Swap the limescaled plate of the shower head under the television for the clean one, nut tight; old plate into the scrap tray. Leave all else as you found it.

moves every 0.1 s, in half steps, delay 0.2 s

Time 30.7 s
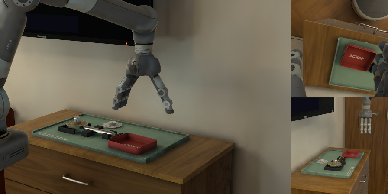C514 R500606637500600500409500541152t500408676i530590678m500590678r470590678e412511599

hold
Ri500503499r500503499
Ri500513494r500513494
Ri500520490r500520490
Ri500527483r500527483
Ri500521485r500521485
Ri500513490r500513490
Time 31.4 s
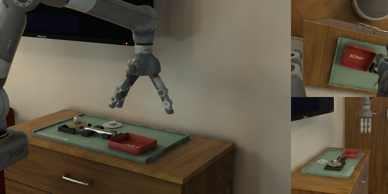C514 R500606637500600500409500542152t500407676i530615665m500590678r470615665e412511599

Ri500507494r500507494
hold
Rt500501500m500499500
R499500502500504500500t500509500m500491500
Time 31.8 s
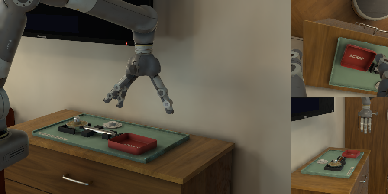C514 R500606637500600500409500542152t500408676i530625657m500590678r470625657e412511599

R497502505500508500500t500512500m500488500
R490504510500516500500t500511499m500489499
R484504518500526500500t500509499m500490499
R479506527500538500500t500507500m500489500
R474508533500548500500t500507500m500488500
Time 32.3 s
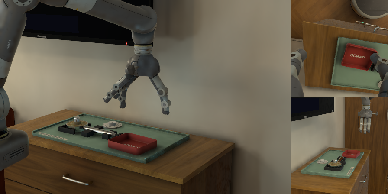C514 R499606639500600500414500550133t500420676i530625657m500576678r470625657e411511600

R469510537500556500500t500507500m500488500
R467512540500562500500t500507500m500488500
R464512543500564500500t500508500m500488500
R464512543500566500500t500508499m500488500
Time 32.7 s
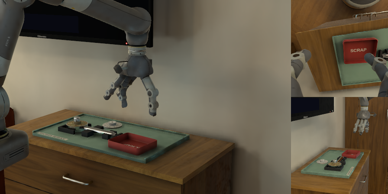C514 R492609647500600500444500583107t500429676i530625657m500560678r470625657e407508606

R463512542500566500500t500509500m500488500
R465512542500564500500t500509500m500488500
R465512542502564501500t500510500m500488500e488496513
R465512542503566500500t500510500m500488500e487496511
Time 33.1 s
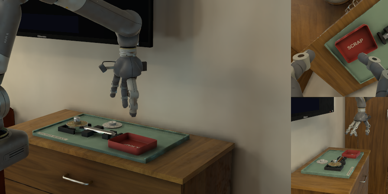C514 R485611656500600499485501599087t500437676i530625657m500547678r470625657e404507612

R465510542501566498500t500510500m500488500
R463512542500566500500t500511500m500495500
R464512543500564500500t500511500m500495500
R465512542502564501500t500512500m500496500
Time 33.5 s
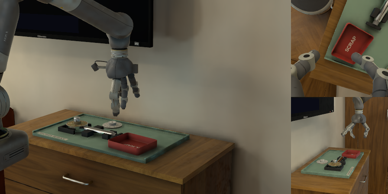C514 R477614665500600500535500594061t500448676i530625657m500533678r470625657e401506615

R465512542502566501500t500512500m500497500
R465512542500566500500t500512500
R464512543500564500500t500504499i500499501m500492498r500499501
R464512543500564500500t500514496i500494505m500477492r500494505
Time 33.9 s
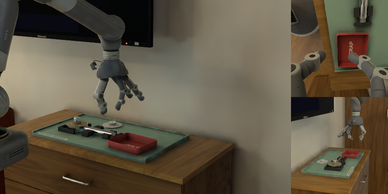C514 R469617674500600500576500565044t500462676i530625657m500529678r470625657e399506619

R465512542500566500500t500504499i500500501m500496499r500500501
R465512542503566500500t500512497i500496503m500491497r500496503
R464512543503566500500t500498501i500503497m500514504r500503497
R464512543500566500500t500497502
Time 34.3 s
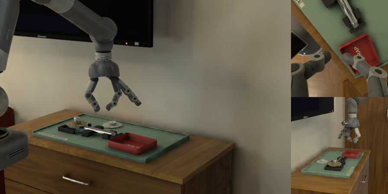C514 R461619684500600499598500520022t500471674i530622659m500517675r470622659e399506622

R465512542500566500500e510504510
R465512542500566500500
R465512542500566500500
R464512543502564501500
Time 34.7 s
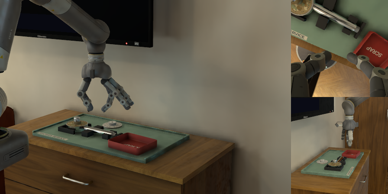C514 R454622693500600500595500470034t500470676i530624657m500528678r470624657e400506625

R464512543503564500500
R465512542501566498500
R464512543500566500500
R465512542500566500500
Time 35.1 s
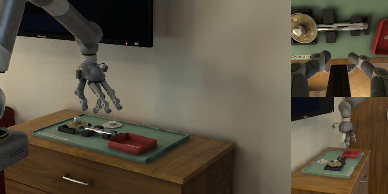C514 R446625702500600500569500428036t500469676i530624657m500528678r470624657e401507629

R465512542500566500500
R465512542500564500500
R465512542502562501500
R468512538503560500500e507508522
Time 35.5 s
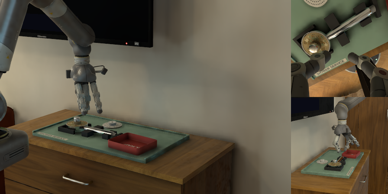C514 R437628713500600499519499402036t500469676i530624657m500528678r470624657e402509636

R475508531501550498500
R480506525500540500500
R484504518500530500500
R489504512500518500500
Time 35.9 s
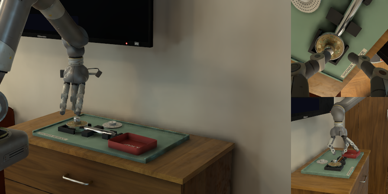C514 R431630720500600500484500401036t500469676i530624657m500528678r470624657e403510640

R495502507502508501500
R499500502
R501500498500500500500
hold
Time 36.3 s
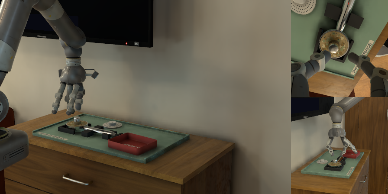C514 R430630722500600500472500404036t500469676i530624657m500528678r470624657e403510641

R500500500
hold
hold
R500500507500502500500
R503502517500504500500
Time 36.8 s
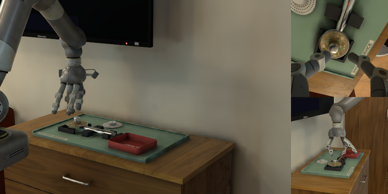C514 R430630722500600500472500404036t500469676i530624657m500528678r470624657e403510641

R503514520500508500500
R502532514500512500500
R503540507500512500500
R502538501501510498500
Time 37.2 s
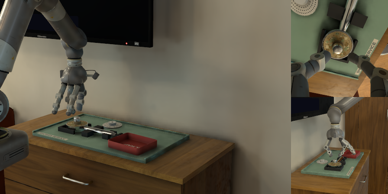C514 R430634725500600500466500406036t500469676i530624657m500528678r470624657e406513645

R500530500501508498500
R498520499e492502514
R500510500500502500500e487500511
Re492500504
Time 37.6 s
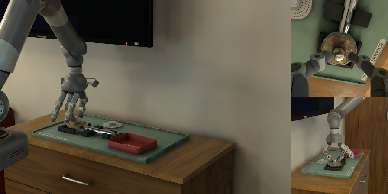C514 R430641725500600500460500408036t500469676i530624657m500528678r470624657e407514649

hold
hold
hold
hold
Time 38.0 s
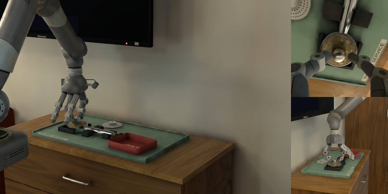C514 R430641726500600500460500408036t500469676i530624657m500528678r470624657e406514649

Re484496508
Re476496513
Re476496513
Re477498511
Re477498511
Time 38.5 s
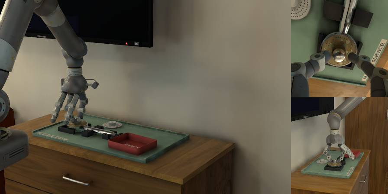C514 R430641726500600500460500408036t500469676i530624657m500528678r470624657e402513651

R500500500e477500511
Re477500511
R500500500e477500511
Re477500511
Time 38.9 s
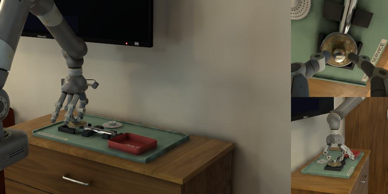C514 R430641726500600500460500408036t500469676i530624657m500528678r470624657e397513654

Re479500512
Re480500510
Re479500512
Rt500505500m500496501
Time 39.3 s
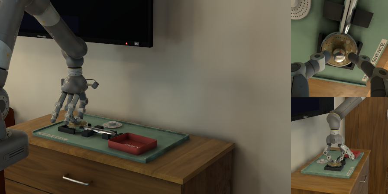C514 R430641726500600500460500408036t500469676i530624657m500528678r470624657e392513656

hold
R503500500t500505500m500495500
R503500500500498500500t500505500m500494500
Rt500501500m500494500
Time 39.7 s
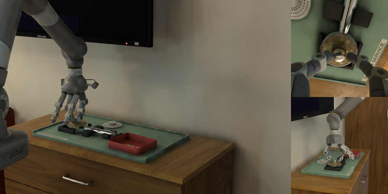C514 R430641726500600500460500408028t500473676i530624657m500525678r470624657e391513657

R500500500t500499500m500494500
Rt500513495i500498502m500482492r500498502
R502502501500498500500t500527489i500495504m500464481r500495504
Rt500536482i500493506m500453470r500493506
Rt500534483i500492506r500492506
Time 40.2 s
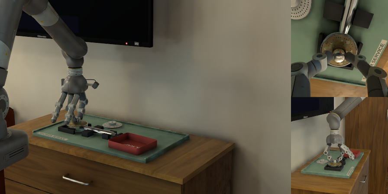C514 R430641726500600500461500408022t500475676i530624657m500520678r470624657e391513657

R500498500500494500500t500534483i500492506m500452471r500492506e493500503
R500498500500488500500i500492506r500492506e492500501
R500500500500476500500i500492505r500492505
R500500500500464500500i500492505r500492505
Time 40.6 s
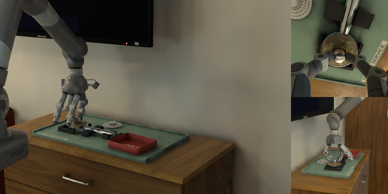C514 R430641726500600500466500406020t500477675i530613666m500520678r470613666e390513658

R500500500500448500500i500492505r500492505
R500498500502432501500i500492504r500492504
R500498500502418501500i500492504r500492504
R500500500500404500500t500533484i500493504r500493504
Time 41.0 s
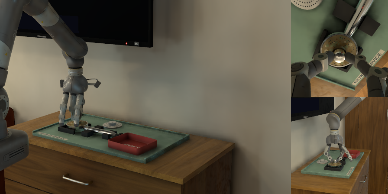C514 R430642726500600499497499400020t500477675i530604671m500520678r470604671e392513657

R500500500500398500500
R500500500500396500500i500496502r500496502
R500500500502396501500
R500500500502396501500
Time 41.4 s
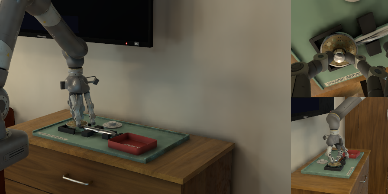C514 R431641726500600499564500424020t500477675i530597675m500520678r470597675e395513655

R500498500500396500500
R498498499500396500500
R500500500500396500500
R501500498499396502500
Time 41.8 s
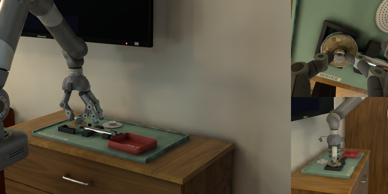C514 R430641726501600500600499493020t500477675i530594676m500520678r470594676e399513653

R501498498499396502500
R500498500502396501500e527502487
R500500500502396501500
R500500500500396500500
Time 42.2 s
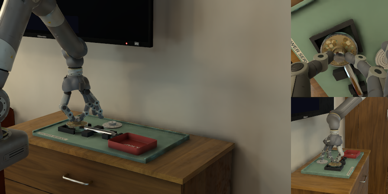C514 R430641726500600500567500574020t500477675i530594676m500520678r470594676e403514651

R500500500498396499500
R500500500500396500500
R502500501499396502500
R502500501499396502500
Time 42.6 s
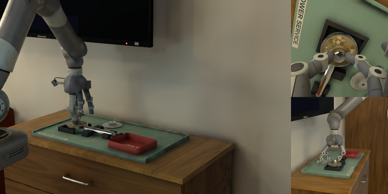C514 R430641726500600500494500600020t500477675i530594676m500520678r470594676e407514649

R500500500500396500500
R500500500500396500500
R500500500500396500500
R500500500500398500500e527510487
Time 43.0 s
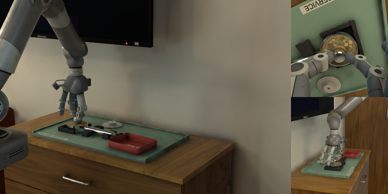C514 R430641726500600500424500565020t500477675i530594676m500520678r470594676e412516647

R500500500500396500500
R500498500500396500500
R500498500501396498500
R500500500501398498500e531512488
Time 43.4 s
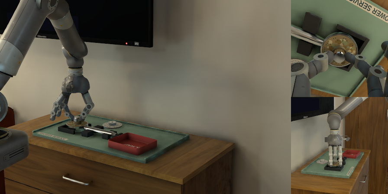C514 R430641726499600500400499501020t500477675i530594676m500520678r470594676e418518644

R500500500498400499500e539518486
R500500500500400500500e543522484
R500500500500400500500e566536476
R500498500500426500500e565540478
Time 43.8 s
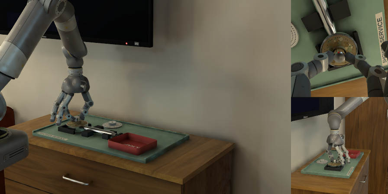C514 R430641726500600500436500424020t500477675i530594676m500520678r470594676e426522641

R500502500500458500500e550536484
R497502498500474500500e564552482
R497502498500480500500e589580475
R498504499501484498500e593602476
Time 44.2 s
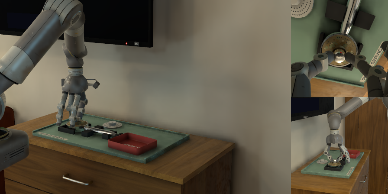C514 R430641726500600500472500404020t500477675i530594676m500520678r470594676e441531636

R500502500503490500500e567582482
hold
hold
hold
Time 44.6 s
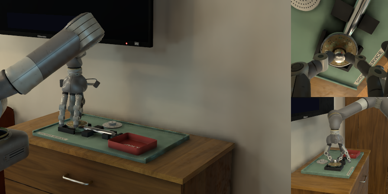C514 R430641726500600501480501402020t500477675i530594676m500520678r470594676e454546633

Rt500524490m500464482
R498502499501502498500t500507498m500488496
R498502499501510498500t500499500m500501500
R498502499500522500500t500498500m500502500e503504500
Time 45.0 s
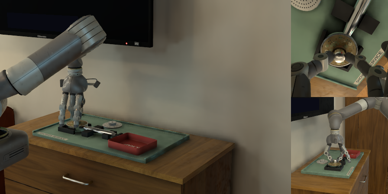C514 R430641726501600501479501402021t500476675i530594676m500520678r470594676e454546633

R498502499499542502500t500498500m500503500
R498500499500562500500t500497500i500502499m500505500r500502499
R498500499500578500500t500495500i500515492m500506500r500515492e496494502
R498500499500590500500t500494500i500520489r500520489e485480504
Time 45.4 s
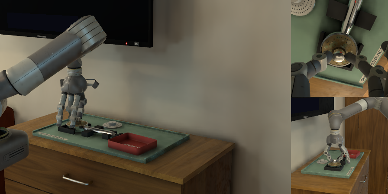C514 R430641726501600501457501410027t500473676i530594676m500523678r470594676e454546633

R500500500500594500500t500497500i500517490r500517490
R499498502500596500500t500501500i500514490r500514490
R500500500500598500500t500502500i500511491r500511491
R502500501500598500500
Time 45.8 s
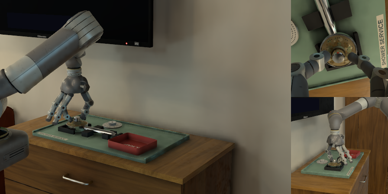C514 R430641726501600500409501458037t500468676i530614665m500528678r470614665e450542634

R499500502500598500500i500505496r500505496
R502500501500600500500e489490505
R502500501500600500500
R502498501500600500500e490490503
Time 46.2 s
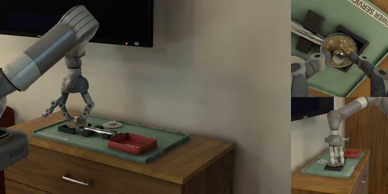C514 R430642726501600499409501541036t500470676i530625657m500529678r470625657e447538636

R500498500500598500500
R500500500500598500500
R500500500500600500500e489488502
R501500498500600500500
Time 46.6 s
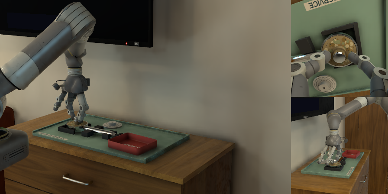C514 R430641726500600498454502589036t500470676i530625657m500529678r470625657e444535637

R503500500502600501500
R500500500502600501500e486484500
R498500499500598500500
R501502498500598500500e482484502
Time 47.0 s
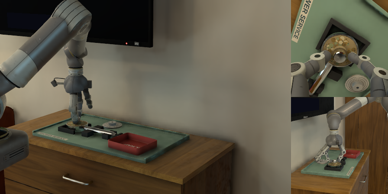C514 R430641726499600499529501596036t500470676i530625657m500529678r470625657e441532637

R500500500500600500500
R501500498500600500500e479482502
R501498498500600500500
R500500497500600500500e438458517
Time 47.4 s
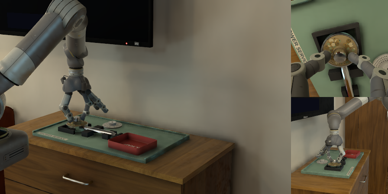C514 R430642726498600500587501549036t500470676i530625657m500529678r470625657e436528638

R498500499500600500500
R499498502501602498500
R501500498501604498500
R501500498500604500500
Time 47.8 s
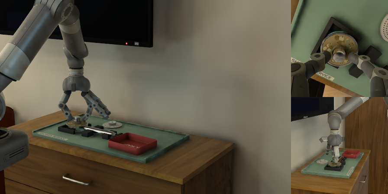C514 R430642726499600501597501474036t500470676i530625657m500529678r470625657e425521641

R497498500500604500500
R500500500500604500500e470488511
R498500499500604500500
R498500499500604500500e473490510
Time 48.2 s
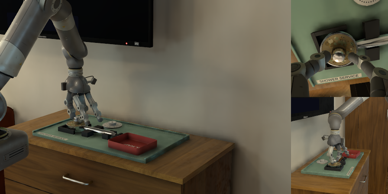C514 R430642726500600501548501412036t500470676i530625657m500529678r470625657e417517644

R497500500498590499500
R500500500498560499500
R500500500500538500500e473492510
R500500500500530500500e458490517
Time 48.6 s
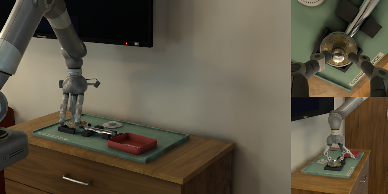C514 R430642725501600501479501402036t500470676i530625657m500529678r470625657e412515646

R500500500501518498500
hold
R501500498500500500500e493498503
hold
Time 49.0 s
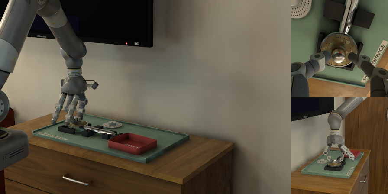C514 R430642726501600501461502408036t500470676i530625657m500529678r470625657e406514648

hold
Rt500503500m500498500
R500498500t500505500m500495500e492500504
R499498502500498500500t500505500e489498505
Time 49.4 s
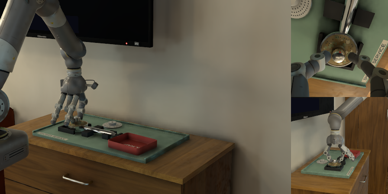C514 R430642726501600501462502408036t500470676i530625657m500529678r470625657e405514649

Rt500499500m500495500e491498506
R502500501t500499500m500495500
R500498500500498500500m500495500
R500498500t500501500m500499500
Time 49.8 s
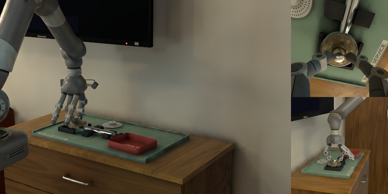C514 R430642726501600501462501407027t500472676i530625657m500522678r470625657e404513650

Rt500506498i500498502m500492497r500498502
R500500503500498500500t500512496i500493506m500484493r500493506
R500500500500494500500t500515495i500493506m500478491r500493506
R500500500500476500500t500513496i500492506r500492506
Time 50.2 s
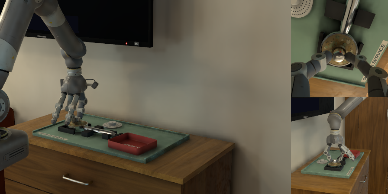C514 R430641726501600501463501407024t500474676i530624658m500521678r470624658e404514650

R500498500500452500500t500513496i500492506r500492506
R502498501500426500500i500492506r500492506
R502500501500408500500i500492505r500492505
R502498501500400500500i500492505r500492505e525506489
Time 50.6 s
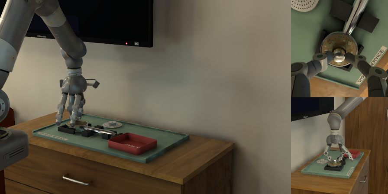C514 R430641726501600501498501400022t500475675i530612667m500520678r470612667e405514649

R502498501500398500500i500492505r500492505
R502500501500398500500i500492505r500492505
R500500503500396500500
R500500503502396501500e530510489
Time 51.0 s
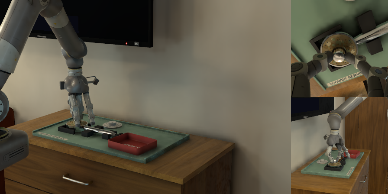C514 R430641726500600501569501427022t500475675i530603673m500520678r470603673e410515647

R500500503502398501500
R499500502500398500500
R498500503500398500500e533512492
R498500503499398502500
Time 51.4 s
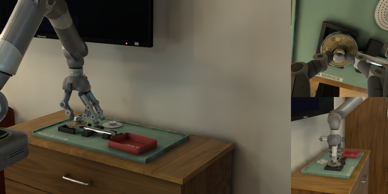C514 R431641726499600501600501498022t500476675i530600675m500521678r470599675e416517645

R498500503499394502500
R496500502500392500500e529516491
R496500502500392500500
R496500502500394500500
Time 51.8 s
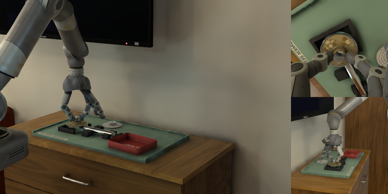C514 R431641726499600500571501570022t500476675i530599675m500521678r470599675e423520643

R496500502500394500500e530516492
R494500501500396500500
R496500499499398502500
R494500501499398502500e527518493
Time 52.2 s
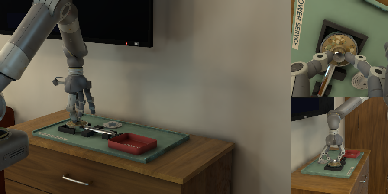C514 R431641726500600499508501600022t500475675i530599675m500520678r470599675e429523641

R496500499500398500500
R496500499500396500500e526518491
R496500499498396499500
R498500499498398499500
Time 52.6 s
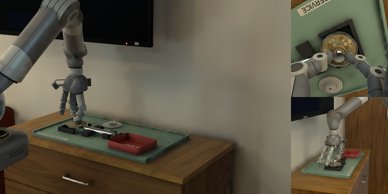C514 R430641726500600499428501569022t500475676i530599675m500520678r470599675e435527639

R498500499500398500500e524518490
R500498497500398500500
R500498497500398500500
R498500499500398500500e520518492
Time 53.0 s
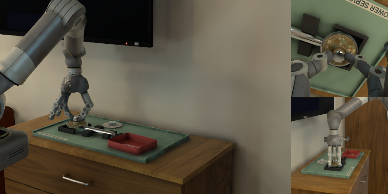C514 R430641726501600500400501498022t500475676i530599675m500520678r470599675e440531637

R500498500500402500500
R503498500500402500500
R500500500500402500500e531530490
R500500500500412500500e548550488
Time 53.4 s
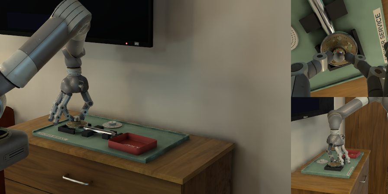C514 R430641726501600501430501429022t500475676i530599675m500520678r470599675e444534635

R503500500500444500500e539544491
R500500500500474500500e521526495
R500500500501484498500
R500500500500484500500
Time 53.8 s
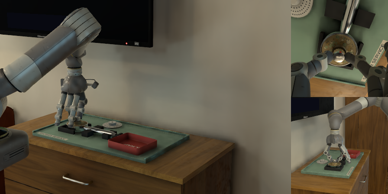C514 R430641726500600501467501405022t500475676i530599675m500520678r470599675e451543633

R498500499498486499500e526536499
R500500500500490500500e555584495
R503498502502494501500e555590492
Re527548497
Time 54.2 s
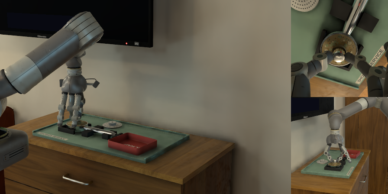C514 R430641726501600501479501402022t500475676i530599675m500520678r470599675e457551633

hold
hold
Rt500507498m500488496
R500500500501504498500t500501500m500499500
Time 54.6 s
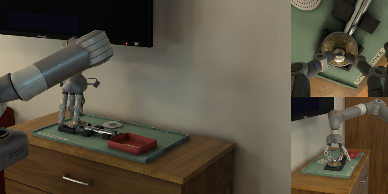C514 R430641726500600501480501402022t500475676i530599675m500520678r470599675e461558632

R500500500501512498500t500499500m500501500
R500500500500522500500t500497500m500502500
R500500500500540500500t500496500m500502500e503506502
R500500500500560500500t500495500i500506497m500505500r500506497
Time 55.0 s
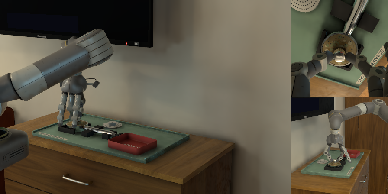C514 R430641726501600502471502404027t500473676i530599675m500523678r470599675e460557632

R499500502500578500500t500497500i500514491m500505500r500514491e502506504
R499498502500590500500t500499500i500517488r500517488
R499500502500596500500i500515489r500515489e501506506
R500500500500596500500i500512491r500512491
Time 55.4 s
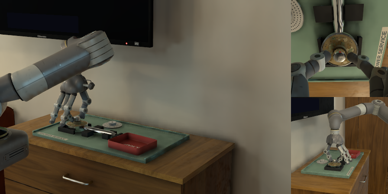C514 R430641726502600501424502435035t500469676i530611667m500528678r470611668e461558633

R500500500500596500500i500508494r500508494e504510505
R500498500500596500500
R499500502500596500500e504512505
R499500502500596500500i500502498r500502498
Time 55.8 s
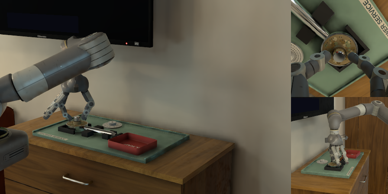C514 R430641726502600499400502503036t500469676i530623658m500529678r470623658e461560634

R500500500500598500500e505514503
R501500498500600500500
R502502501500600500500e507516500
R502500501500600500500
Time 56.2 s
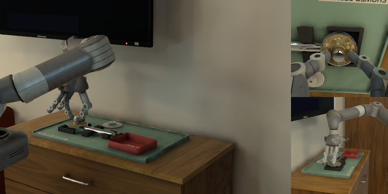C514 R430641726501600498429502571036t500469676i530623659m500529678r470623659e462562635

R500500500500600500500r500503497e508518499
R501498498500598500500
R503500500502596501500e509520494
R502500501502596501500
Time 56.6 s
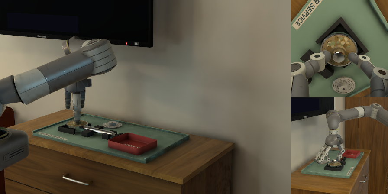C514 R430641727500600498507502600036t500469676i530623659m500529678r470623659e464566635

R500500500500596500500e508522499
R500500500500594500500
R500502500500594500500e507522497
R500500497500594500500
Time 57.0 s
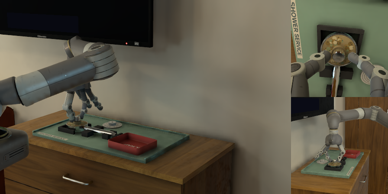C514 R430641727498600499566502575036t500469676i530623659m500529678r470622659e465570634

R498500499500594500500e508524496
R500498500500596500500
R500500500499596502500e507526500
R500500497500594500500
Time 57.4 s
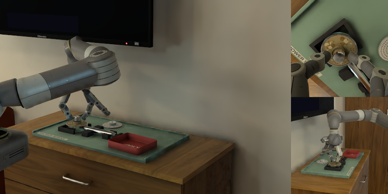C514 R431641726498600500599502512036t500469676i530623659m500529678r470622659e467575634

R498502499500594500500e507526497
R498500499500598500500
R500500500500600500500e505528503
R498500499500600500500
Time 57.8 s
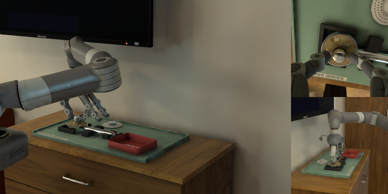C514 R430641726498600502581502442036t500469676i530623659m500529678r470622659e468581634

R498502499500600500500e503534510
R499500502498598499500e503546517
R499500502498598499500e501574526
R500500500500590500500
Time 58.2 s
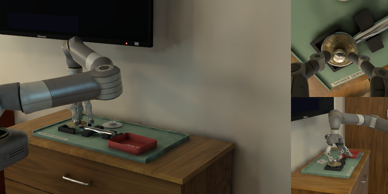C514 R430641726500600502518502402036t500469676i530623659m500529678r470622659e469589636

R498500499500570500500
R498500499500548497500e487596532
R497504500498524499500
hold
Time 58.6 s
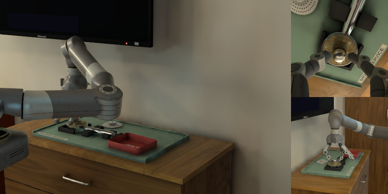C514 R430641726501600502461502408036t500469676i530623659m500529678r470622659e468609642

hold
hold
hold
Re498514503
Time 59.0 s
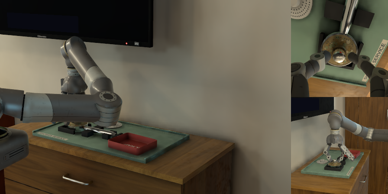C514 R430641726501600501461502408036t500469676i530623659m500529678r470622659e467610642

hold
R499500502t500503500i500502498m500497500r500502498e497520505
Rt500505500m500494500e498512503
R500500500t500505500
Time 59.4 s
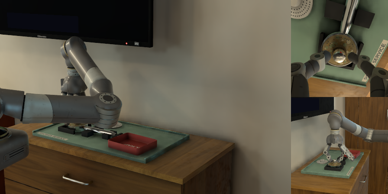C514 R430641726501600502461502408035t500470676i530623659m500528678r470622659e467613644

R501500498500498500500t500505500m500494500r500503497
R501500498t500505500m500494500
Rt500501499m500497499
R501500498500498500500t500507498i500501499m500490496r500502498
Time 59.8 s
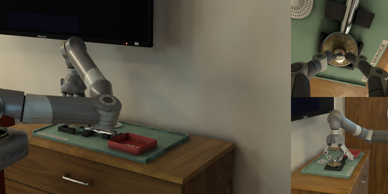C514 R430641726501600502462502407025t500474676i530622660m500522679r470621660e467614644

Rt500512495i500497502m500482492r500498502
Rt500515495i500493505m500478491r500494505
Ri500493506r500492506
R500498500500496500500i500495503r500492506
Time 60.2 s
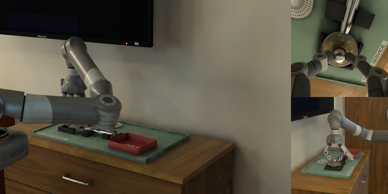C514 R430641726501600501463502407022t500475676i530615665m500521678r470618663e467614643

R500498500500480500500t500514495i500498501r500494504
R502498501501458498500i500496502r500495504
R500498500500428500500i500493504r500495503
R501498498500402500500i500492504r500495503
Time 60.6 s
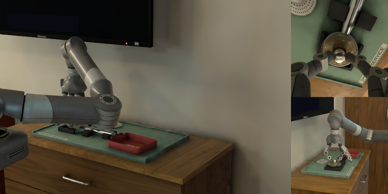C514 R430641726501600502479502402022t500476676i530609669m500521678r470609669e467612643

R503498500500390500500i500493504e508468486
R502498501500388500500i500493503r500496502
R502498501502388501500
R502498501502390501500i500495502r500497502e505462486
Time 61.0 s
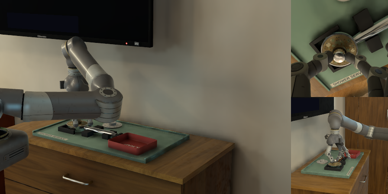C514 R431641726500600501555501417022t500476675i530600674m500521678r470604672e469604640

R502498501500394500500r500496502
R500498503500394500500e501462491
R500500500500394500500r500499500
R499500502500396500500r500499500e499464494
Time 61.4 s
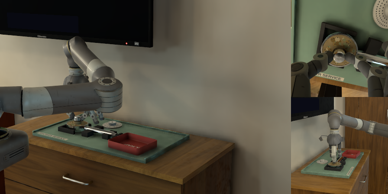C514 R431641726499600501599501485022t500476675i530595676m500521678r470599675e469595637

R500498503500398500500r500498501
R500498503499398502500e498468496
R499500502500398500500r500497501
R499500502502396501500e496468495
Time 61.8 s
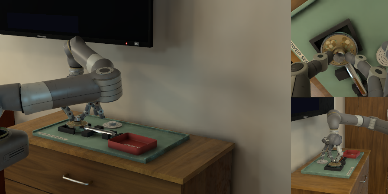C514 R431641726498600499574502567022t500476675i530595676m500521678r470597676e469587637

R500498500500398500500e496470495
R500498500500398500500
R499500502500398500500e494470498
R500498500500398500500
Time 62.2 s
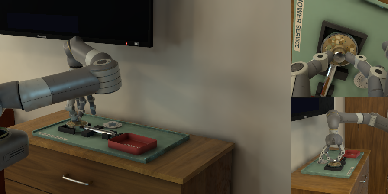C514 R430641726499600498514502599022t500476675i530595676m500521678r470595676e467579636

R500498500500398500500e494474498
R498498499500398500500
R498500499500400500500e494478498
R498500499500402500500
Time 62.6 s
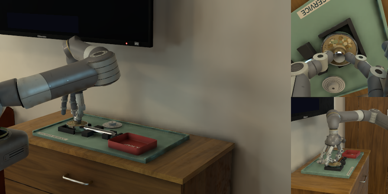C514 R430641726501600498440502580022t500476675i530595676m500521678r470595676e466573636

R500498500500402500500e495478494
R500498500500402500500e495484497
R500498497500402500500
R500498497500402500500e495482494
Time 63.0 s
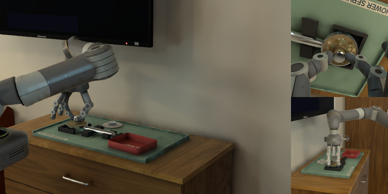C514 R430641726501600499400501507022t500476675i530595676m500521678r470595676e465569635

R500498500500402500500
R500498500500402500500e496486495
R500498500501402498500
R501498498501402498500e497490493
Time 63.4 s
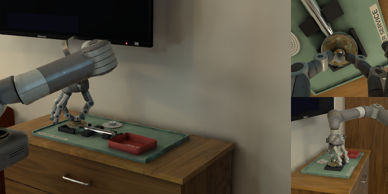C514 R430641726502600500417501445022t500476675i530595676m500521678r470595676e464565633

R501498498500412500500
R501498498500444500500
R500498500500474500500
R500500500500486500500
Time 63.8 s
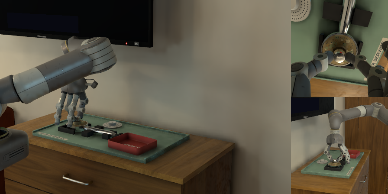C514 R430641726501600501464502407022t500476675i530595676m500521678r470595676e463562632

R502500501500488500500e503506500
R500498500500490500500
R500498500500490500500
R497500498501488498500e475446497
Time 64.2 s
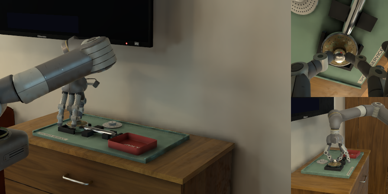C514 R430641726501600501474502403022t500476675i530595676m500521678r470595676e463563632

R497500498501488498500e448396497
R500498497503494500500e434386497
R503498500e454428496
hold
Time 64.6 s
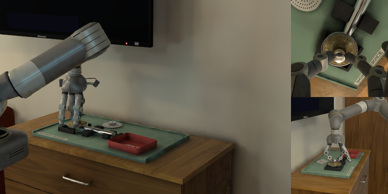C514 R430641726502600503480503402022t500476675i530595676m500521678r470595676e454546632

hold
hold
Rt500511496m500483494r500499500
Rt500504499m500493498r500499500
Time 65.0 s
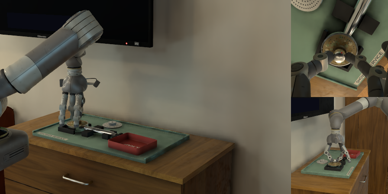C514 R430641726501600503480503402022t500476675i530595676m500521678r470595676e452543632

R500500500501508498500t500499500m500501500r500501500
R500500500501522498500t500498500m500502500r500501500
R500500500500542500500t500497500m500503500
R499500502500562500500t500496500m500503500
R499498502500578500500t500495500i500513493m500505500r500513493e491492509
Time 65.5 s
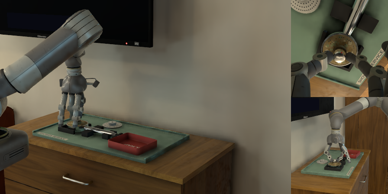C514 R430641726502600503463504407027t500473676i530595676m500524678r470595676e451541632

R497498500500590500500t500497500i500517491r500517491
R500500500500596500500i500517490r500519488
R500500500500598500500i500515489r500515489e487490511
R499500502500600500500i500513490r500512491
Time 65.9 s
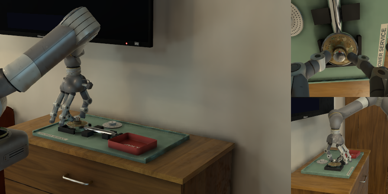C514 R430640726504600501419503441035t500469676i530608669m500528678r470609669e448539634

R500500503500600500500r500508494e490492510
R500498503500600500500i500505496r500504496
R500498500500598500500e490490507
R500500500500600500500r500502498
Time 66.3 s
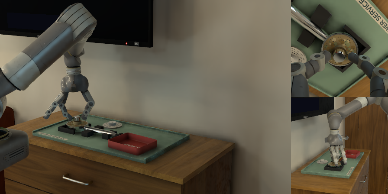C514 R430640726503600498403504524036t500469676i530623658m500529678r470624658e445537637

R502500501500602500500i500501499e491492506
R502500501500602500500
R500500500500604500500
R500498500500604500500e490488500
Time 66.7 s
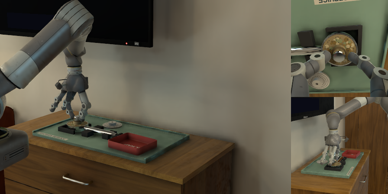C514 R430640726501600496439504579036t500469676i530624657m500529678r470622659e443534638

R503498500500602500500
R504500498500600500500
R500500500500600500500e485486497
R498500499500600500500
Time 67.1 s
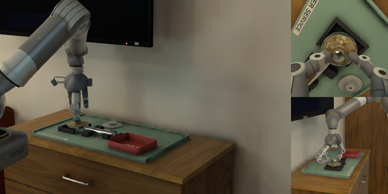C514 R431640726498600496523504597036t500469676i530625657m500529678r470623659e440531639

R501500498502598501500e483484496
R501500498501600498500
R501500498500600500500
R500498500500598500500e457468506
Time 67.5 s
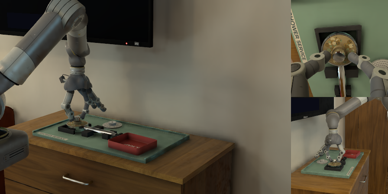C514 R431640726496600499579504562036t500469676i530625657m500529678r470623659e435527639

R501498498500600500500
R498498499501602498500
R498500499501602498500e463478503
R500500497500602500500
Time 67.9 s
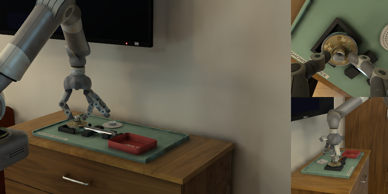C514 R431640726497600502598504479036t500469676i530625657m500529678r470623659e426521640

R501500498500600500500
R500498500501600498500e467484508
R497498500500600500500
R498500499500598500500
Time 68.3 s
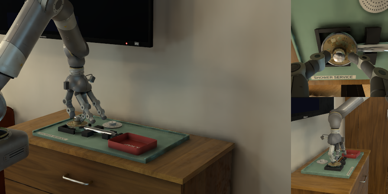C514 R431640726499600503563503422036t500469676i530625657m500529678r470623659e418517642

R498500499500598500500
R498500499500584500500e476492510
R500500500500556500500
R500500500500532500500
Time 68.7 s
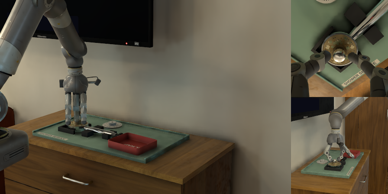C514 R430640726501600504493504400036t500469676i530625657m500529678r470623659e412514644

R500500500498524499500e480496510
R498500499498522499500e463492518
R499498502500514500500
hold
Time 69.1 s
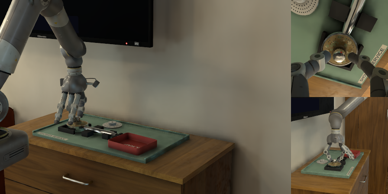C514 R430640726502600503465503406036t500469676i530625657m500529678r470623659e407513647

hold
hold
Rt500504500m500495500r500502498e490498503
R500502500500498500500t500505500
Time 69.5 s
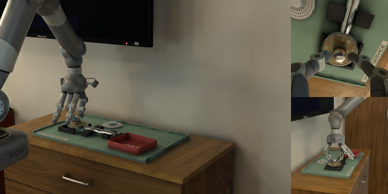C514 R431640726502600503463503407036t500469676i530625657m500529678r470623659e406513647

Rt500505500m500495500
R503500500500498500500t500505500m500495500e490498503
Rt500505500m500495500
R501500498t500501500m500498500
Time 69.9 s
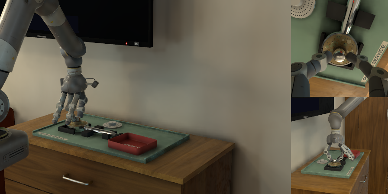C514 R431640726502600503464503407026t500474676i530625657m500524678r470622659e404513648

R501500498500498500500t500505498i500497502m500491496r500501499
Rt500511496i500493506m500483493r500497502
Rt500515495i500492506m500478491r500494505
R501500498501496498500t500514495i500492506r500493506
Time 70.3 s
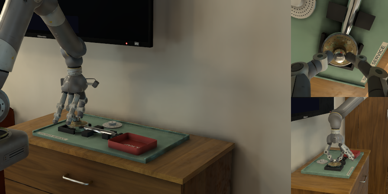C514 R431640726502600503465503406023t500475676i530622658m500522678r470621660e404513648

R501500498500476500500t500515495i500492506m500478492r500495504
R501500498500452500500i500492505r500495503
R502500501500428500500i500492505r500496503
R503498500500410500500t500514495i500492505
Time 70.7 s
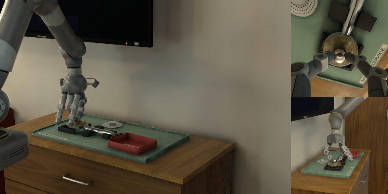C514 R431640726502600503483504401022t500476676i530611667m500521678r470611668e405513647

R503500500500404500500i500493504m500478491r500501499e530506489
R503500500500402500500i500493504
R503500500500400500500i500493504
R503500500500400500500
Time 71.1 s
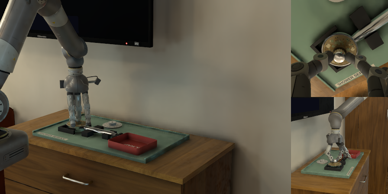C514 R431640726500600504544503410022t500476676i530603672m500521678r470606671e410514646

R503500500500398500500i500494503e534514490
R503500500500398500500
R503500500500398500500
R502500501500398500500
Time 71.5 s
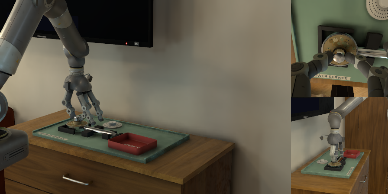C514 R431640726497600502594503467022t500476676i530596675m500521678r470603673e416517644

R502500501499398502500e538518495
R502500501499396502500
R502500501500394500500
R502500501500392500500e528518495
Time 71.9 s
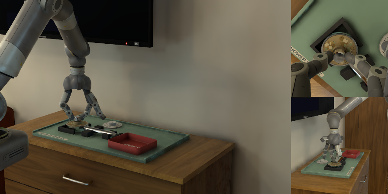C514 R431640726496600499585504552022t500476676i530595676m500520678r470603673e423520643

R503500500500392500500
R503500500500392500500e528516495
R500500500500392500500
R501500498500392500500e523516495
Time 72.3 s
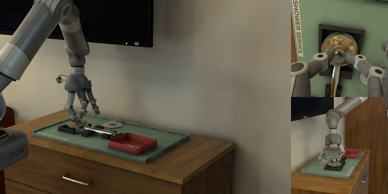C514 R431640726498600497519503598022t500476676i530595676m500521678r470603673e429524642

R501500498501394498500
R501500498500394500500e522516493
R500500500498392499500
R500500500500392500500e520514492
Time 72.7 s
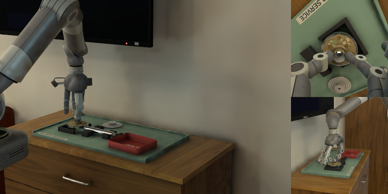C514 R430640726501600497450503587022t500476676i530595676m500521678r470603673e434527640

R501500498500394500500
R501500498500398500500e521514488
R501500498501398498500
R501500498501398498500
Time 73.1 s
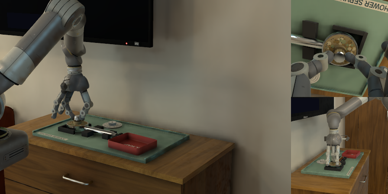C514 R431640726503600498403503523022t500476676i530595676m500521678r470603673e439530638

R501500498500398500500e521516488
R501500498498400499500
R501500498500402500500e524522487
R501500498500402500500e530530485
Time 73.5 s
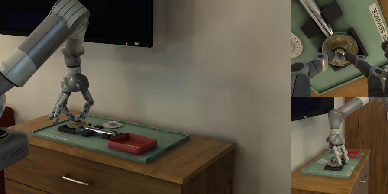C514 R431640726503600501415503448022t500476676i530595676m500521678r470603673e443533635

R501500498500414500500
R500500500500442500500
R500500500500466500500
R500500500500478500500e526532494
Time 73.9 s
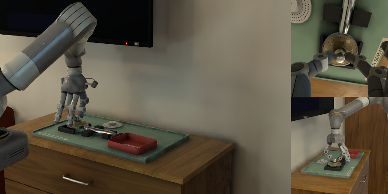C514 R431640726502600503466503406022t500476676i530595676m500521678r470603673e447537632

R500498500500486500500e554568490
R503498500e549564490
R503496500e525536496
R500492500501502498500e507510497
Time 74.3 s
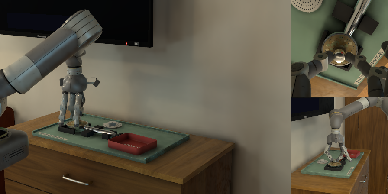C514 R431640726501600503481503402022t500476676i530595676m500521678r470603673e455548631

R502490501
hold
hold
hold
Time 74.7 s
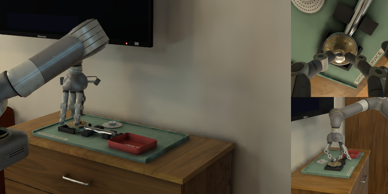C514 R431638726502600504480504402022t500476676i530595676m500521678r470603673e456549630

hold
hold
R496490499500502500500e503506500
R486484500e506510502
R464492499500508500500e503508512
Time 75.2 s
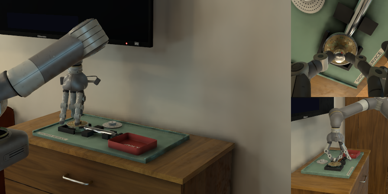C514 R431638726502600504480504402022t500476676i530595676m500521678r470603673e457549630

R441508500498518499500e498504523
R418524501500528500500e495508538
R404534500500536500500e492510549
R414538500500532500500e493512551
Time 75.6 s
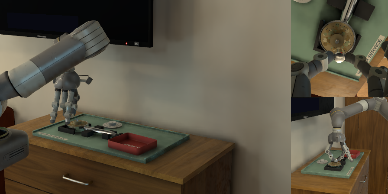C514 R419639726503600503467504406022t500476676i530595676m500521678r470603673e457551635

R432540498499524502500
R461536499500516503500
R483530500502508501500
R496522499
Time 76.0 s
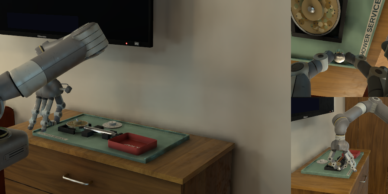C514 R404648726503600503449504414022t500476676i530595676m500521678r470603673e455554645

R498516499
R500508500
Rm500479492
hold
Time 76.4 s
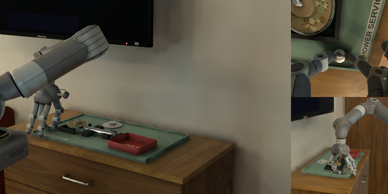C514 R403651726503600503448504414021t500476676i530595676m500521678r470603673e456555646

hold
Rt500507498m500489497r500502499
Rt500499500m500499500r500501500
R500502500500498500500t500499500m500501500
Rt500498500m500503500
R500492500500500500500t500497499m500505500r500499501
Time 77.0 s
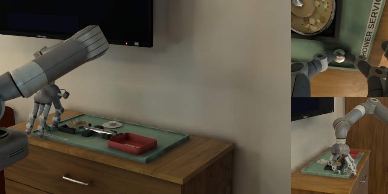C514 R403651726503600503449504414024t500474676i530595676m500521678r470603673e456555646

R500480500500502500500t500493499i500509496m500510500r500506497
R503464500500510500500t500492500i500517491m500510501r500513491e497488490
R511454498500518500500t500494500i500517490m500506500r500514490e496484485
R533450499500530500500t500497500i500516489r500508494e494478474
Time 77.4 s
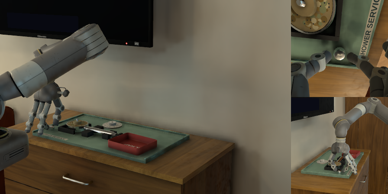C514 R403647726503600503446504416038t500468676i530603672m500530678r470609670e455553644

R556452501500542500500i500514490m500501500r500505496e497478466
R580468501500552500500i500510492r500506495e504488463
R595490501500558500500i500506495r500507494e509498467
R586510500498548499500r500506495e510508475
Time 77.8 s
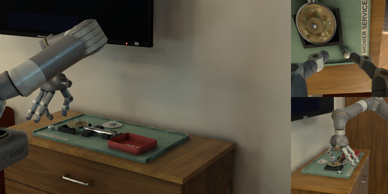C514 R415637726503600502423504436044t500465676i530623659m500532678r470619662e455549637

R566522500498532499500
R537528500500518500500i500505496
R514526500
R503522500i500502498
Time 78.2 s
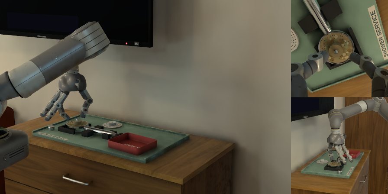C514 R430642726503600500409503460044t500465676i530624658m500532678r470624657e457552633

R499516502
hold
hold
hold
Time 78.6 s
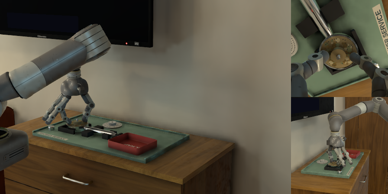C514 R430644726503600500409503459044t500465676i530625657m500532677r470624657e458553634

Rt500505500m500496500
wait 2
Rt500504500m500497501
Rt500499500m500497501
Rm500497501
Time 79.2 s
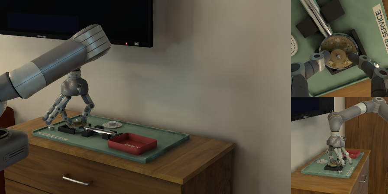C514 R430644726503600501409503459036t500469676i530625657m500528677r470624657e458553634

Rm500497501
Rm500496501
Rm500496500
Rm500495500
Rt500502500m500498500
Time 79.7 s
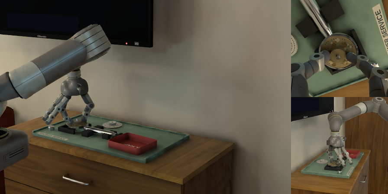C514 R430644726503600501409503459032t500468676i530625657m500523678r470624657e458553634

Rt500505499i500496504m500494498r500498502
Rt500508498i500493506m500490496r500493506
Ri500493506m500489496r500492507
R503498500t500507498i500492506m500489497r500492507
R501486498i500492506r500492506
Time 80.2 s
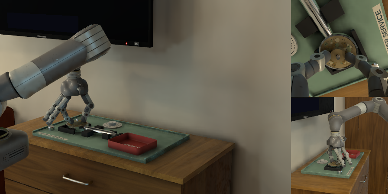C514 R430644726503600501409503459028t500470675i530618663m500521677r470618663e458553634

R500472500i500492506r500492506
R500464500i500492505m500488496r500493505
R507458497500502500500t500505499i500492505e493484490
R511450491500506500500t500504500m500495499r500498501e493480483
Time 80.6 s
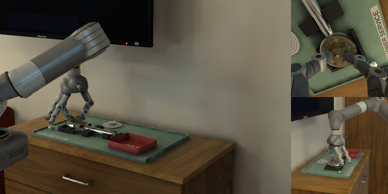C514 R430638726503600501409503459013t500475674i530608670m500512675r470609670e457550633

R529450474500512500500t500504500i500494503m500497500e492476463
R542464461498514499500t500500502i500520485m500504504r500517486e496482450
R531484473t500500502m500503504e498492469
Rt500501502m500501503
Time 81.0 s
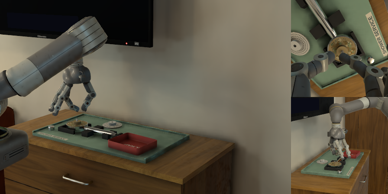C514 R437629720504600500406504467010t500478675i530614666m500511676r470616664e455546625

Rt500503501m500497501
Rt500505500m500495500
Rt500505500
Rt500505500m500497500
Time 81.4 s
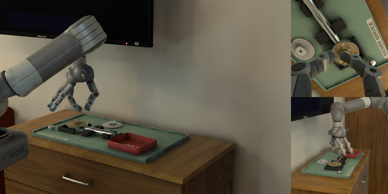C514 R437629720504600500406504467006t500480676i530624657m500510678r470624657e455546624

Rt500498500m500509500
R499500502499500504500t500489500m500518500
R498502503497502508500t500482500m500524500
R494508505
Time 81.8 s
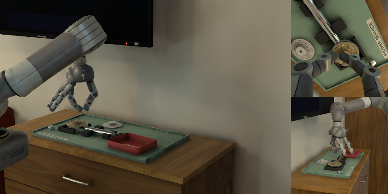C514 R437629720503600500406502467012t500480676i530625657m500515678r470624657e455546624

R489512509502504501500
R485516514502508501500
R482520514500512500500m500501500
R481526516500516500500
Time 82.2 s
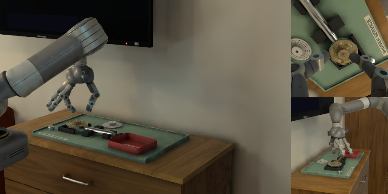C514 R434632722500600499404500472043t500466676i530625657m500533678r470624657e456548627

R481530516503516500500
R486530512503512500500
R490526507502508501500e509520511
R494522505e510520507
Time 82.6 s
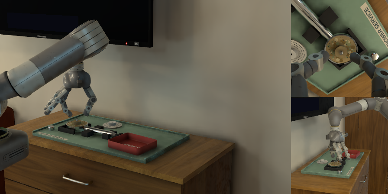C514 R431638725500600500402500481044t500466676i530625657m500533678r470624657e457551632

R499518502500502500500
R500514500
R500512500
R500510500
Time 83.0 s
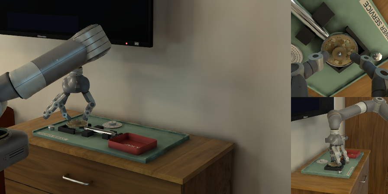C514 R430642726500600500401500484044t500466676i530625657m500533678r470624657e458553633

R500508500
R499508502
R500506500
hold
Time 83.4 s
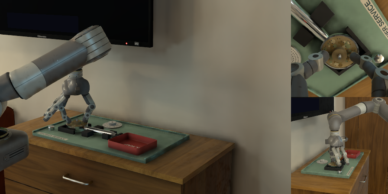C514 R430644726500600500401500483044t500466676i530625657m500532678r470624657e459554634

hold
Rt500505500m500495500
hold
Rt500505500m500495500
Rt500505500m500495500
Rt500505500m500495500
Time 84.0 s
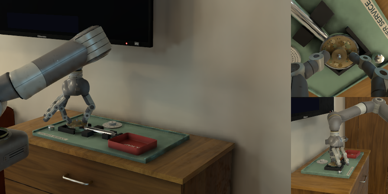C514 R430644726500600500401500483036t500469676i530625657m500528678r470624657e459554633

Rt500505500m500495500
Rt500505500m500501500
Rt500503499i500499501m500496499r500499501
Rt500505498i500495504m500491497r500497503
Rt500507498i500493506m500486496r500493506
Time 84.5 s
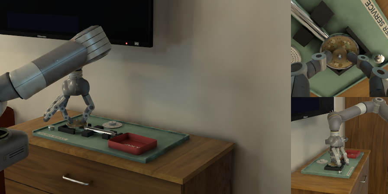C514 R430644726500600500401500483030t500473676i530625657m500527678r470624657e459554633

R498500499t500507498i500492506r500492506
R500492500i500492506r500492506
R500480500t500508498i500492506r500492506
R500468500i500492505r500492505
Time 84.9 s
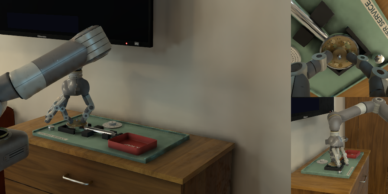C514 R430643726500600500401500484028t500473676i530614665m500525678r470615664e459554633

R500464500i500492505r500492505e495488494
R500464500i500492505r500492505
R502466497i500492505r500492505
R514466488500502500500i500492505r500492504
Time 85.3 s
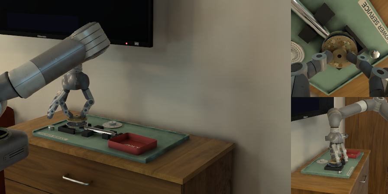C514 R430636726500600500401500483028t500473676i530606671m500525678r470606670e457551632

R530472475i500494503r500492504
R553488454500504500500r500493503e505496445
R571504438500506500500e511504427
R583514429500506500500i500497501e508506420
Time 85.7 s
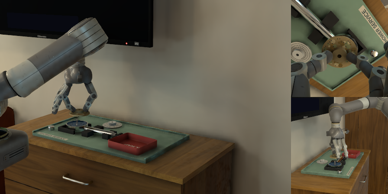C514 R437631720500600500401500485028t500473676i530598675m500525678r470597675e457548624

R587514427500508500500e503506421
R585514426499508502500e499506423
R585514426497508500500e497506429
R585514426498508499500e493506434
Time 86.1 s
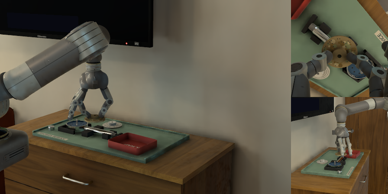C514 R456634704499600501400500491028t500473676i530595676m500525678r470595676e458549606

R585514426498510499500e491506437
R588512425498508499500e490506441
R587514427498508499500e490508449
R576514434e490508456
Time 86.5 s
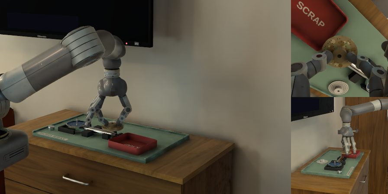C514 R475637687500600500400500497028t500473676i530595676m500525678r470595676e456551592

R565510443500504500500e492506467
R546506459e495504479
R528504478500502497500
R511502491
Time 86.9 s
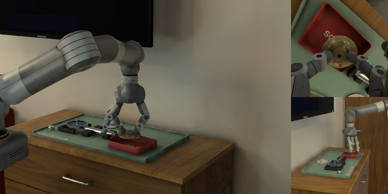C514 R489639675499600500400499500028t500473676i530595676m500525678r470595676e454553584

hold
hold
R499502502
R496512502
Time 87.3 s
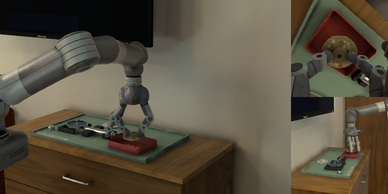C514 R491639673500600500400500501028t500473676i530595676m500525678r470595676e454553583

R496522502
R497532500
R499534502
R500528500
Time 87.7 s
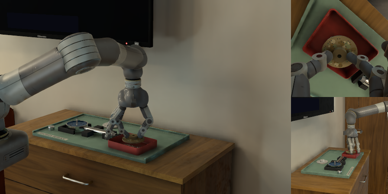C514 R490644674500600500400500501028t500473676i530595676m500525678r470595676e455555584

R500518500e508516496
R500508500
hold
hold
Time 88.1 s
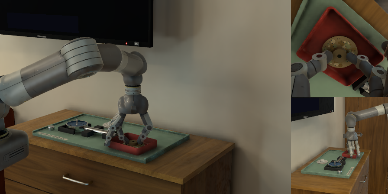C514 R490648674500600500400500501028t500473676i530595676m500525678r470595676e457558583

Rt500506498m500491497
Rt500502499m500497499
Rt500499500m500501500
Rt500498500m500502500
R500492500t500496500m500503500
R500480500t500495500m500504500
R500464500t500494500i500515492m500505500r500513493
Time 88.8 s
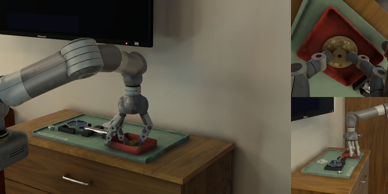C514 R490648674500600500400500501033t500471676i530595676m500527678r470595676e457557583

R498454499i500517491r500520489
R500458500i500516490r500518490
R500470500i500516489r500516489
R499486502i500513490r500511492
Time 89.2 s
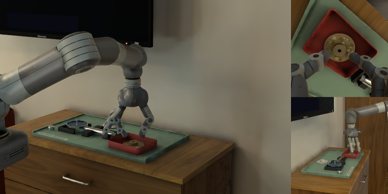C514 R490639674501600500400501501043t500466676i530610668m500532678r470612667e454552583

Ri500509493r500508493
Ri500503497r500504496
R500500500i500504496r500502498
Ri500503497m500501500
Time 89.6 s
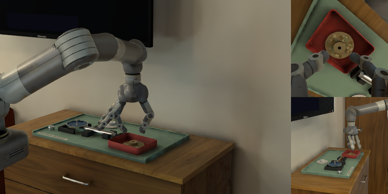C514 R490637674500600500400500501044t500465676i530622659m500532678r470623658e453551584

Rt500492503i500504496m500509502
Rt500473506m500527505
Rt500455503m500542503
Rt500452497m500545497
Rm500532495
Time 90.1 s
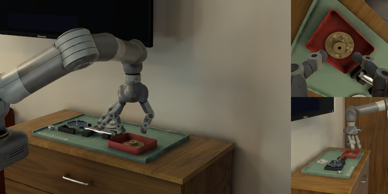C514 R490637674500600500400500501077t500450681i530622660m500551683r470624657e453551584

Rt500481495
Rt500491497
hold
Rt500503499i500503497m500496499
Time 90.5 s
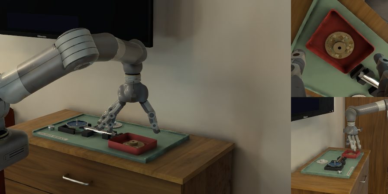C514 R490637674500600500400500501152t500410677i530622660m500590679r470624657e453551584

R500498500t500511500m500488500
R500496500t500511500m500489500e501506498
R499492502500502500500t500510499m500489499
R498490506t500508499m500489499
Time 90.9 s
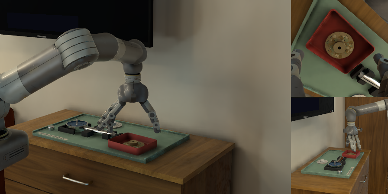C514 R490637674500600500400500501142t500416677i530621660m500581679r470624657e453552583

R493490513502502501500t500507499m500489499
R491494516502502501500t500506500m500488500
R490498520503504500500t500507500m500487501
R489502526503504500500t500508500m500487501
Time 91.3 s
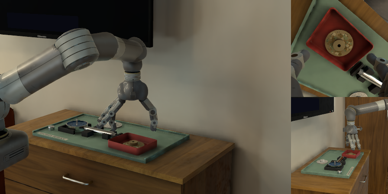C514 R489635676500600501400500502119t500425676i530621660m500567678r470624657e453551585

R486504530503506500500t500509500m500488500
R486504534503508500500t500509500m500489499
R483504537503508500500t500509500m500488493
R482506539504508501500t500509500m500488488e514514518
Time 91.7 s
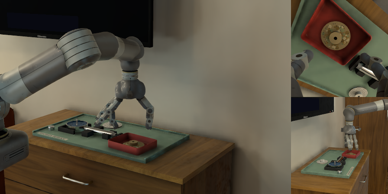C514 R487636682500600503400500506095t500434676i530621660m500552678r470624657e455552588

R481506540506510499500t500510500m500487484e516516516
R482506539506510499500t500510500m500496493
R481504540506510499500t500510498m500497494
R482504539506512499500t500511491m500498497
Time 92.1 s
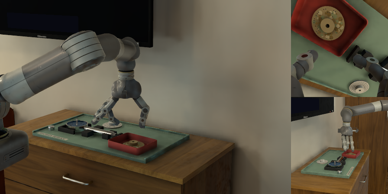C514 R483637690501600505401500514067t500444676i530621660m500535664r470624657e458554593

R482504539506512499500t500512486
R482504539507512500500t500512484
R481506540508512499500t500508494i500503497m500498499
R480506538507512497500t500500504i500501499m500495498r500496504e509514519
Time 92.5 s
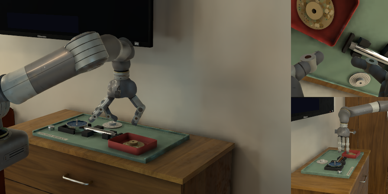C514 R478638701502599510403500524048t500461663i530621660m500533660r470624657e460555597

R481504540506510499500t500497504i500504496m500501500r500501500
R481504540506512499500t500501496m500502501
R482504539507512497500t500502496m500502501r500501499
R482504539507510497500t500500499i500503497m500497499r500499501
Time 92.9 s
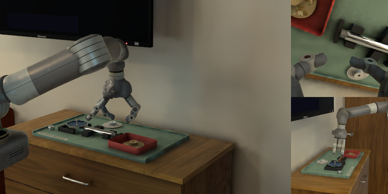C514 R475639708504599513405500531045t500462664i530620661m500531659r470624657e461558602

R482504539506510499500t500499499i500505496m500501500r500501499
R482506539504512498500t500500499m500499500e507510527
R481506540505510496500t500502498m500502501r500502498
R481506540504508498500t500502498i500504496
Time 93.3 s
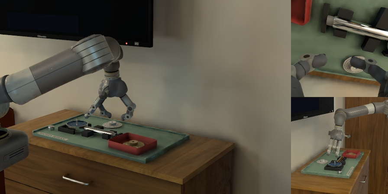C514 R470640718508598517409500541044t500464660i530621660m500531660r470623659e463559609

R483504537504508498500r500503497
R483504534504508498500
R485504531504506498500i500504496
R486504530504506498500
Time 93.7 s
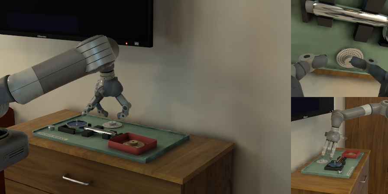C514 R467641726510598519411500546044t500465658i530622660m500532660r470622659e463559616

R487502525503504500500
R489502522503502500500
R493502517503502500500
R493502513500502500500e503508512
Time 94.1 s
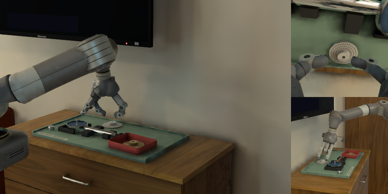C514 R464642732512597521413500550044t500465658i530622660m500532660r470622659e463560621

R497500508500502500500
R498500506
hold
hold
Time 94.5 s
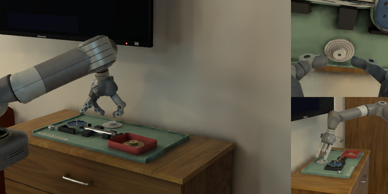C514 R463642734512597521414500551044t500465658i530622660m500532660r470622659e463561623

hold
R502508504
R506516512
R513530524
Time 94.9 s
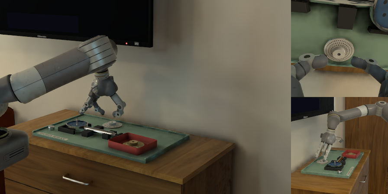C514 R463643735512597521414500551044t500465658i530622660m500532660r470622659e464561623

R515540528
R510538520
R506530509
R502520501e507520505
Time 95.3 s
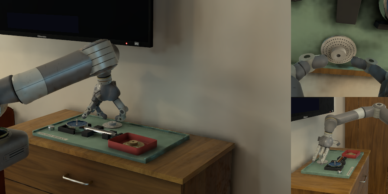C514 R466651740512597521414500551044t500465658i530622660m500532660r470622659e465565629

R500514500e506514499
R500508500
hold
hold
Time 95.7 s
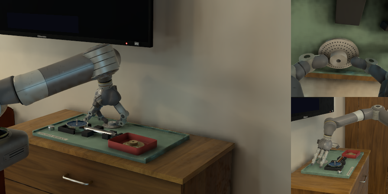C514 R466654740512597521414500551044t500465658i530622660m500532660r470622659e465568629

Rt500506500i500503497m500495500r500503498
hold
Rm500495500
Rt500499500m500495500
Rm500496500
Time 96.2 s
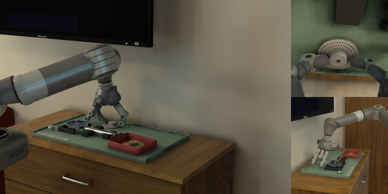C514 R466654740512597521414500551035t500470658i530621660m500528660r470624658e466568629

Rm500496500
Rm500495500
Rt500501500m500500501
Rt500503499i500502498m500498499r500498502
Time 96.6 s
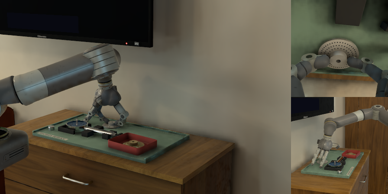C514 R466654740512597521414500551032t500469658i530621660m500524660r470625657e466568629

Rt500505499i500498501m500496498r500493506
R498494499i500494505r500493506
R498482496t500505499i500492506m500494498r500492506
R493464490500504500500i500493505r500492506
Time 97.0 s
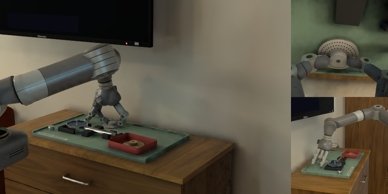C514 R466654740512597521414500551030t500470658i530618663m500523660r470619661e465567629

R482440484500512500500i500496503m500495498r500492506
R465430477498522499500t500502499i500502499m500497499r500492505e482454484
R442438468498532499500i500506496r500494504
R422462464500538500500i500506496m500496499
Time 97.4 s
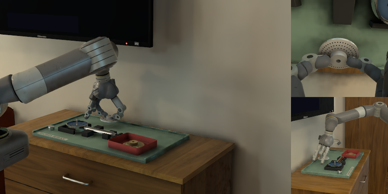C514 R461642737514597520419500559030t500470658i530609670m500523660r470610668e463560626

R405484461500542500500t500503499i500504497m500495498r500498501e483466503
R400502465499540502500i500501499r500497501
R408512474499534502500t500504499i500499500m500494498r500496502
R427514485499524502500i500499501m500493497r500494503
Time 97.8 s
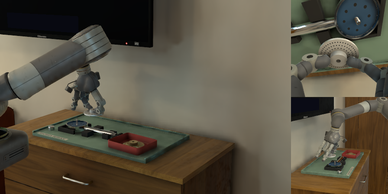C514 R440638728520597514443500582030t500470658i530611668m500523660r470604671e459552626

R451512492499514502500i500499500r500493504
R475508497r500494503e500506514
R491502499m500495498
Rt500502499i500506496m500497499r500502499
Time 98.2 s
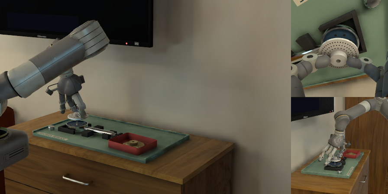C514 R431640726521597512451500587029t500470658i530605672m500523660r470598675e457550631

R500500500i500510493r500507496
Ri500511493r500509495
R500508500i500509494r500508495
R500518500
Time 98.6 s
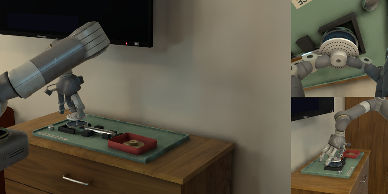C514 R431640726521597512451500587030t500470658i530609670m500523660r470603672e457551631

R500528500i500503497r500504498
R499532502
R500528500
R500520500e506516509
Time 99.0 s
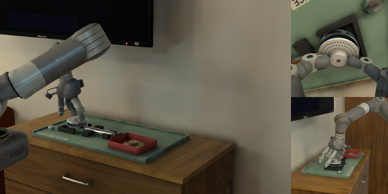C514 R430646726521597512451500587030t500470658i530612668m500523660r470609668e458553632

R500512500
R500506500
hold
hold
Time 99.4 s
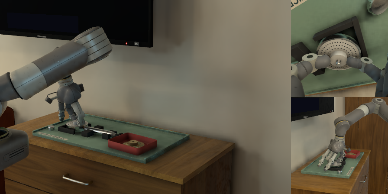C514 R430649726521597512451500587030t500470658i530610669m500524660r470609668e459555633

Rt500503499m500495498
Rt500501500i500503498m500498499
Rt500500501i500501500m500500501
Rt500498500m500502500
Rt500497500m500503500
R500496500t500495500m500504500
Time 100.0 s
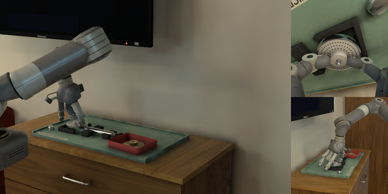C514 R430649726521597512451500587031t500470658i530610669m500524660r470609668e459555633

R500486500t500493501i500503498m500508500r500504497
R500472500t500496500i500509493r500509493
R500458500t500499500i500511492m500504500r500511492
R500456500i500509492r500509493
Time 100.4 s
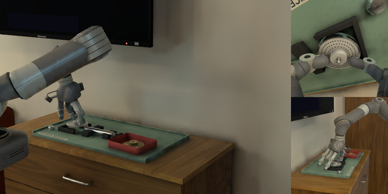C514 R430646726521597512451500587044t500464658i530614666m500531660r470613666e459553632

R500464500i500506495r500506495e493486493
R500478500i500504496r500504497e497494498
R500490500r500503498e497498500
hold
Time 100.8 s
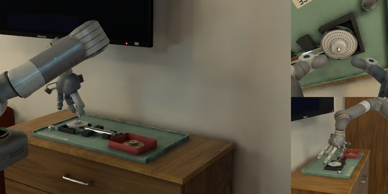C514 R430638726521597512451500587044t500465658i530622660m500532660r470624657e457550630

Ri500505496
hold
Rt500498503m500502503
Rt500487513i500501499m500515512
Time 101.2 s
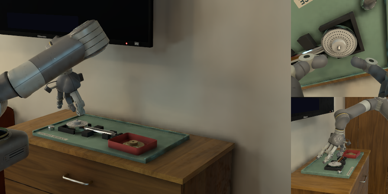C514 R430637726521597512451500587044t500465658i530624657m500532660r470625657e457550630

Rt500466520m500535519
Rt500454515i500499501m500543514
Rt500458505m500535505
Rm500524499
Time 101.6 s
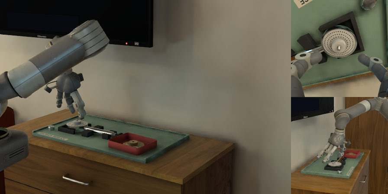C514 R430638726521597512451500587109t500434678i530625656m500567679r470625657e457550630

Rt500487498
hold
hold
R500498500t500508499m500491500
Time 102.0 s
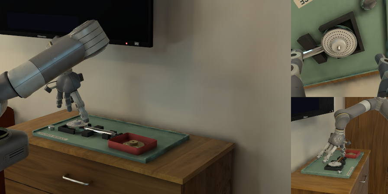C514 R430638726521597512451500587152t500407676i530625657m500591678r470625657e457550630

R500494500500496500500t500512499m500488500
R500490500499486502500t500510499m500489500
R497490500499476502500t500509499m500489500
R494492498498466503500t500508500m500489500
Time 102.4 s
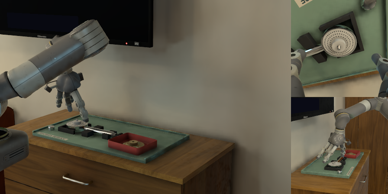C514 R430636726520597513446500584137t500418676i530625657m500579678r470625657e457549629

R490494497497460505500t500507500m500489500e508510486
R488496499497460505500t500507500m500489500e510512490
R490500500496460502500t500507500m500489500e507510493
R488502499496458502500t500507500m500489500e506510495
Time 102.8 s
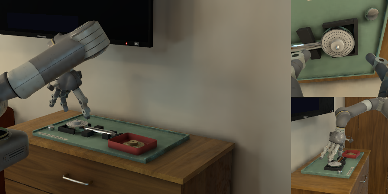C514 R428635726513598515425500566115t500427676i530625657m500565678r470625657e458551626

R488502499496458502500t500508500m500489500e508512496
R492502501496460502500t500508500m500488500
R492504501495460504500t500509500m500488500
R490504500496458502500t500509500m500488500
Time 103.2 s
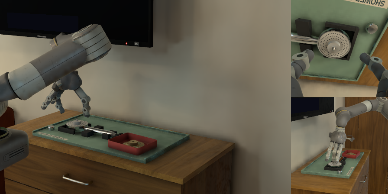C514 R426635726507599516408500539093t500435677i530625657m500551678r470625657e459553626

R491504499494458501500t500510500m500488500
R491504499494458501500t500509500m500488500e501508508
R492504501494460501500t500509500m500488500e503510510
R492504501496460499500t500511499m500494499
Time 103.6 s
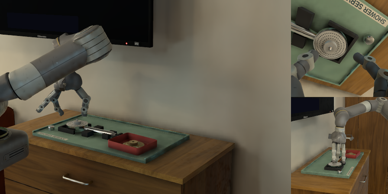C514 R424636726501599513400500507068t500445677i530625657m500537678r470625657e460554627

R490504500496458499500t500511499m500495499
R490504500496458499500t500512500m500498500
R490504500496460499500t500512500e500504514
R490504500494460498500t500512500e500504517
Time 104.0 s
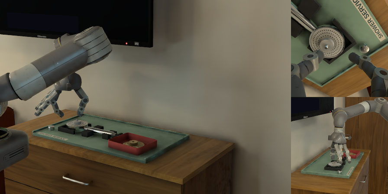C514 R421637726497600509404500471047t500459676i530625657m500529678r470625657e460554629

R492504501495458497500t500502499i500498501m500495499r500499501
R490504500495458497500t500503500i500500499m500499500r500500499
R488504499497460498500t500502500i500501500m500498500r500500499
R487504501497460498500t500506499i500497503m500495499r500498501
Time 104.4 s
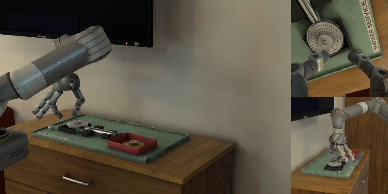C514 R419638726497600504416500446038t500465676i530623658m500527678r470624658e459554633

R487506501495458497500t500501500i500501500m500501500r500503497e495500521
R486506500495460497500t500502500m500503500
R484506501498464496500r500508493
R483506500500474497500r500505496
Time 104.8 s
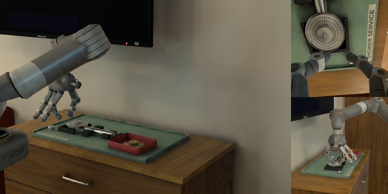C514 R416640726499600500440500420035t500469676i530625657m500527678r470620661e457553637

R478508499500488500500r500505496
R474512499500496500500r500501499
R468514500
R468512500r500501499e500510517
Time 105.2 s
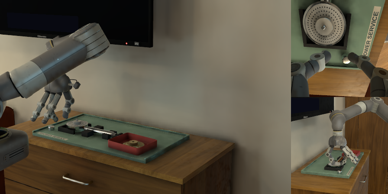C514 R412641726500600500448500415035t500470676i530625657m500528678r470624658e456553640

R471510499r500502498
R477510498
R481508499
R486504500
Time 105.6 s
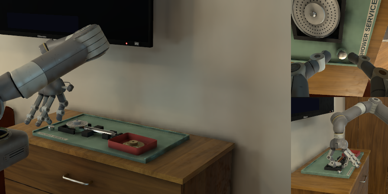C514 R405644726500600500447500415035t500470676i530625657m500528678r470623659e456554643

R493502500r500503497
hold
hold
R498508499
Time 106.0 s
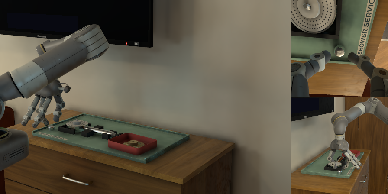C514 R404645726500600500447500415035t500470676i530625657m500528678r470622659e456554644

R496518499
R496524499
R498524499
R500518500
R500512500e505512503
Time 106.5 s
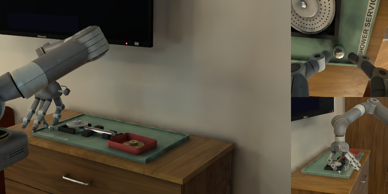C514 R403649726500600500447500415035t500470676i530625657m500528678r470622659e456556646

R500506500
hold
R500502500t500499500
hold
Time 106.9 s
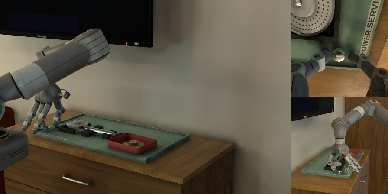C514 R403651726500600500448500415035t500470676i530625657m500528678r470622659e457558646

Rt500503500m500497500r500502498
Rt500504500m500496500
hold
Rt500504500m500496500
Rt500505500m500496500
Rm500496500
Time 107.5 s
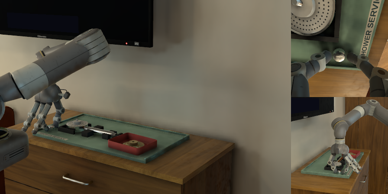C514 R403651726500600501447501415030t500471676i530625657m500525678r470621660e457558646

Rt500505500m500496500
Rt500506500m500496501
Rt500503499m500498499
Rt500507497i500497502m500491496r500501499
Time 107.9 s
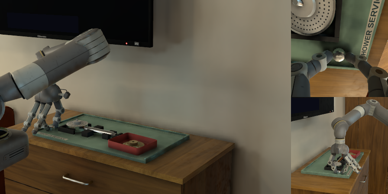C514 R403651726500600501448501415024t500473677i530625657m500521679r470621660e457558646

Rt500511496i500493506m500485494r500497503
Rt500513496i500493506m500484494r500493505
R500500497i500492506r500492506
R497490493i500492506r500492506
R497478490t500512496i500492506r500492505
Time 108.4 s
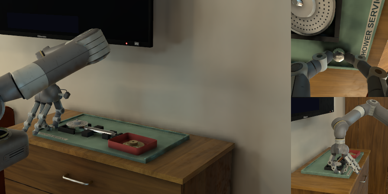C514 R403651726500600501448501415022t500474676i530617664m500520677r470614665e457558646

R509462484500496500500i500492505m500484494r500493505
R530450482500492500500i500492505r500495503
R563452488500486500500i500493504r500496502e504482449
R588464497499482502500i500493504r500499500e509492450
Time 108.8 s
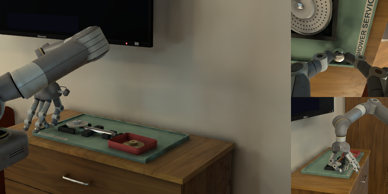C514 R404645723500600501449501414022t500475676i530608670m500520677r470607671e456553640

R597478508497482500500r500497501e506496467
R587488516498484499500i500496502r500495502
R562496517501488498500
R538500512i500497501r500494503
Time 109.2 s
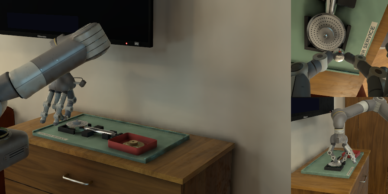C514 R423638723499600500461500408022t500475676i530600674m500520677r470603673e458552632

R517500504
R503500502498500499500i500497501r500496502
hold
hold
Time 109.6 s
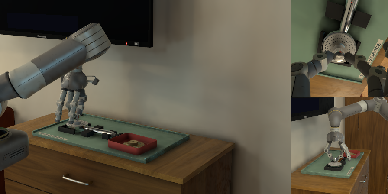C514 R430637725500600500465500406022t500475676i530596676m500520677r470596676e458552632

R500506500
R500512500
R499514502
R497510500
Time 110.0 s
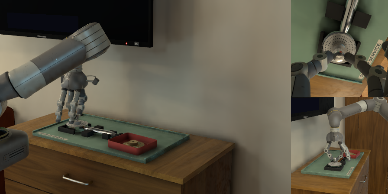C514 R430638725500600500464500407022t500475676i530595676m500520677r470595676e458552632

R498506499500506500500
R500502500500514500500
R500502500500532500500e504508498
R500502500500550500500
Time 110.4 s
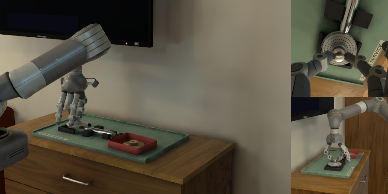C514 R430640725500600500460500408022t500475676i530595676m500520677r470595676e458553633

R500502500500570500500
R499502502500588500500e502504504
R499502502500596500500
R500502500500596500500e502504501
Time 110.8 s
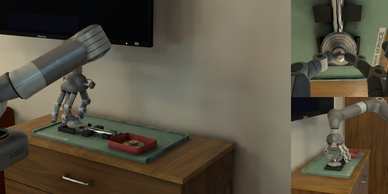C514 R430640726500600500426500432022t500475676i530595676m500520677r470595676e458554633

R499502502500596500500
R500502500500596500500e503506502
R500502500500596500500
R502502501500596500500e502504501
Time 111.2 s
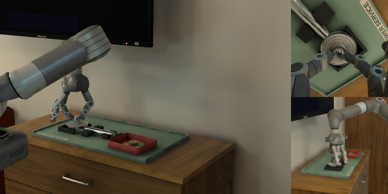C514 R430640726500600500400500508022t500475676i530595676m500520677r470595676e459554633

R502500501500596500500
R500500500500596500500e503506500
R500502500500596500500
R502500501502594501500e504506498
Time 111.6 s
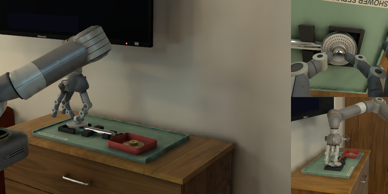C514 R430640726501600500425500566022t500475676i530595676m500520677r470595676e459555633

R500500500500594500500
R501502498500594500500e503506500
R501500498500594500500
R501500498502594501500e504508498
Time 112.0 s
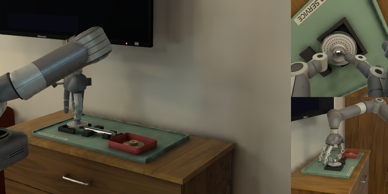C514 R430640726500600500488500599022t500475676i530595676m500520677r470595676e459555633

R500502500500596500500
R501500498500596500500e504506498
R501500498500594500500
R501502498500594500500e504506498
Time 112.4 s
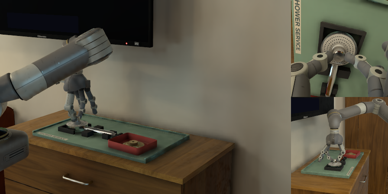C514 R431640726500600500557500582022t500475676i530595676m500520677r470595676e460556633

R498502499500594500500
R498500499500594500500e504508498
R500500497500594500500
R498502499500596500500e506508499
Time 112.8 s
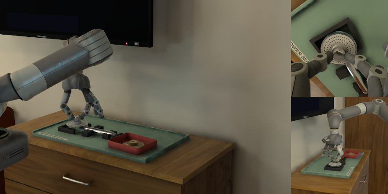C514 R431640726500600500597500524022t500475676i530595676m500520677r470595676e460557633

R498500499500596500500
R498500499500594500500e506510499
R498500499501594498500
R498500499500594500500e503508500
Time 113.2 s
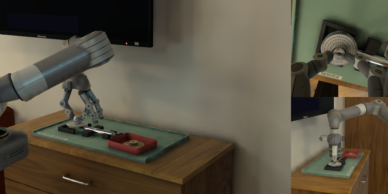C514 R430640725500600500584500445022t500475676i530595676m500520677r470595676e461559632

R498500499500590500500
R500502500500574500500e504510501
R500500500500554500500
R500500500500528500500
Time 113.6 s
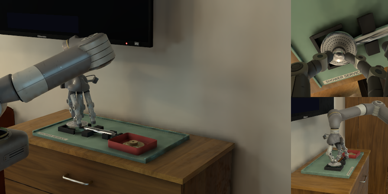C514 R430640725500600500538500408022t500475676i530595676m500520677r470595676e462561632

hold
hold
Rt500510497i500499500m500485495
R500500500500498500500t500504499m500493498
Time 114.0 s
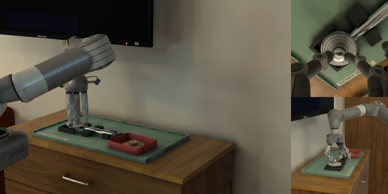C514 R430640725500600500521500402022t500475676i530595676m500520677r470595676e462561632

R500500500500490500500t500499500i500501500m500501500
R500502500500478500500t500498500i500501500m500502500
R500502500500458500500t500497500m500503500e499500502
R500500500500438500500t500496500m500503500
R502500501500420500500t500496500i500511494m500505500r500511494e497494500
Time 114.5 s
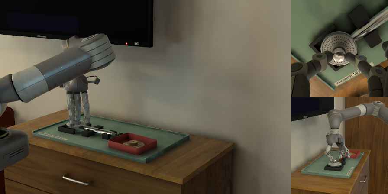C514 R430640725500600500538500408027t500472676i530596676m500523678r470595676e462560632

R502500501500410500500t500498500i500517491r500518490
R500500500500404500500i500517490m500503500r500520488e497494500
R500500500500402500500i500515489r500517488
R500500500500404500500i500511491m500501500r500512491e497496500
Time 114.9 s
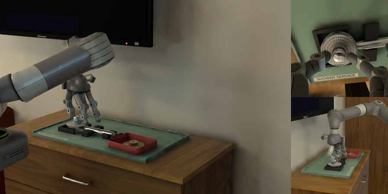C514 R430640725500600500587500451035t500469676i530611668m500527678r470611667e461559632

R500500503500404500500i500509492r500508494
R499500502500404500500i500506495e499496502
R500498500500404500500r500501499
R500500500500404500500r500502498e497496500
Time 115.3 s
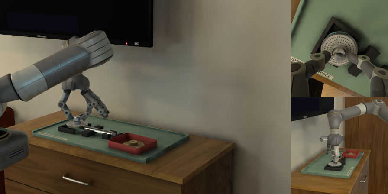C514 R431640726500600500599500514035t500469676i530622659m500528678r470624658e461557633

R500500500500404500500
R499500502500404500500e499498502
R499500502500404500500
R500500500500404500500e499498502
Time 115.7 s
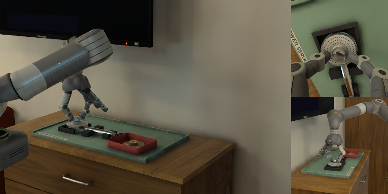C514 R430640726500600500556500583035t500469676i530625657m500528678r470623659e460556633

R498500499500404500500
R498500499500404500500e497498500
R500500500500404500500
R500500500500404500500e499498502
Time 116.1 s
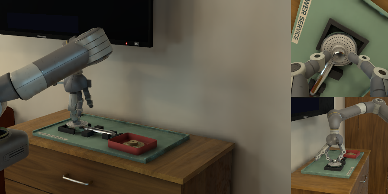C514 R430641726500600500486500599035t500469676i530625657m500528678r470623659e459555633

R500498500500404500500
R498500499500402500500e499498502
R498500499500404500500
R500500500500404500500e499500502
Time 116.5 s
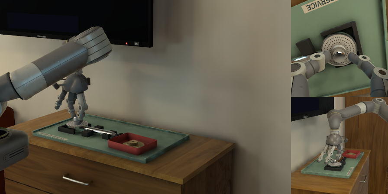C514 R430640726500600500429500570035t500469676i530625657m500528678r470623659e459555633

R500500500501404498500
R500500500500404500500e500498500
R501500498500404500500
R500500500500404500500e500500500
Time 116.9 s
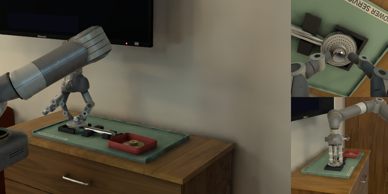C514 R430641726500600500400500503035t500469676i530625657m500528678r470623659e459554633

R500500500501404498500
R500500500501404498500e500500500
R501500498498412499500
R501500498500428500500
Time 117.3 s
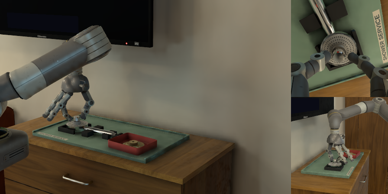C514 R430641726500600501424500435035t500469676i530625657m500528678r470623659e459554632

R500500500500452500500e500502500
R500500500500478500500
hold
hold
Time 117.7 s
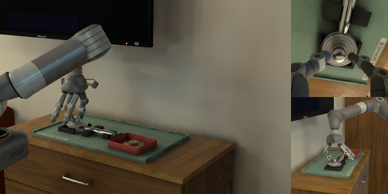C514 R430641725500600500463500407035t500469676i530625657m500528678r470623659e459554632

hold
Rt500505500m500495500r500502498
R500500500500502500500
Rt500505500
R500500500500502500500t500505500m500495500
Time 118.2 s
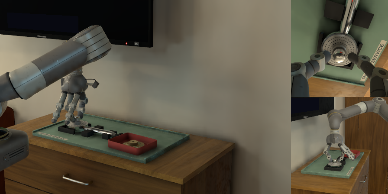C514 R430641726500600500462500407029t500472676i530625657m500525678r470622659e459554632

Rt500501500
Rt500501500m500499500
R500500500500502500500t500506498i500498502m500492497r500501499
Rt500512496i500493506m500484494r500498502
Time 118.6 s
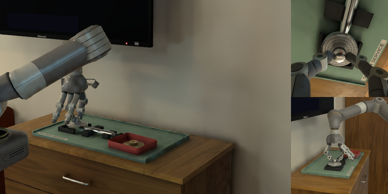C514 R430641726500600500461500408025t500474676i530625657m500523678r470622660e459554632

Rt500516494i500493506m500479491r500494505
R500500500500506500500i500492506r500492506
R498498499500524500500i500492506m500479492r500492506
R498498499500546500500i500492506r500494504
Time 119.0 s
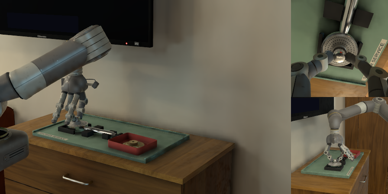C514 R430641726500600500460500408022t500476676i530618662m500521677r470617664e459554633

R500498500500570500500i500492505r500498501e502502501
R500500500500588500500i500492505
R500500500500594500500i500492505r500503498e502504501
R498498499500596500500i500492505
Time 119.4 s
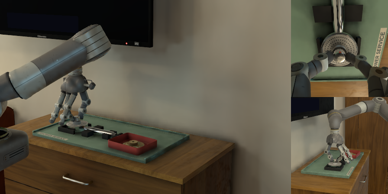C514 R430641726500600500426500433022t500476675i530608669m500521677r470605672e459554633

R500500500500596500500i500492504r500504497e502504501
R499500502500594500500
R499500502500594500500e502504501
R500498500500594500500i500497501
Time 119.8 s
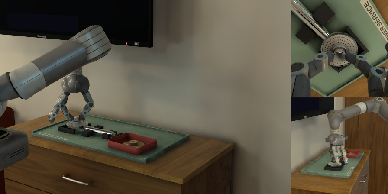C514 R430641726500600500400500500022t500476675i530599675m500521677r470604673e459554633

R500498500500596500500e503504500
R500500500500596500500
R500500500500594500500e503504500
R500498500500594500500
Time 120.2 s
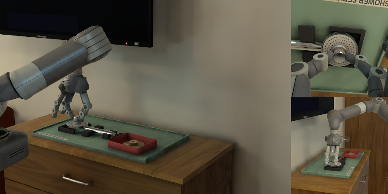C514 R430641726500600500425500566022t500476675i530595676m500521677r470602674e459555633

R500498500500594500500e503506500
R500498500500596500500
R500500500500596500500e503504500
R500500500500596500500
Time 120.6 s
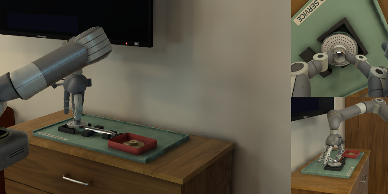C514 R430641726500600500488500599022t500476675i530595676m500521677r470602674e460556633

R500498500500594500500e504506498
R500498500500594500500
R501500498500596500500e504506498
R501500498500596500500
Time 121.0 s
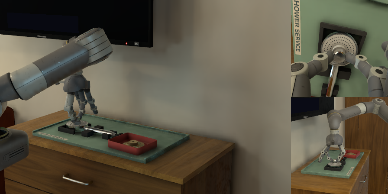C514 R430641726500600500557500582022t500476675i530595676m500521677r470602674e460557633

R501500498500594500500e504508498
R501500498500594500500
R501500498500596500500e504508498
R501498498500596500500
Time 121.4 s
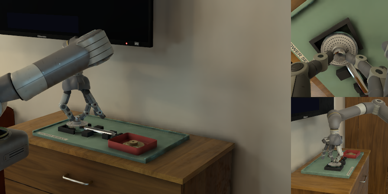C514 R430641726500600500599500514022t500476675i530595676m500521677r470602674e461558633

R500500500500594500500e503506500
R500500500500594500500
R500498500500596500500e504508498
R498498499500596500500
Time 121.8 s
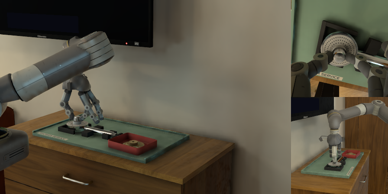C514 R430641726500600500583500444022t500476675i530595676m500521677r470602674e461559633

R500500497500590500500e513530499
R500500497500574500500e517540500
R500500500500554500500
R500500500500528500500
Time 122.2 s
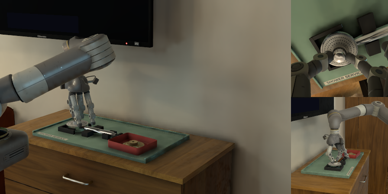C514 R430641725500600500536500407022t500476675i530595676m500521677r470602674e464565633

hold
hold
Rt500509497m500486495r500504498
R500498500500496500500t500502499m500497499r500501499
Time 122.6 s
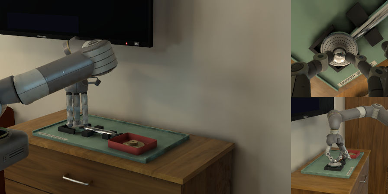C514 R430641726499600500519500402022t500476675i530595676m500521677r470602674e464565633

R500500500500488500500t500499500m500501500r500499500e502504501
R500500500500478500500t500498500m500502500r500499501
R501500498500458500500t500497500m500503500
R501500498501438498500t500496500i500504498m500504500r500503498
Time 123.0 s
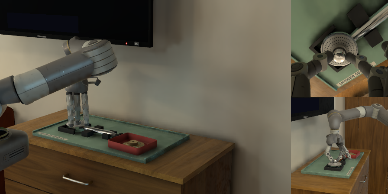C514 R430641726499600500528500404026t500474676i530595676m500523678r470602674e464565633

R500500500500422500500t500496500i500515492m500504500r500512492e486466500
R500498500500410500500i500520488m500503500r500516489
R499498502500404500500i500519488r500516488e492482501
R500500500500402500500i500515489r500510491
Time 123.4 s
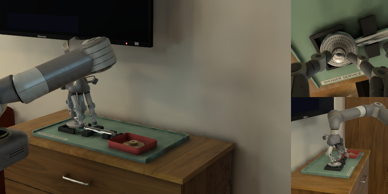C514 R431641726500600500569500428033t500470676i530604671m500527678r470610669e462559632

R502500501500404500500e497494500
R500498500500404500500i500506495r500505496
R500500500500404500500r500505496e497496500
R500500500500404500500
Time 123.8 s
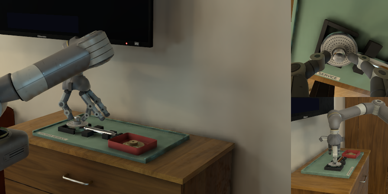C514 R431641726500600500600500494035t500469676i530622659m500528678r470618662e461558633

R499500502500404500500i500501499r500504496e499498502
R499498502500402500500r500502498
R499500502500402500500e499498502
R500500500500404500500
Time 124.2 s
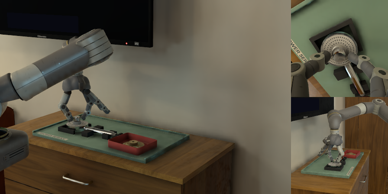C514 R430641726500600500578500563035t500469676i530624657m500528678r470623658e460556633

R500500500500404500500e497496500
R500500500500404500500
R497500500500404500500e499498502
R498498499500404500500
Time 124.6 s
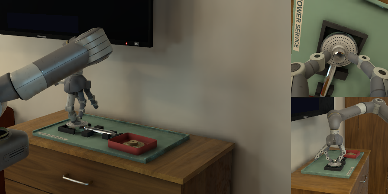C514 R430641726500600500514500599035t500469676i530624657m500528678r470624657e459555633

R500500500500404500500e500498500
R500500500500404500500
R500500500500404500500e499500502
R498500499500404500500
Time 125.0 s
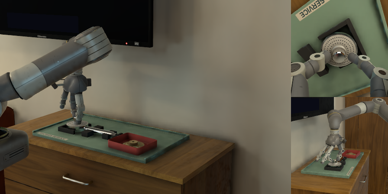C514 R430641726500600500444500583035t500469676i530624657m500528678r470624657e459555633

R498500499500404500500e499500502
R500498500500402500500
R500500500500402500500e500498500
R501500498500404500500
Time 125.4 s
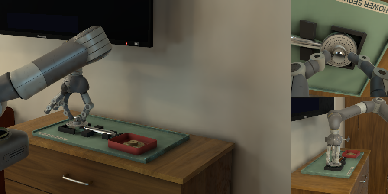C514 R430641726500600500403500522035t500469676i530624657m500528678r470624657e459554633

R501500498500404500500e498498499
R501500498501404498500
R500500500501404498500e500500500
R500500500500412500500
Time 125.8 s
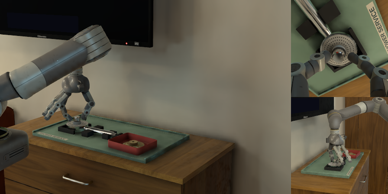C514 R430641726499600500413500450035t500469676i530624657m500528678r470624657e459554632

R500500500500428500500
R500500500500452500500e500500500
R500498500500478500500
hold
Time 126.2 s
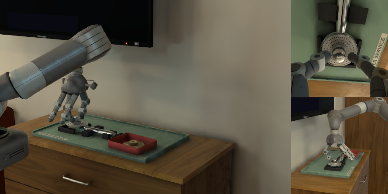C514 R430641725500600500460500408035t500469676i530624657m500528678r470624657e459553632

hold
hold
Rt500505500m500496500
R501502498500502500500
Rt500505500m500496500
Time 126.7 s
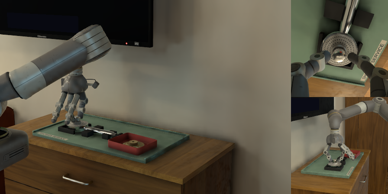C514 R430641726500600500462500407034t500470676i530624657m500527678r470624657e459554632

R500500500500502500500t500505500m500496500
R500500500t500499500m500496500
R501500498498502499500t500499500m500496500
Rt500504499m500497499
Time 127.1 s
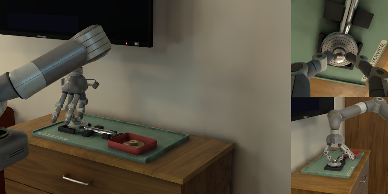C514 R430641726500600500461500408026t500474676i530624657m500523678r470624657e459554632

R500500500500502500500t500511497i500496504m500490496r500495504
Rt500516495i500493506m500482493r500493506
R500500500500504500500t500516494i500493506m500480492r500492506
R500500500500524500500t500510496i500492506m500487495r500492506
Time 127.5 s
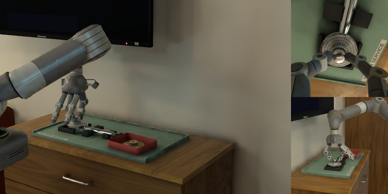C514 R430641725500600500460500409022t500475676i530620661m500521677r470619661e459553633

R500500500500548500500t500506498i500492506m500492497r500492506e501504498
R498498499500570500500i500492506m500491497r500492505
R498498499500588500500t500508498i500492505m500488496r500492505e503504500
R500500500500594500500t500510497i500492505m500486495r500492505
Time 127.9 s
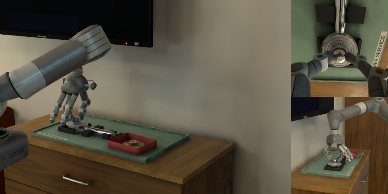C514 R430641725500600500432500427023t500475676i530612667m500522678r470611668e458554633

R500500500500594500500t500511496i500492505m500484494r500492505e502504501
R499500502500594500500t500513496i500492505m500481493r500492505
R499500502500596500500t500514495i500494503m500480492r500493503e502504501
R500498500500596500500i500497501m500480492r500496502
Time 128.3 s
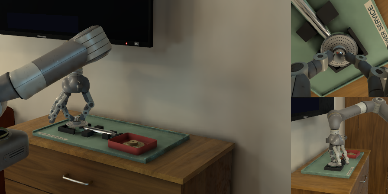C514 R430641726500600500400500490022t500476676i530602673m500521677r470601674e459554633

R500498500500594500500i500498500r500497501e503504500
R500500500500594500500i500497501r500498501
R502500501500596500500e502504501
R500498500500596500500
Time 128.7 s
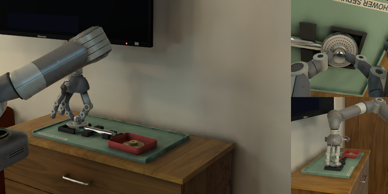C514 R430641726500600500419500559022t500476676i530597675m500521677r470596676e459555633

R500498500500594500500e503504500
R500500500500594500500
R502500501500596500500e503504500
R502498501500596500500
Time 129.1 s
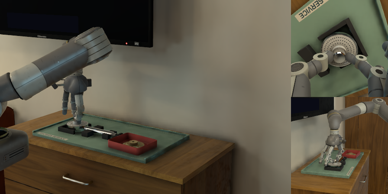C514 R430641726500600500489500599022t500476675i530596676m500521677r470595676e460555633

R501500498500594500500e503506500
R501500498500594500500
R501500498500596500500e503506500
R501498498500596500500
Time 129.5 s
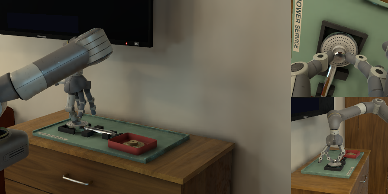C514 R431641726500600500550500587022t500476675i530596676m500521677r470595676e460556633

R501498498500596500500e504506498
R501500498500594500500
R501500498500594500500e504508498
R501500498500596500500
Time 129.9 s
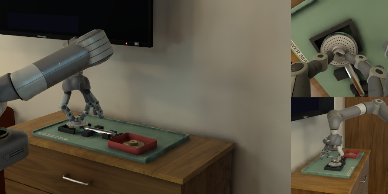C514 R431641726500600500597500522022t500476676i530596676m500521677r470595676e461557633

R502500497500596500500e504508498
R501500498500594500500
R501500498500596500500e504508498
R501498498500596500500
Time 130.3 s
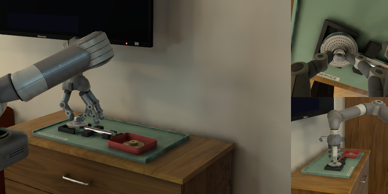C514 R431641726500600500587500451022t500476676i530596676m500521677r470595676e461559633

R501500498500594500500e504508498
R501500498500590500500
R501498498500574500500e504510501
R501498498500554500500
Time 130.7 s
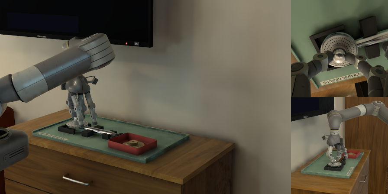C514 R431641726500600500542500409022t500476676i530596676m500521677r470595676e462560633

R501500498500528500500
hold
hold
Rt500512495i500499501m500482493
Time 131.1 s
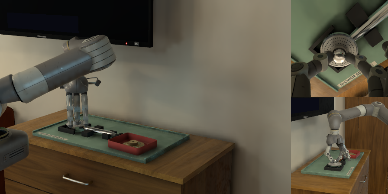C514 R431641725500600500518500402022t500476676i530596676m500521677r470595676e462562632

R501500498500496500500t500506498i500499500m500492497
R501500498500488500500t500499500i500500499m500501500
R501498498500478500500t500499500i500501500m500502500
R500500500500458500500t500498500i500501500m500503500
R500500500500438500500t500497500m500504500e497496500
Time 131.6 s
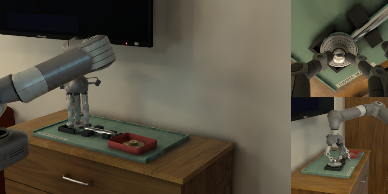C514 R431641725500600500527500404025t500474676i530596676m500522677r470595676e462561632

R500500500500420500500t500497500
R500500500500408500500t500497500e497494500
R500498500500404500500i500510495m500502500r500510495
R502500501500404500500i500517490r500517491e497494500
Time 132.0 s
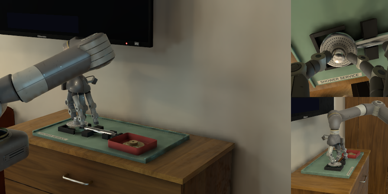C514 R431641725500600500575500434032t500471676i530596676m500526677r470595676e462559632

R502500501500402500500i500516490r500519489
R499500502500402500500i500516489m500501501r500515490e499496502
R499498502500404500500i500512491r500510492
R500500500500404500500i500509493m500501500r500506495e497496500
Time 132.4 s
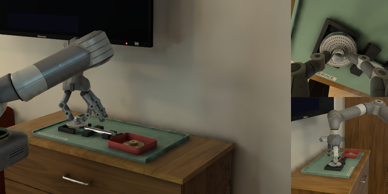C514 R431641726500600500600500503035t500469676i530614665m500528678r470615665e461558633

R500500500500404500500i500505495r500505496
R500500500500402500500i500503497e499498502
R499498502500402500500r500505496
R497500500500404500500r500503497e499498502
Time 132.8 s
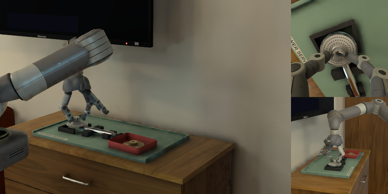C514 R431641726500600500564500576036t500469676i530624657m500528678r470622659e460557633

R498500499500404500500
R500500500500404500500i500501500r500503497e497496500
R500498500500404500500
R500500500500402500500e499498502
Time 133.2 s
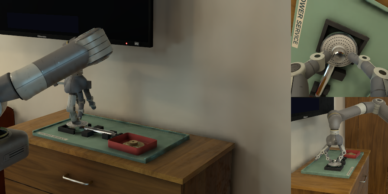C514 R431641726500600500505500600036t500469676i530625657m500529678r470621660e460556633

R500500500500402500500
R498500499500404500500e499500502
R498500499500404500500
R498500499500404500500e499498502
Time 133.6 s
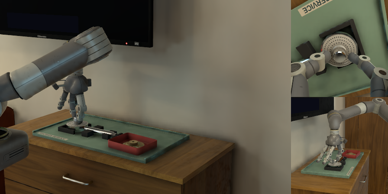C514 R430641726500600500429500570036t500469676i530625657m500529678r470622659e459555633

R500500500500404500500
R500500500500404500500e499500502
R500500500501402498500
R501500498501402498500e499500502
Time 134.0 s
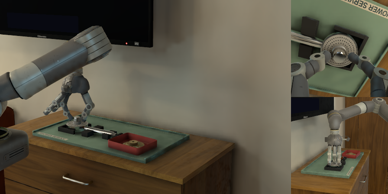C514 R430641726500600500400500504036t500469676i530625657m500529678r470622659e459554633

R501498498498404499500
R500500500500404500500e499498502
R500500500500404500500
R501500498500412500500e500500500
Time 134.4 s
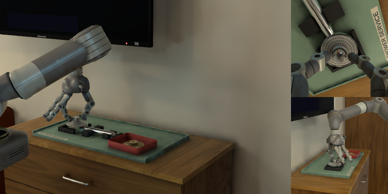C514 R430641726500600500424500435036t500469676i530625657m500529678r470622659e459554633

R500500500500428500500
R500500500500452500500
R500500500500478500500
hold
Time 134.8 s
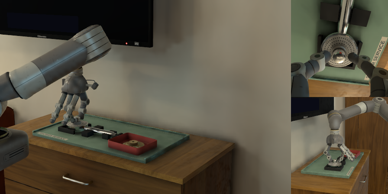C514 R430641725500600500462500407036t500469676i530625657m500529678r470622659e458553632

hold
R500498500t500504500m500497500r500502498
R500498500500502500500t500505500m500496500
Rt500505500m500496500
R500500500500502500500t500505500m500496500
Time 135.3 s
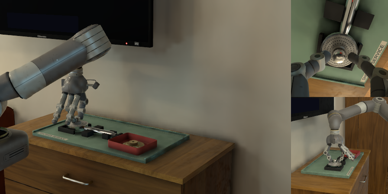C514 R430641725500600500463500407033t500471676i530625657m500527678r470622659e458553632

Rt500502500m500496500
R498500499500502500500t500499500m500496500
Rt500501500m500499500
Rt500507498i500498501m500493498r500502498
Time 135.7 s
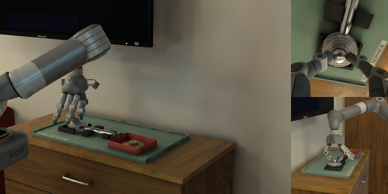C514 R430641725500600500461500408025t500474676i530625657m500523678r470621660e458553632

R500500500500502500500t500513496i500495505m500485495r500498502
R500500500500506500500t500516494i500491507m500480492r500494505e503506500
R500500500500524500500i500492507r500492506e503506500
R500500500500546500500t500515495i500492506m500479492r500492506
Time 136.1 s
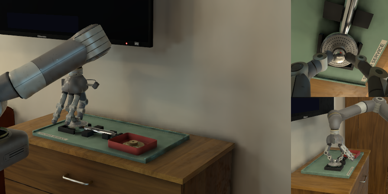C514 R430641725500600500459500409022t500476676i530618663m500521678r470619662e459554632

R500498500500570500500i500492505r500494504e500500500
R500498500500588500500i500492505r500493504
R500500500500594500500i500492505r500494504e502504501
R499500502500594500500i500492505r500493504
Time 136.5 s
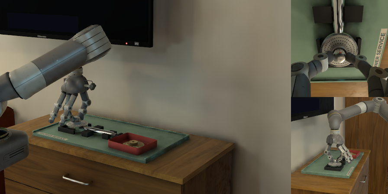C514 R430641725500600500420500440022t500476676i530608670m500521678r470609669e459554632

R499498502500594500500r500494504e502504501
R500498500500596500500
R500500500500596500500e502502501
R500500500500594500500r500500499
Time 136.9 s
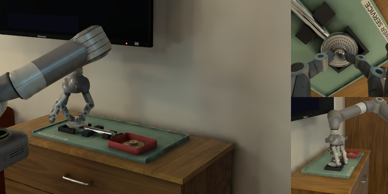C514 R430641726500600500400500499022t500476676i530601674m500521678r470603673e459554633

R500500500500594500500e502504501
R500498500500596500500r500500499
R500498500500596500500r500496502e502504501
R500500500500594500500r500494503
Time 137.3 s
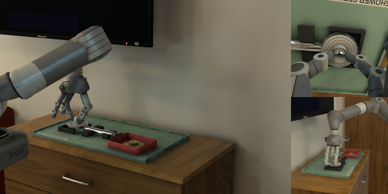C514 R430641726500600500431500573022t500476676i530600675m500521678r470601673e459555633

R500500500500594500500e502504501
R500498500500594500500
R502500501500596500500e503506500
R503500500500596500500
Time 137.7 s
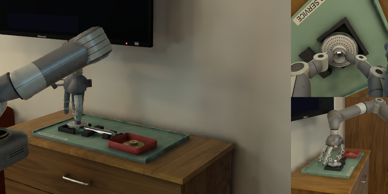C514 R430641726500600500488500599022t500476676i530600675m500521678r470596676e459555633

R501500498500594500500e503506500
R501500498500594500500
R501500498500596500500e503506500
R501500498500596500500
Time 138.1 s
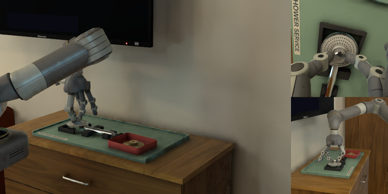C514 R431641726500600500564500577022t500477676i530600675m500521678r470596676e460556633

R501500498500594500500e504506498
R502500497500594500500
R502500497500596500500e504506498
R501500498500596500500
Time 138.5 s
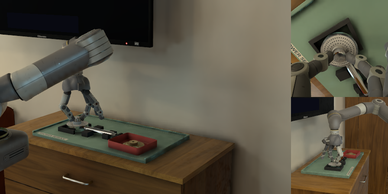C514 R430642726500600500597500523022t500476676i530600675m500521678r470596676e460557633

R501500498500596500500e506510499
R502500497500594500500
R502500497500594500500e504508498
R501500498500596500500
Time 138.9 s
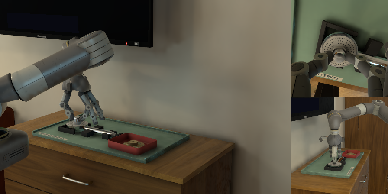C514 R431642726500600500588500452022t500476676i530600675m500521678r470596676e461559633

R501500498500590500500e504508498
R501500498500574500500
R501500498500554500500
R501498498500528500500
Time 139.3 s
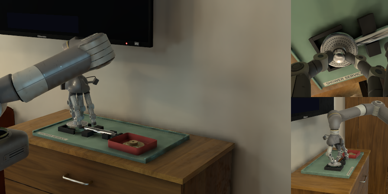C514 R431642726500600500532500405022t500476676i530600675m500521678r470596676e462561633

hold
hold
R501500498t500514495m500481492r500499500
R501500498500496500500t500506498m500491497
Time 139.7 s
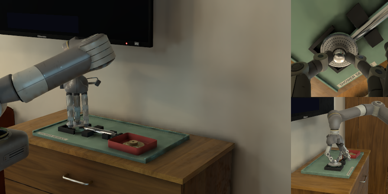C514 R431642725500600500519500402022t500476676i530600675m500521678r470595676e462560633

R501500498500488500500t500499500m500501500r500501500
R501500498500478500500t500498500m500502500r500501500e503504500
R501500498500458500500t500498500m500503500
R500500500500438500500t500497500m500503500
R500498500500420500500t500496500i500509494m500505500r500511494e497496500
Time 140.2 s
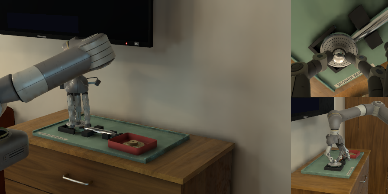C514 R431642725500600500532500405026t500473676i530600675m500523678r470596676e462560632

R500498500500408500500t500496499i500514491r500517490
R502500501500404500500t500498499i500519487r500520487e497494500
R499500502500402500500t500499500i500515489r500516489
R499500502500402500500i500510492r500512491e496494502
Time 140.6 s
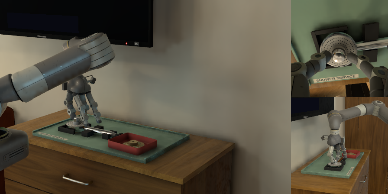C514 R431641725500600500582500442035t500469676i530610668m500527678r470608669e461559632

R500500500500404500500i500506495r500507494
R500500500500404500500r500504496e497496500
R500498500500402500500
R499498502500402500500r500502499e499496502
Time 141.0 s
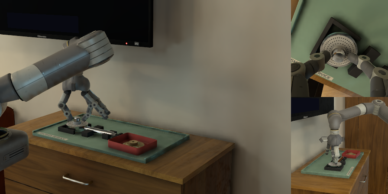C514 R431642726500600500599500513036t500469676i530624658m500528678r470622659e460557633

R500500500500404500500
R500500500500404500500e499498502
R500500500500404500500
R499498502500404500500e496496502
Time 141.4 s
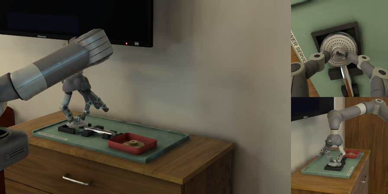C514 R431642726500600500564500577036t500469676i530625657m500528678r470625656e460556633

R499498502500404500500
R498500499500402500500e499498502
R498500499500402500500
R500500500500404500500e499498502
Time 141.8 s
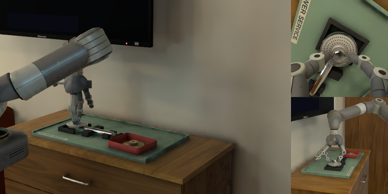C514 R430641726500600500485500599036t500469676i530625657m500528678r470625657e459555633

R500500500500404500500
R498500499500404500500e499500502
R498500499500404500500
R500500500500404500500e500500500
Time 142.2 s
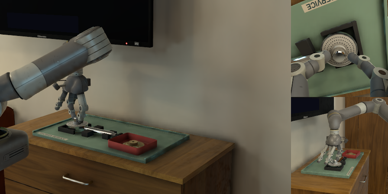C514 R430641726500600500422500563036t500469676i530625657m500528678r470625657e459555633

R500498500501402498500
R501500498501402498500e498498499
R501500498500404500500
R500500500500404500500e499500502
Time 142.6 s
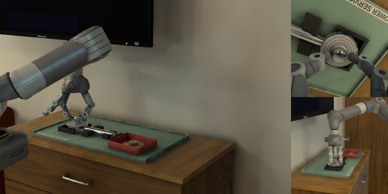C514 R430641726500600500400500502036t500469676i530625657m500528678r470625657e459554632

R500498500500404500500
R501500498498404499500e500498500
R501500498500412500500
R500500500500428500500
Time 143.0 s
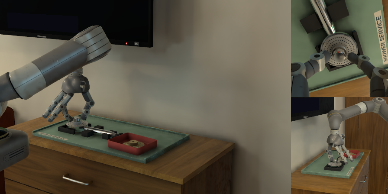C514 R430641725500600500425500434036t500469676i530625657m500528678r470625657e459554632

R500500500501452498500e500500500
R500500500500478500500
hold
hold
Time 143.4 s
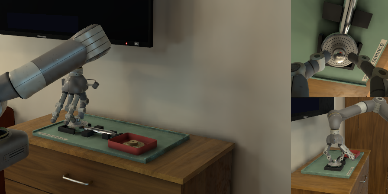C514 R430641725500600500464500407036t500469676i530625657m500528678r470625657e459554632

hold
Rt500506500m500495500
R500498500500502500500
Rt500506500
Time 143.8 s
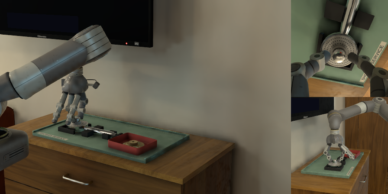C514 R431641725500600500464500407031t500471676i530625657m500526678r470625657e459554632

R499500502t500506500m500495500
R499500502500502500500t500500499
R500500500t500502499m500499500
Rt500514495i500498502m500481492r500498502
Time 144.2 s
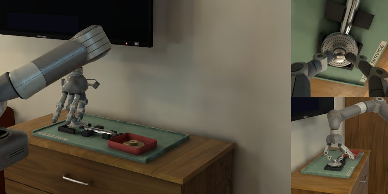C514 R431641726500600500463500407025t500474676i530625657m500523678r470625657e459554633

R500500500500502500500t500527489i500495505m500463481r500494505
Rt500535483i500491507m500452471r500492507
R500498500500506500500i500492507r500492506
R500498500500524500500i500492506r500492506
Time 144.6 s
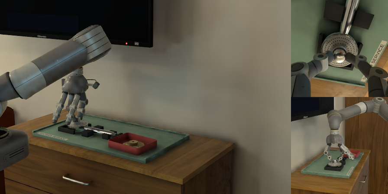C514 R431641726500600500462500408021t500477675i530619662m500521677r470620661e459554633

R498498499501546498500t500532484i500492506r500492506e500502500
R498498499501570498500i500492505r500492505
R500500500500588500500i500493505r500492505e502502501
R500500500499594502500i500494503r500494504
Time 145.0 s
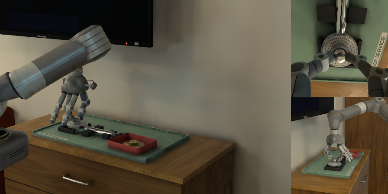C514 R430641725500600500427500432020t500478675i530608670m500521677r470608670e459554632

R500500500500594500500i500496502r500493504e502502501
R500498500500594500500i500499500r500495502
R500498500500594500500i500496502r500498501e500502500
R500500500500596500500i500495502r500497501
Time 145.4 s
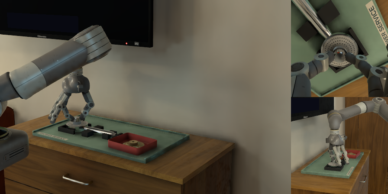C514 R430641726500600500401500488020t500478675i530603672m500521677r470601674e459554633

R500500500500596500500i500495502r500496502e503504500
R500500500500594500500i500496502
R500500500500594500500i500496502r500496501e503504500
R500498500500594500500
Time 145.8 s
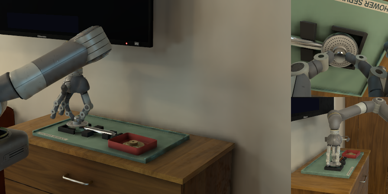C514 R431641726500600500418500557020t500478675i530598675m500521677r470598675e459554633

R500498500500594500500e501504498
R500498500500596500500
R500500500500596500500e503504500
R500498500500588500500
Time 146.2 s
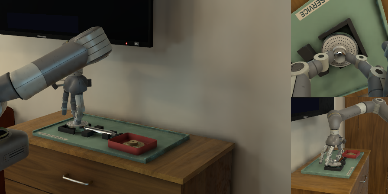C514 R430641726500600500477500597020t500478675i530595676m500521677r470594676e459555633

R501500498500578500500e503504500
R501500498500566500500
R501498498500552500500
R501498498500538500500e500502500
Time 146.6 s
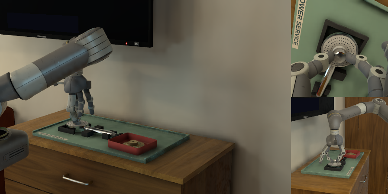C514 R430641726500600500536500593020t500478675i530595676m500521677r470595676e460556633

R501498498500526500500
R502500497500516500500
hold
hold
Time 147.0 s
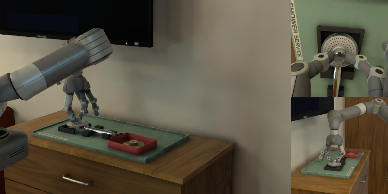C514 R430641726500600501556500583020t500478675i530595676m500521677r470595676e460556633

R501498498498508499500
R501498498498516499500
R501498498500516500500
R501498498500514500500
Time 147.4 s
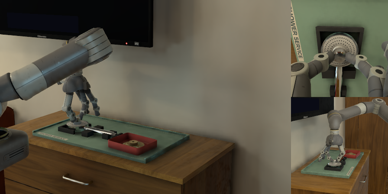C514 R430641726500600500560500580020t500478675i530595676m500521677r470595676e460556633

hold
R501500498499504502500
hold
R501498498500502500500
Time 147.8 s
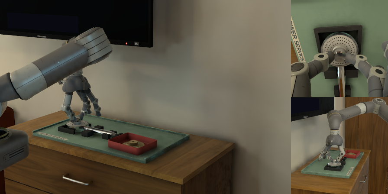C514 R430641726500600500565500576020t500478675i530595676m500521677r470595676e460556633

R501498498500504500500
R501500498500512500500e503506500
R501500498500522500500
R501498498500524500500
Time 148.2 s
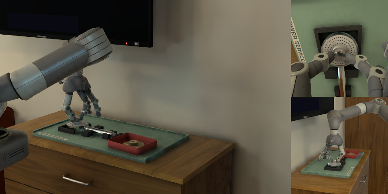C514 R431641726500600500569500572020t500478675i530595676m500521677r470595676e460556633

R500498500500522500500
hold
hold
hold
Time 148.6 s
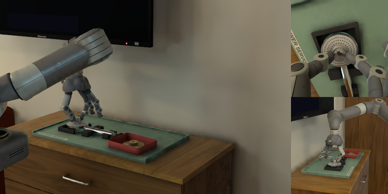C514 R431641726500600500577500564020t500478675i530595676m500521677r470595676e460556633

hold
Rt500524489m500462480
Rt500508497m500486495
Rt500499500m500501500
R501498498t500498500m500502500
R500490497t500497500m500503500
R498478499t500497500m500503500
R498458499t500488500i500514492m500512500r500514493e492482494
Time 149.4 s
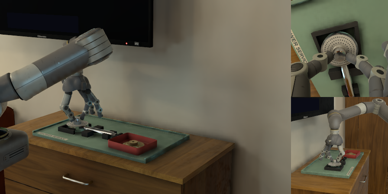C514 R430640726500600500577500564027t500474675i530595676m500525678r470595676e460556632

R496442492t500480500i500519489m500519500r500520489e489476487
R480432469500496500500t500476500i500523486m500522500e485466470
R463430444498492499500i500516488r500514490e483460451
R455440426498486499500i500510492r500511492e485466438
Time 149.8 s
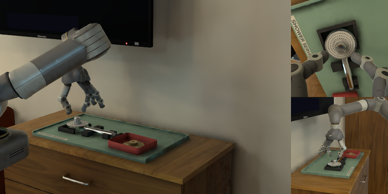C514 R428627721500600501576499565067t500454676i530617664m500545678r470613666e457550628

R449452417499482502500i500506495r500509493e489474433
R451462421499484502500r500505496e489482436
R457468430497486500500e491488447
R467478450
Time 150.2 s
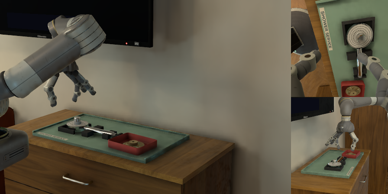C514 R418617706501600501569499573078t500448675i530624657m500550678r470623658e454544614

R480488469499496502500r500501499
R490496486
hold
hold
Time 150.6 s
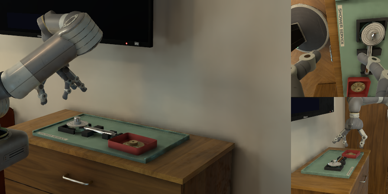C514 R413614698501600501566499575079t500448675i530625657m500550678r470625657e453543607

hold
hold
hold
hold
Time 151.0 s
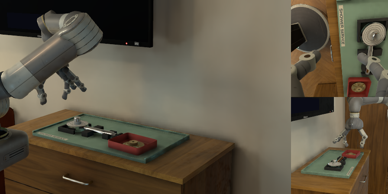C514 R413614698500600500566499575079t500448675i530625657m500550678r470625657e453543608

hold
hold
hold
hold
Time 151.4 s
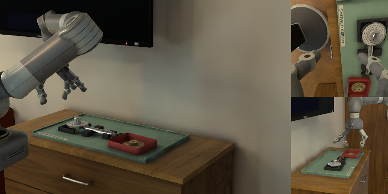C514 R413614698500600500566500575079t500448675i530625657m500550678r470625657e453543608

hold
hold
hold
hold
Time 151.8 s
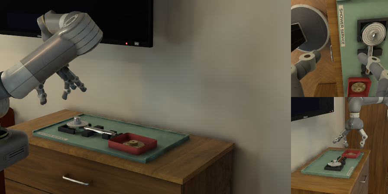C514 R413614698500600500566500575079t500448675i530625657m500550678r470625657e453543608

done
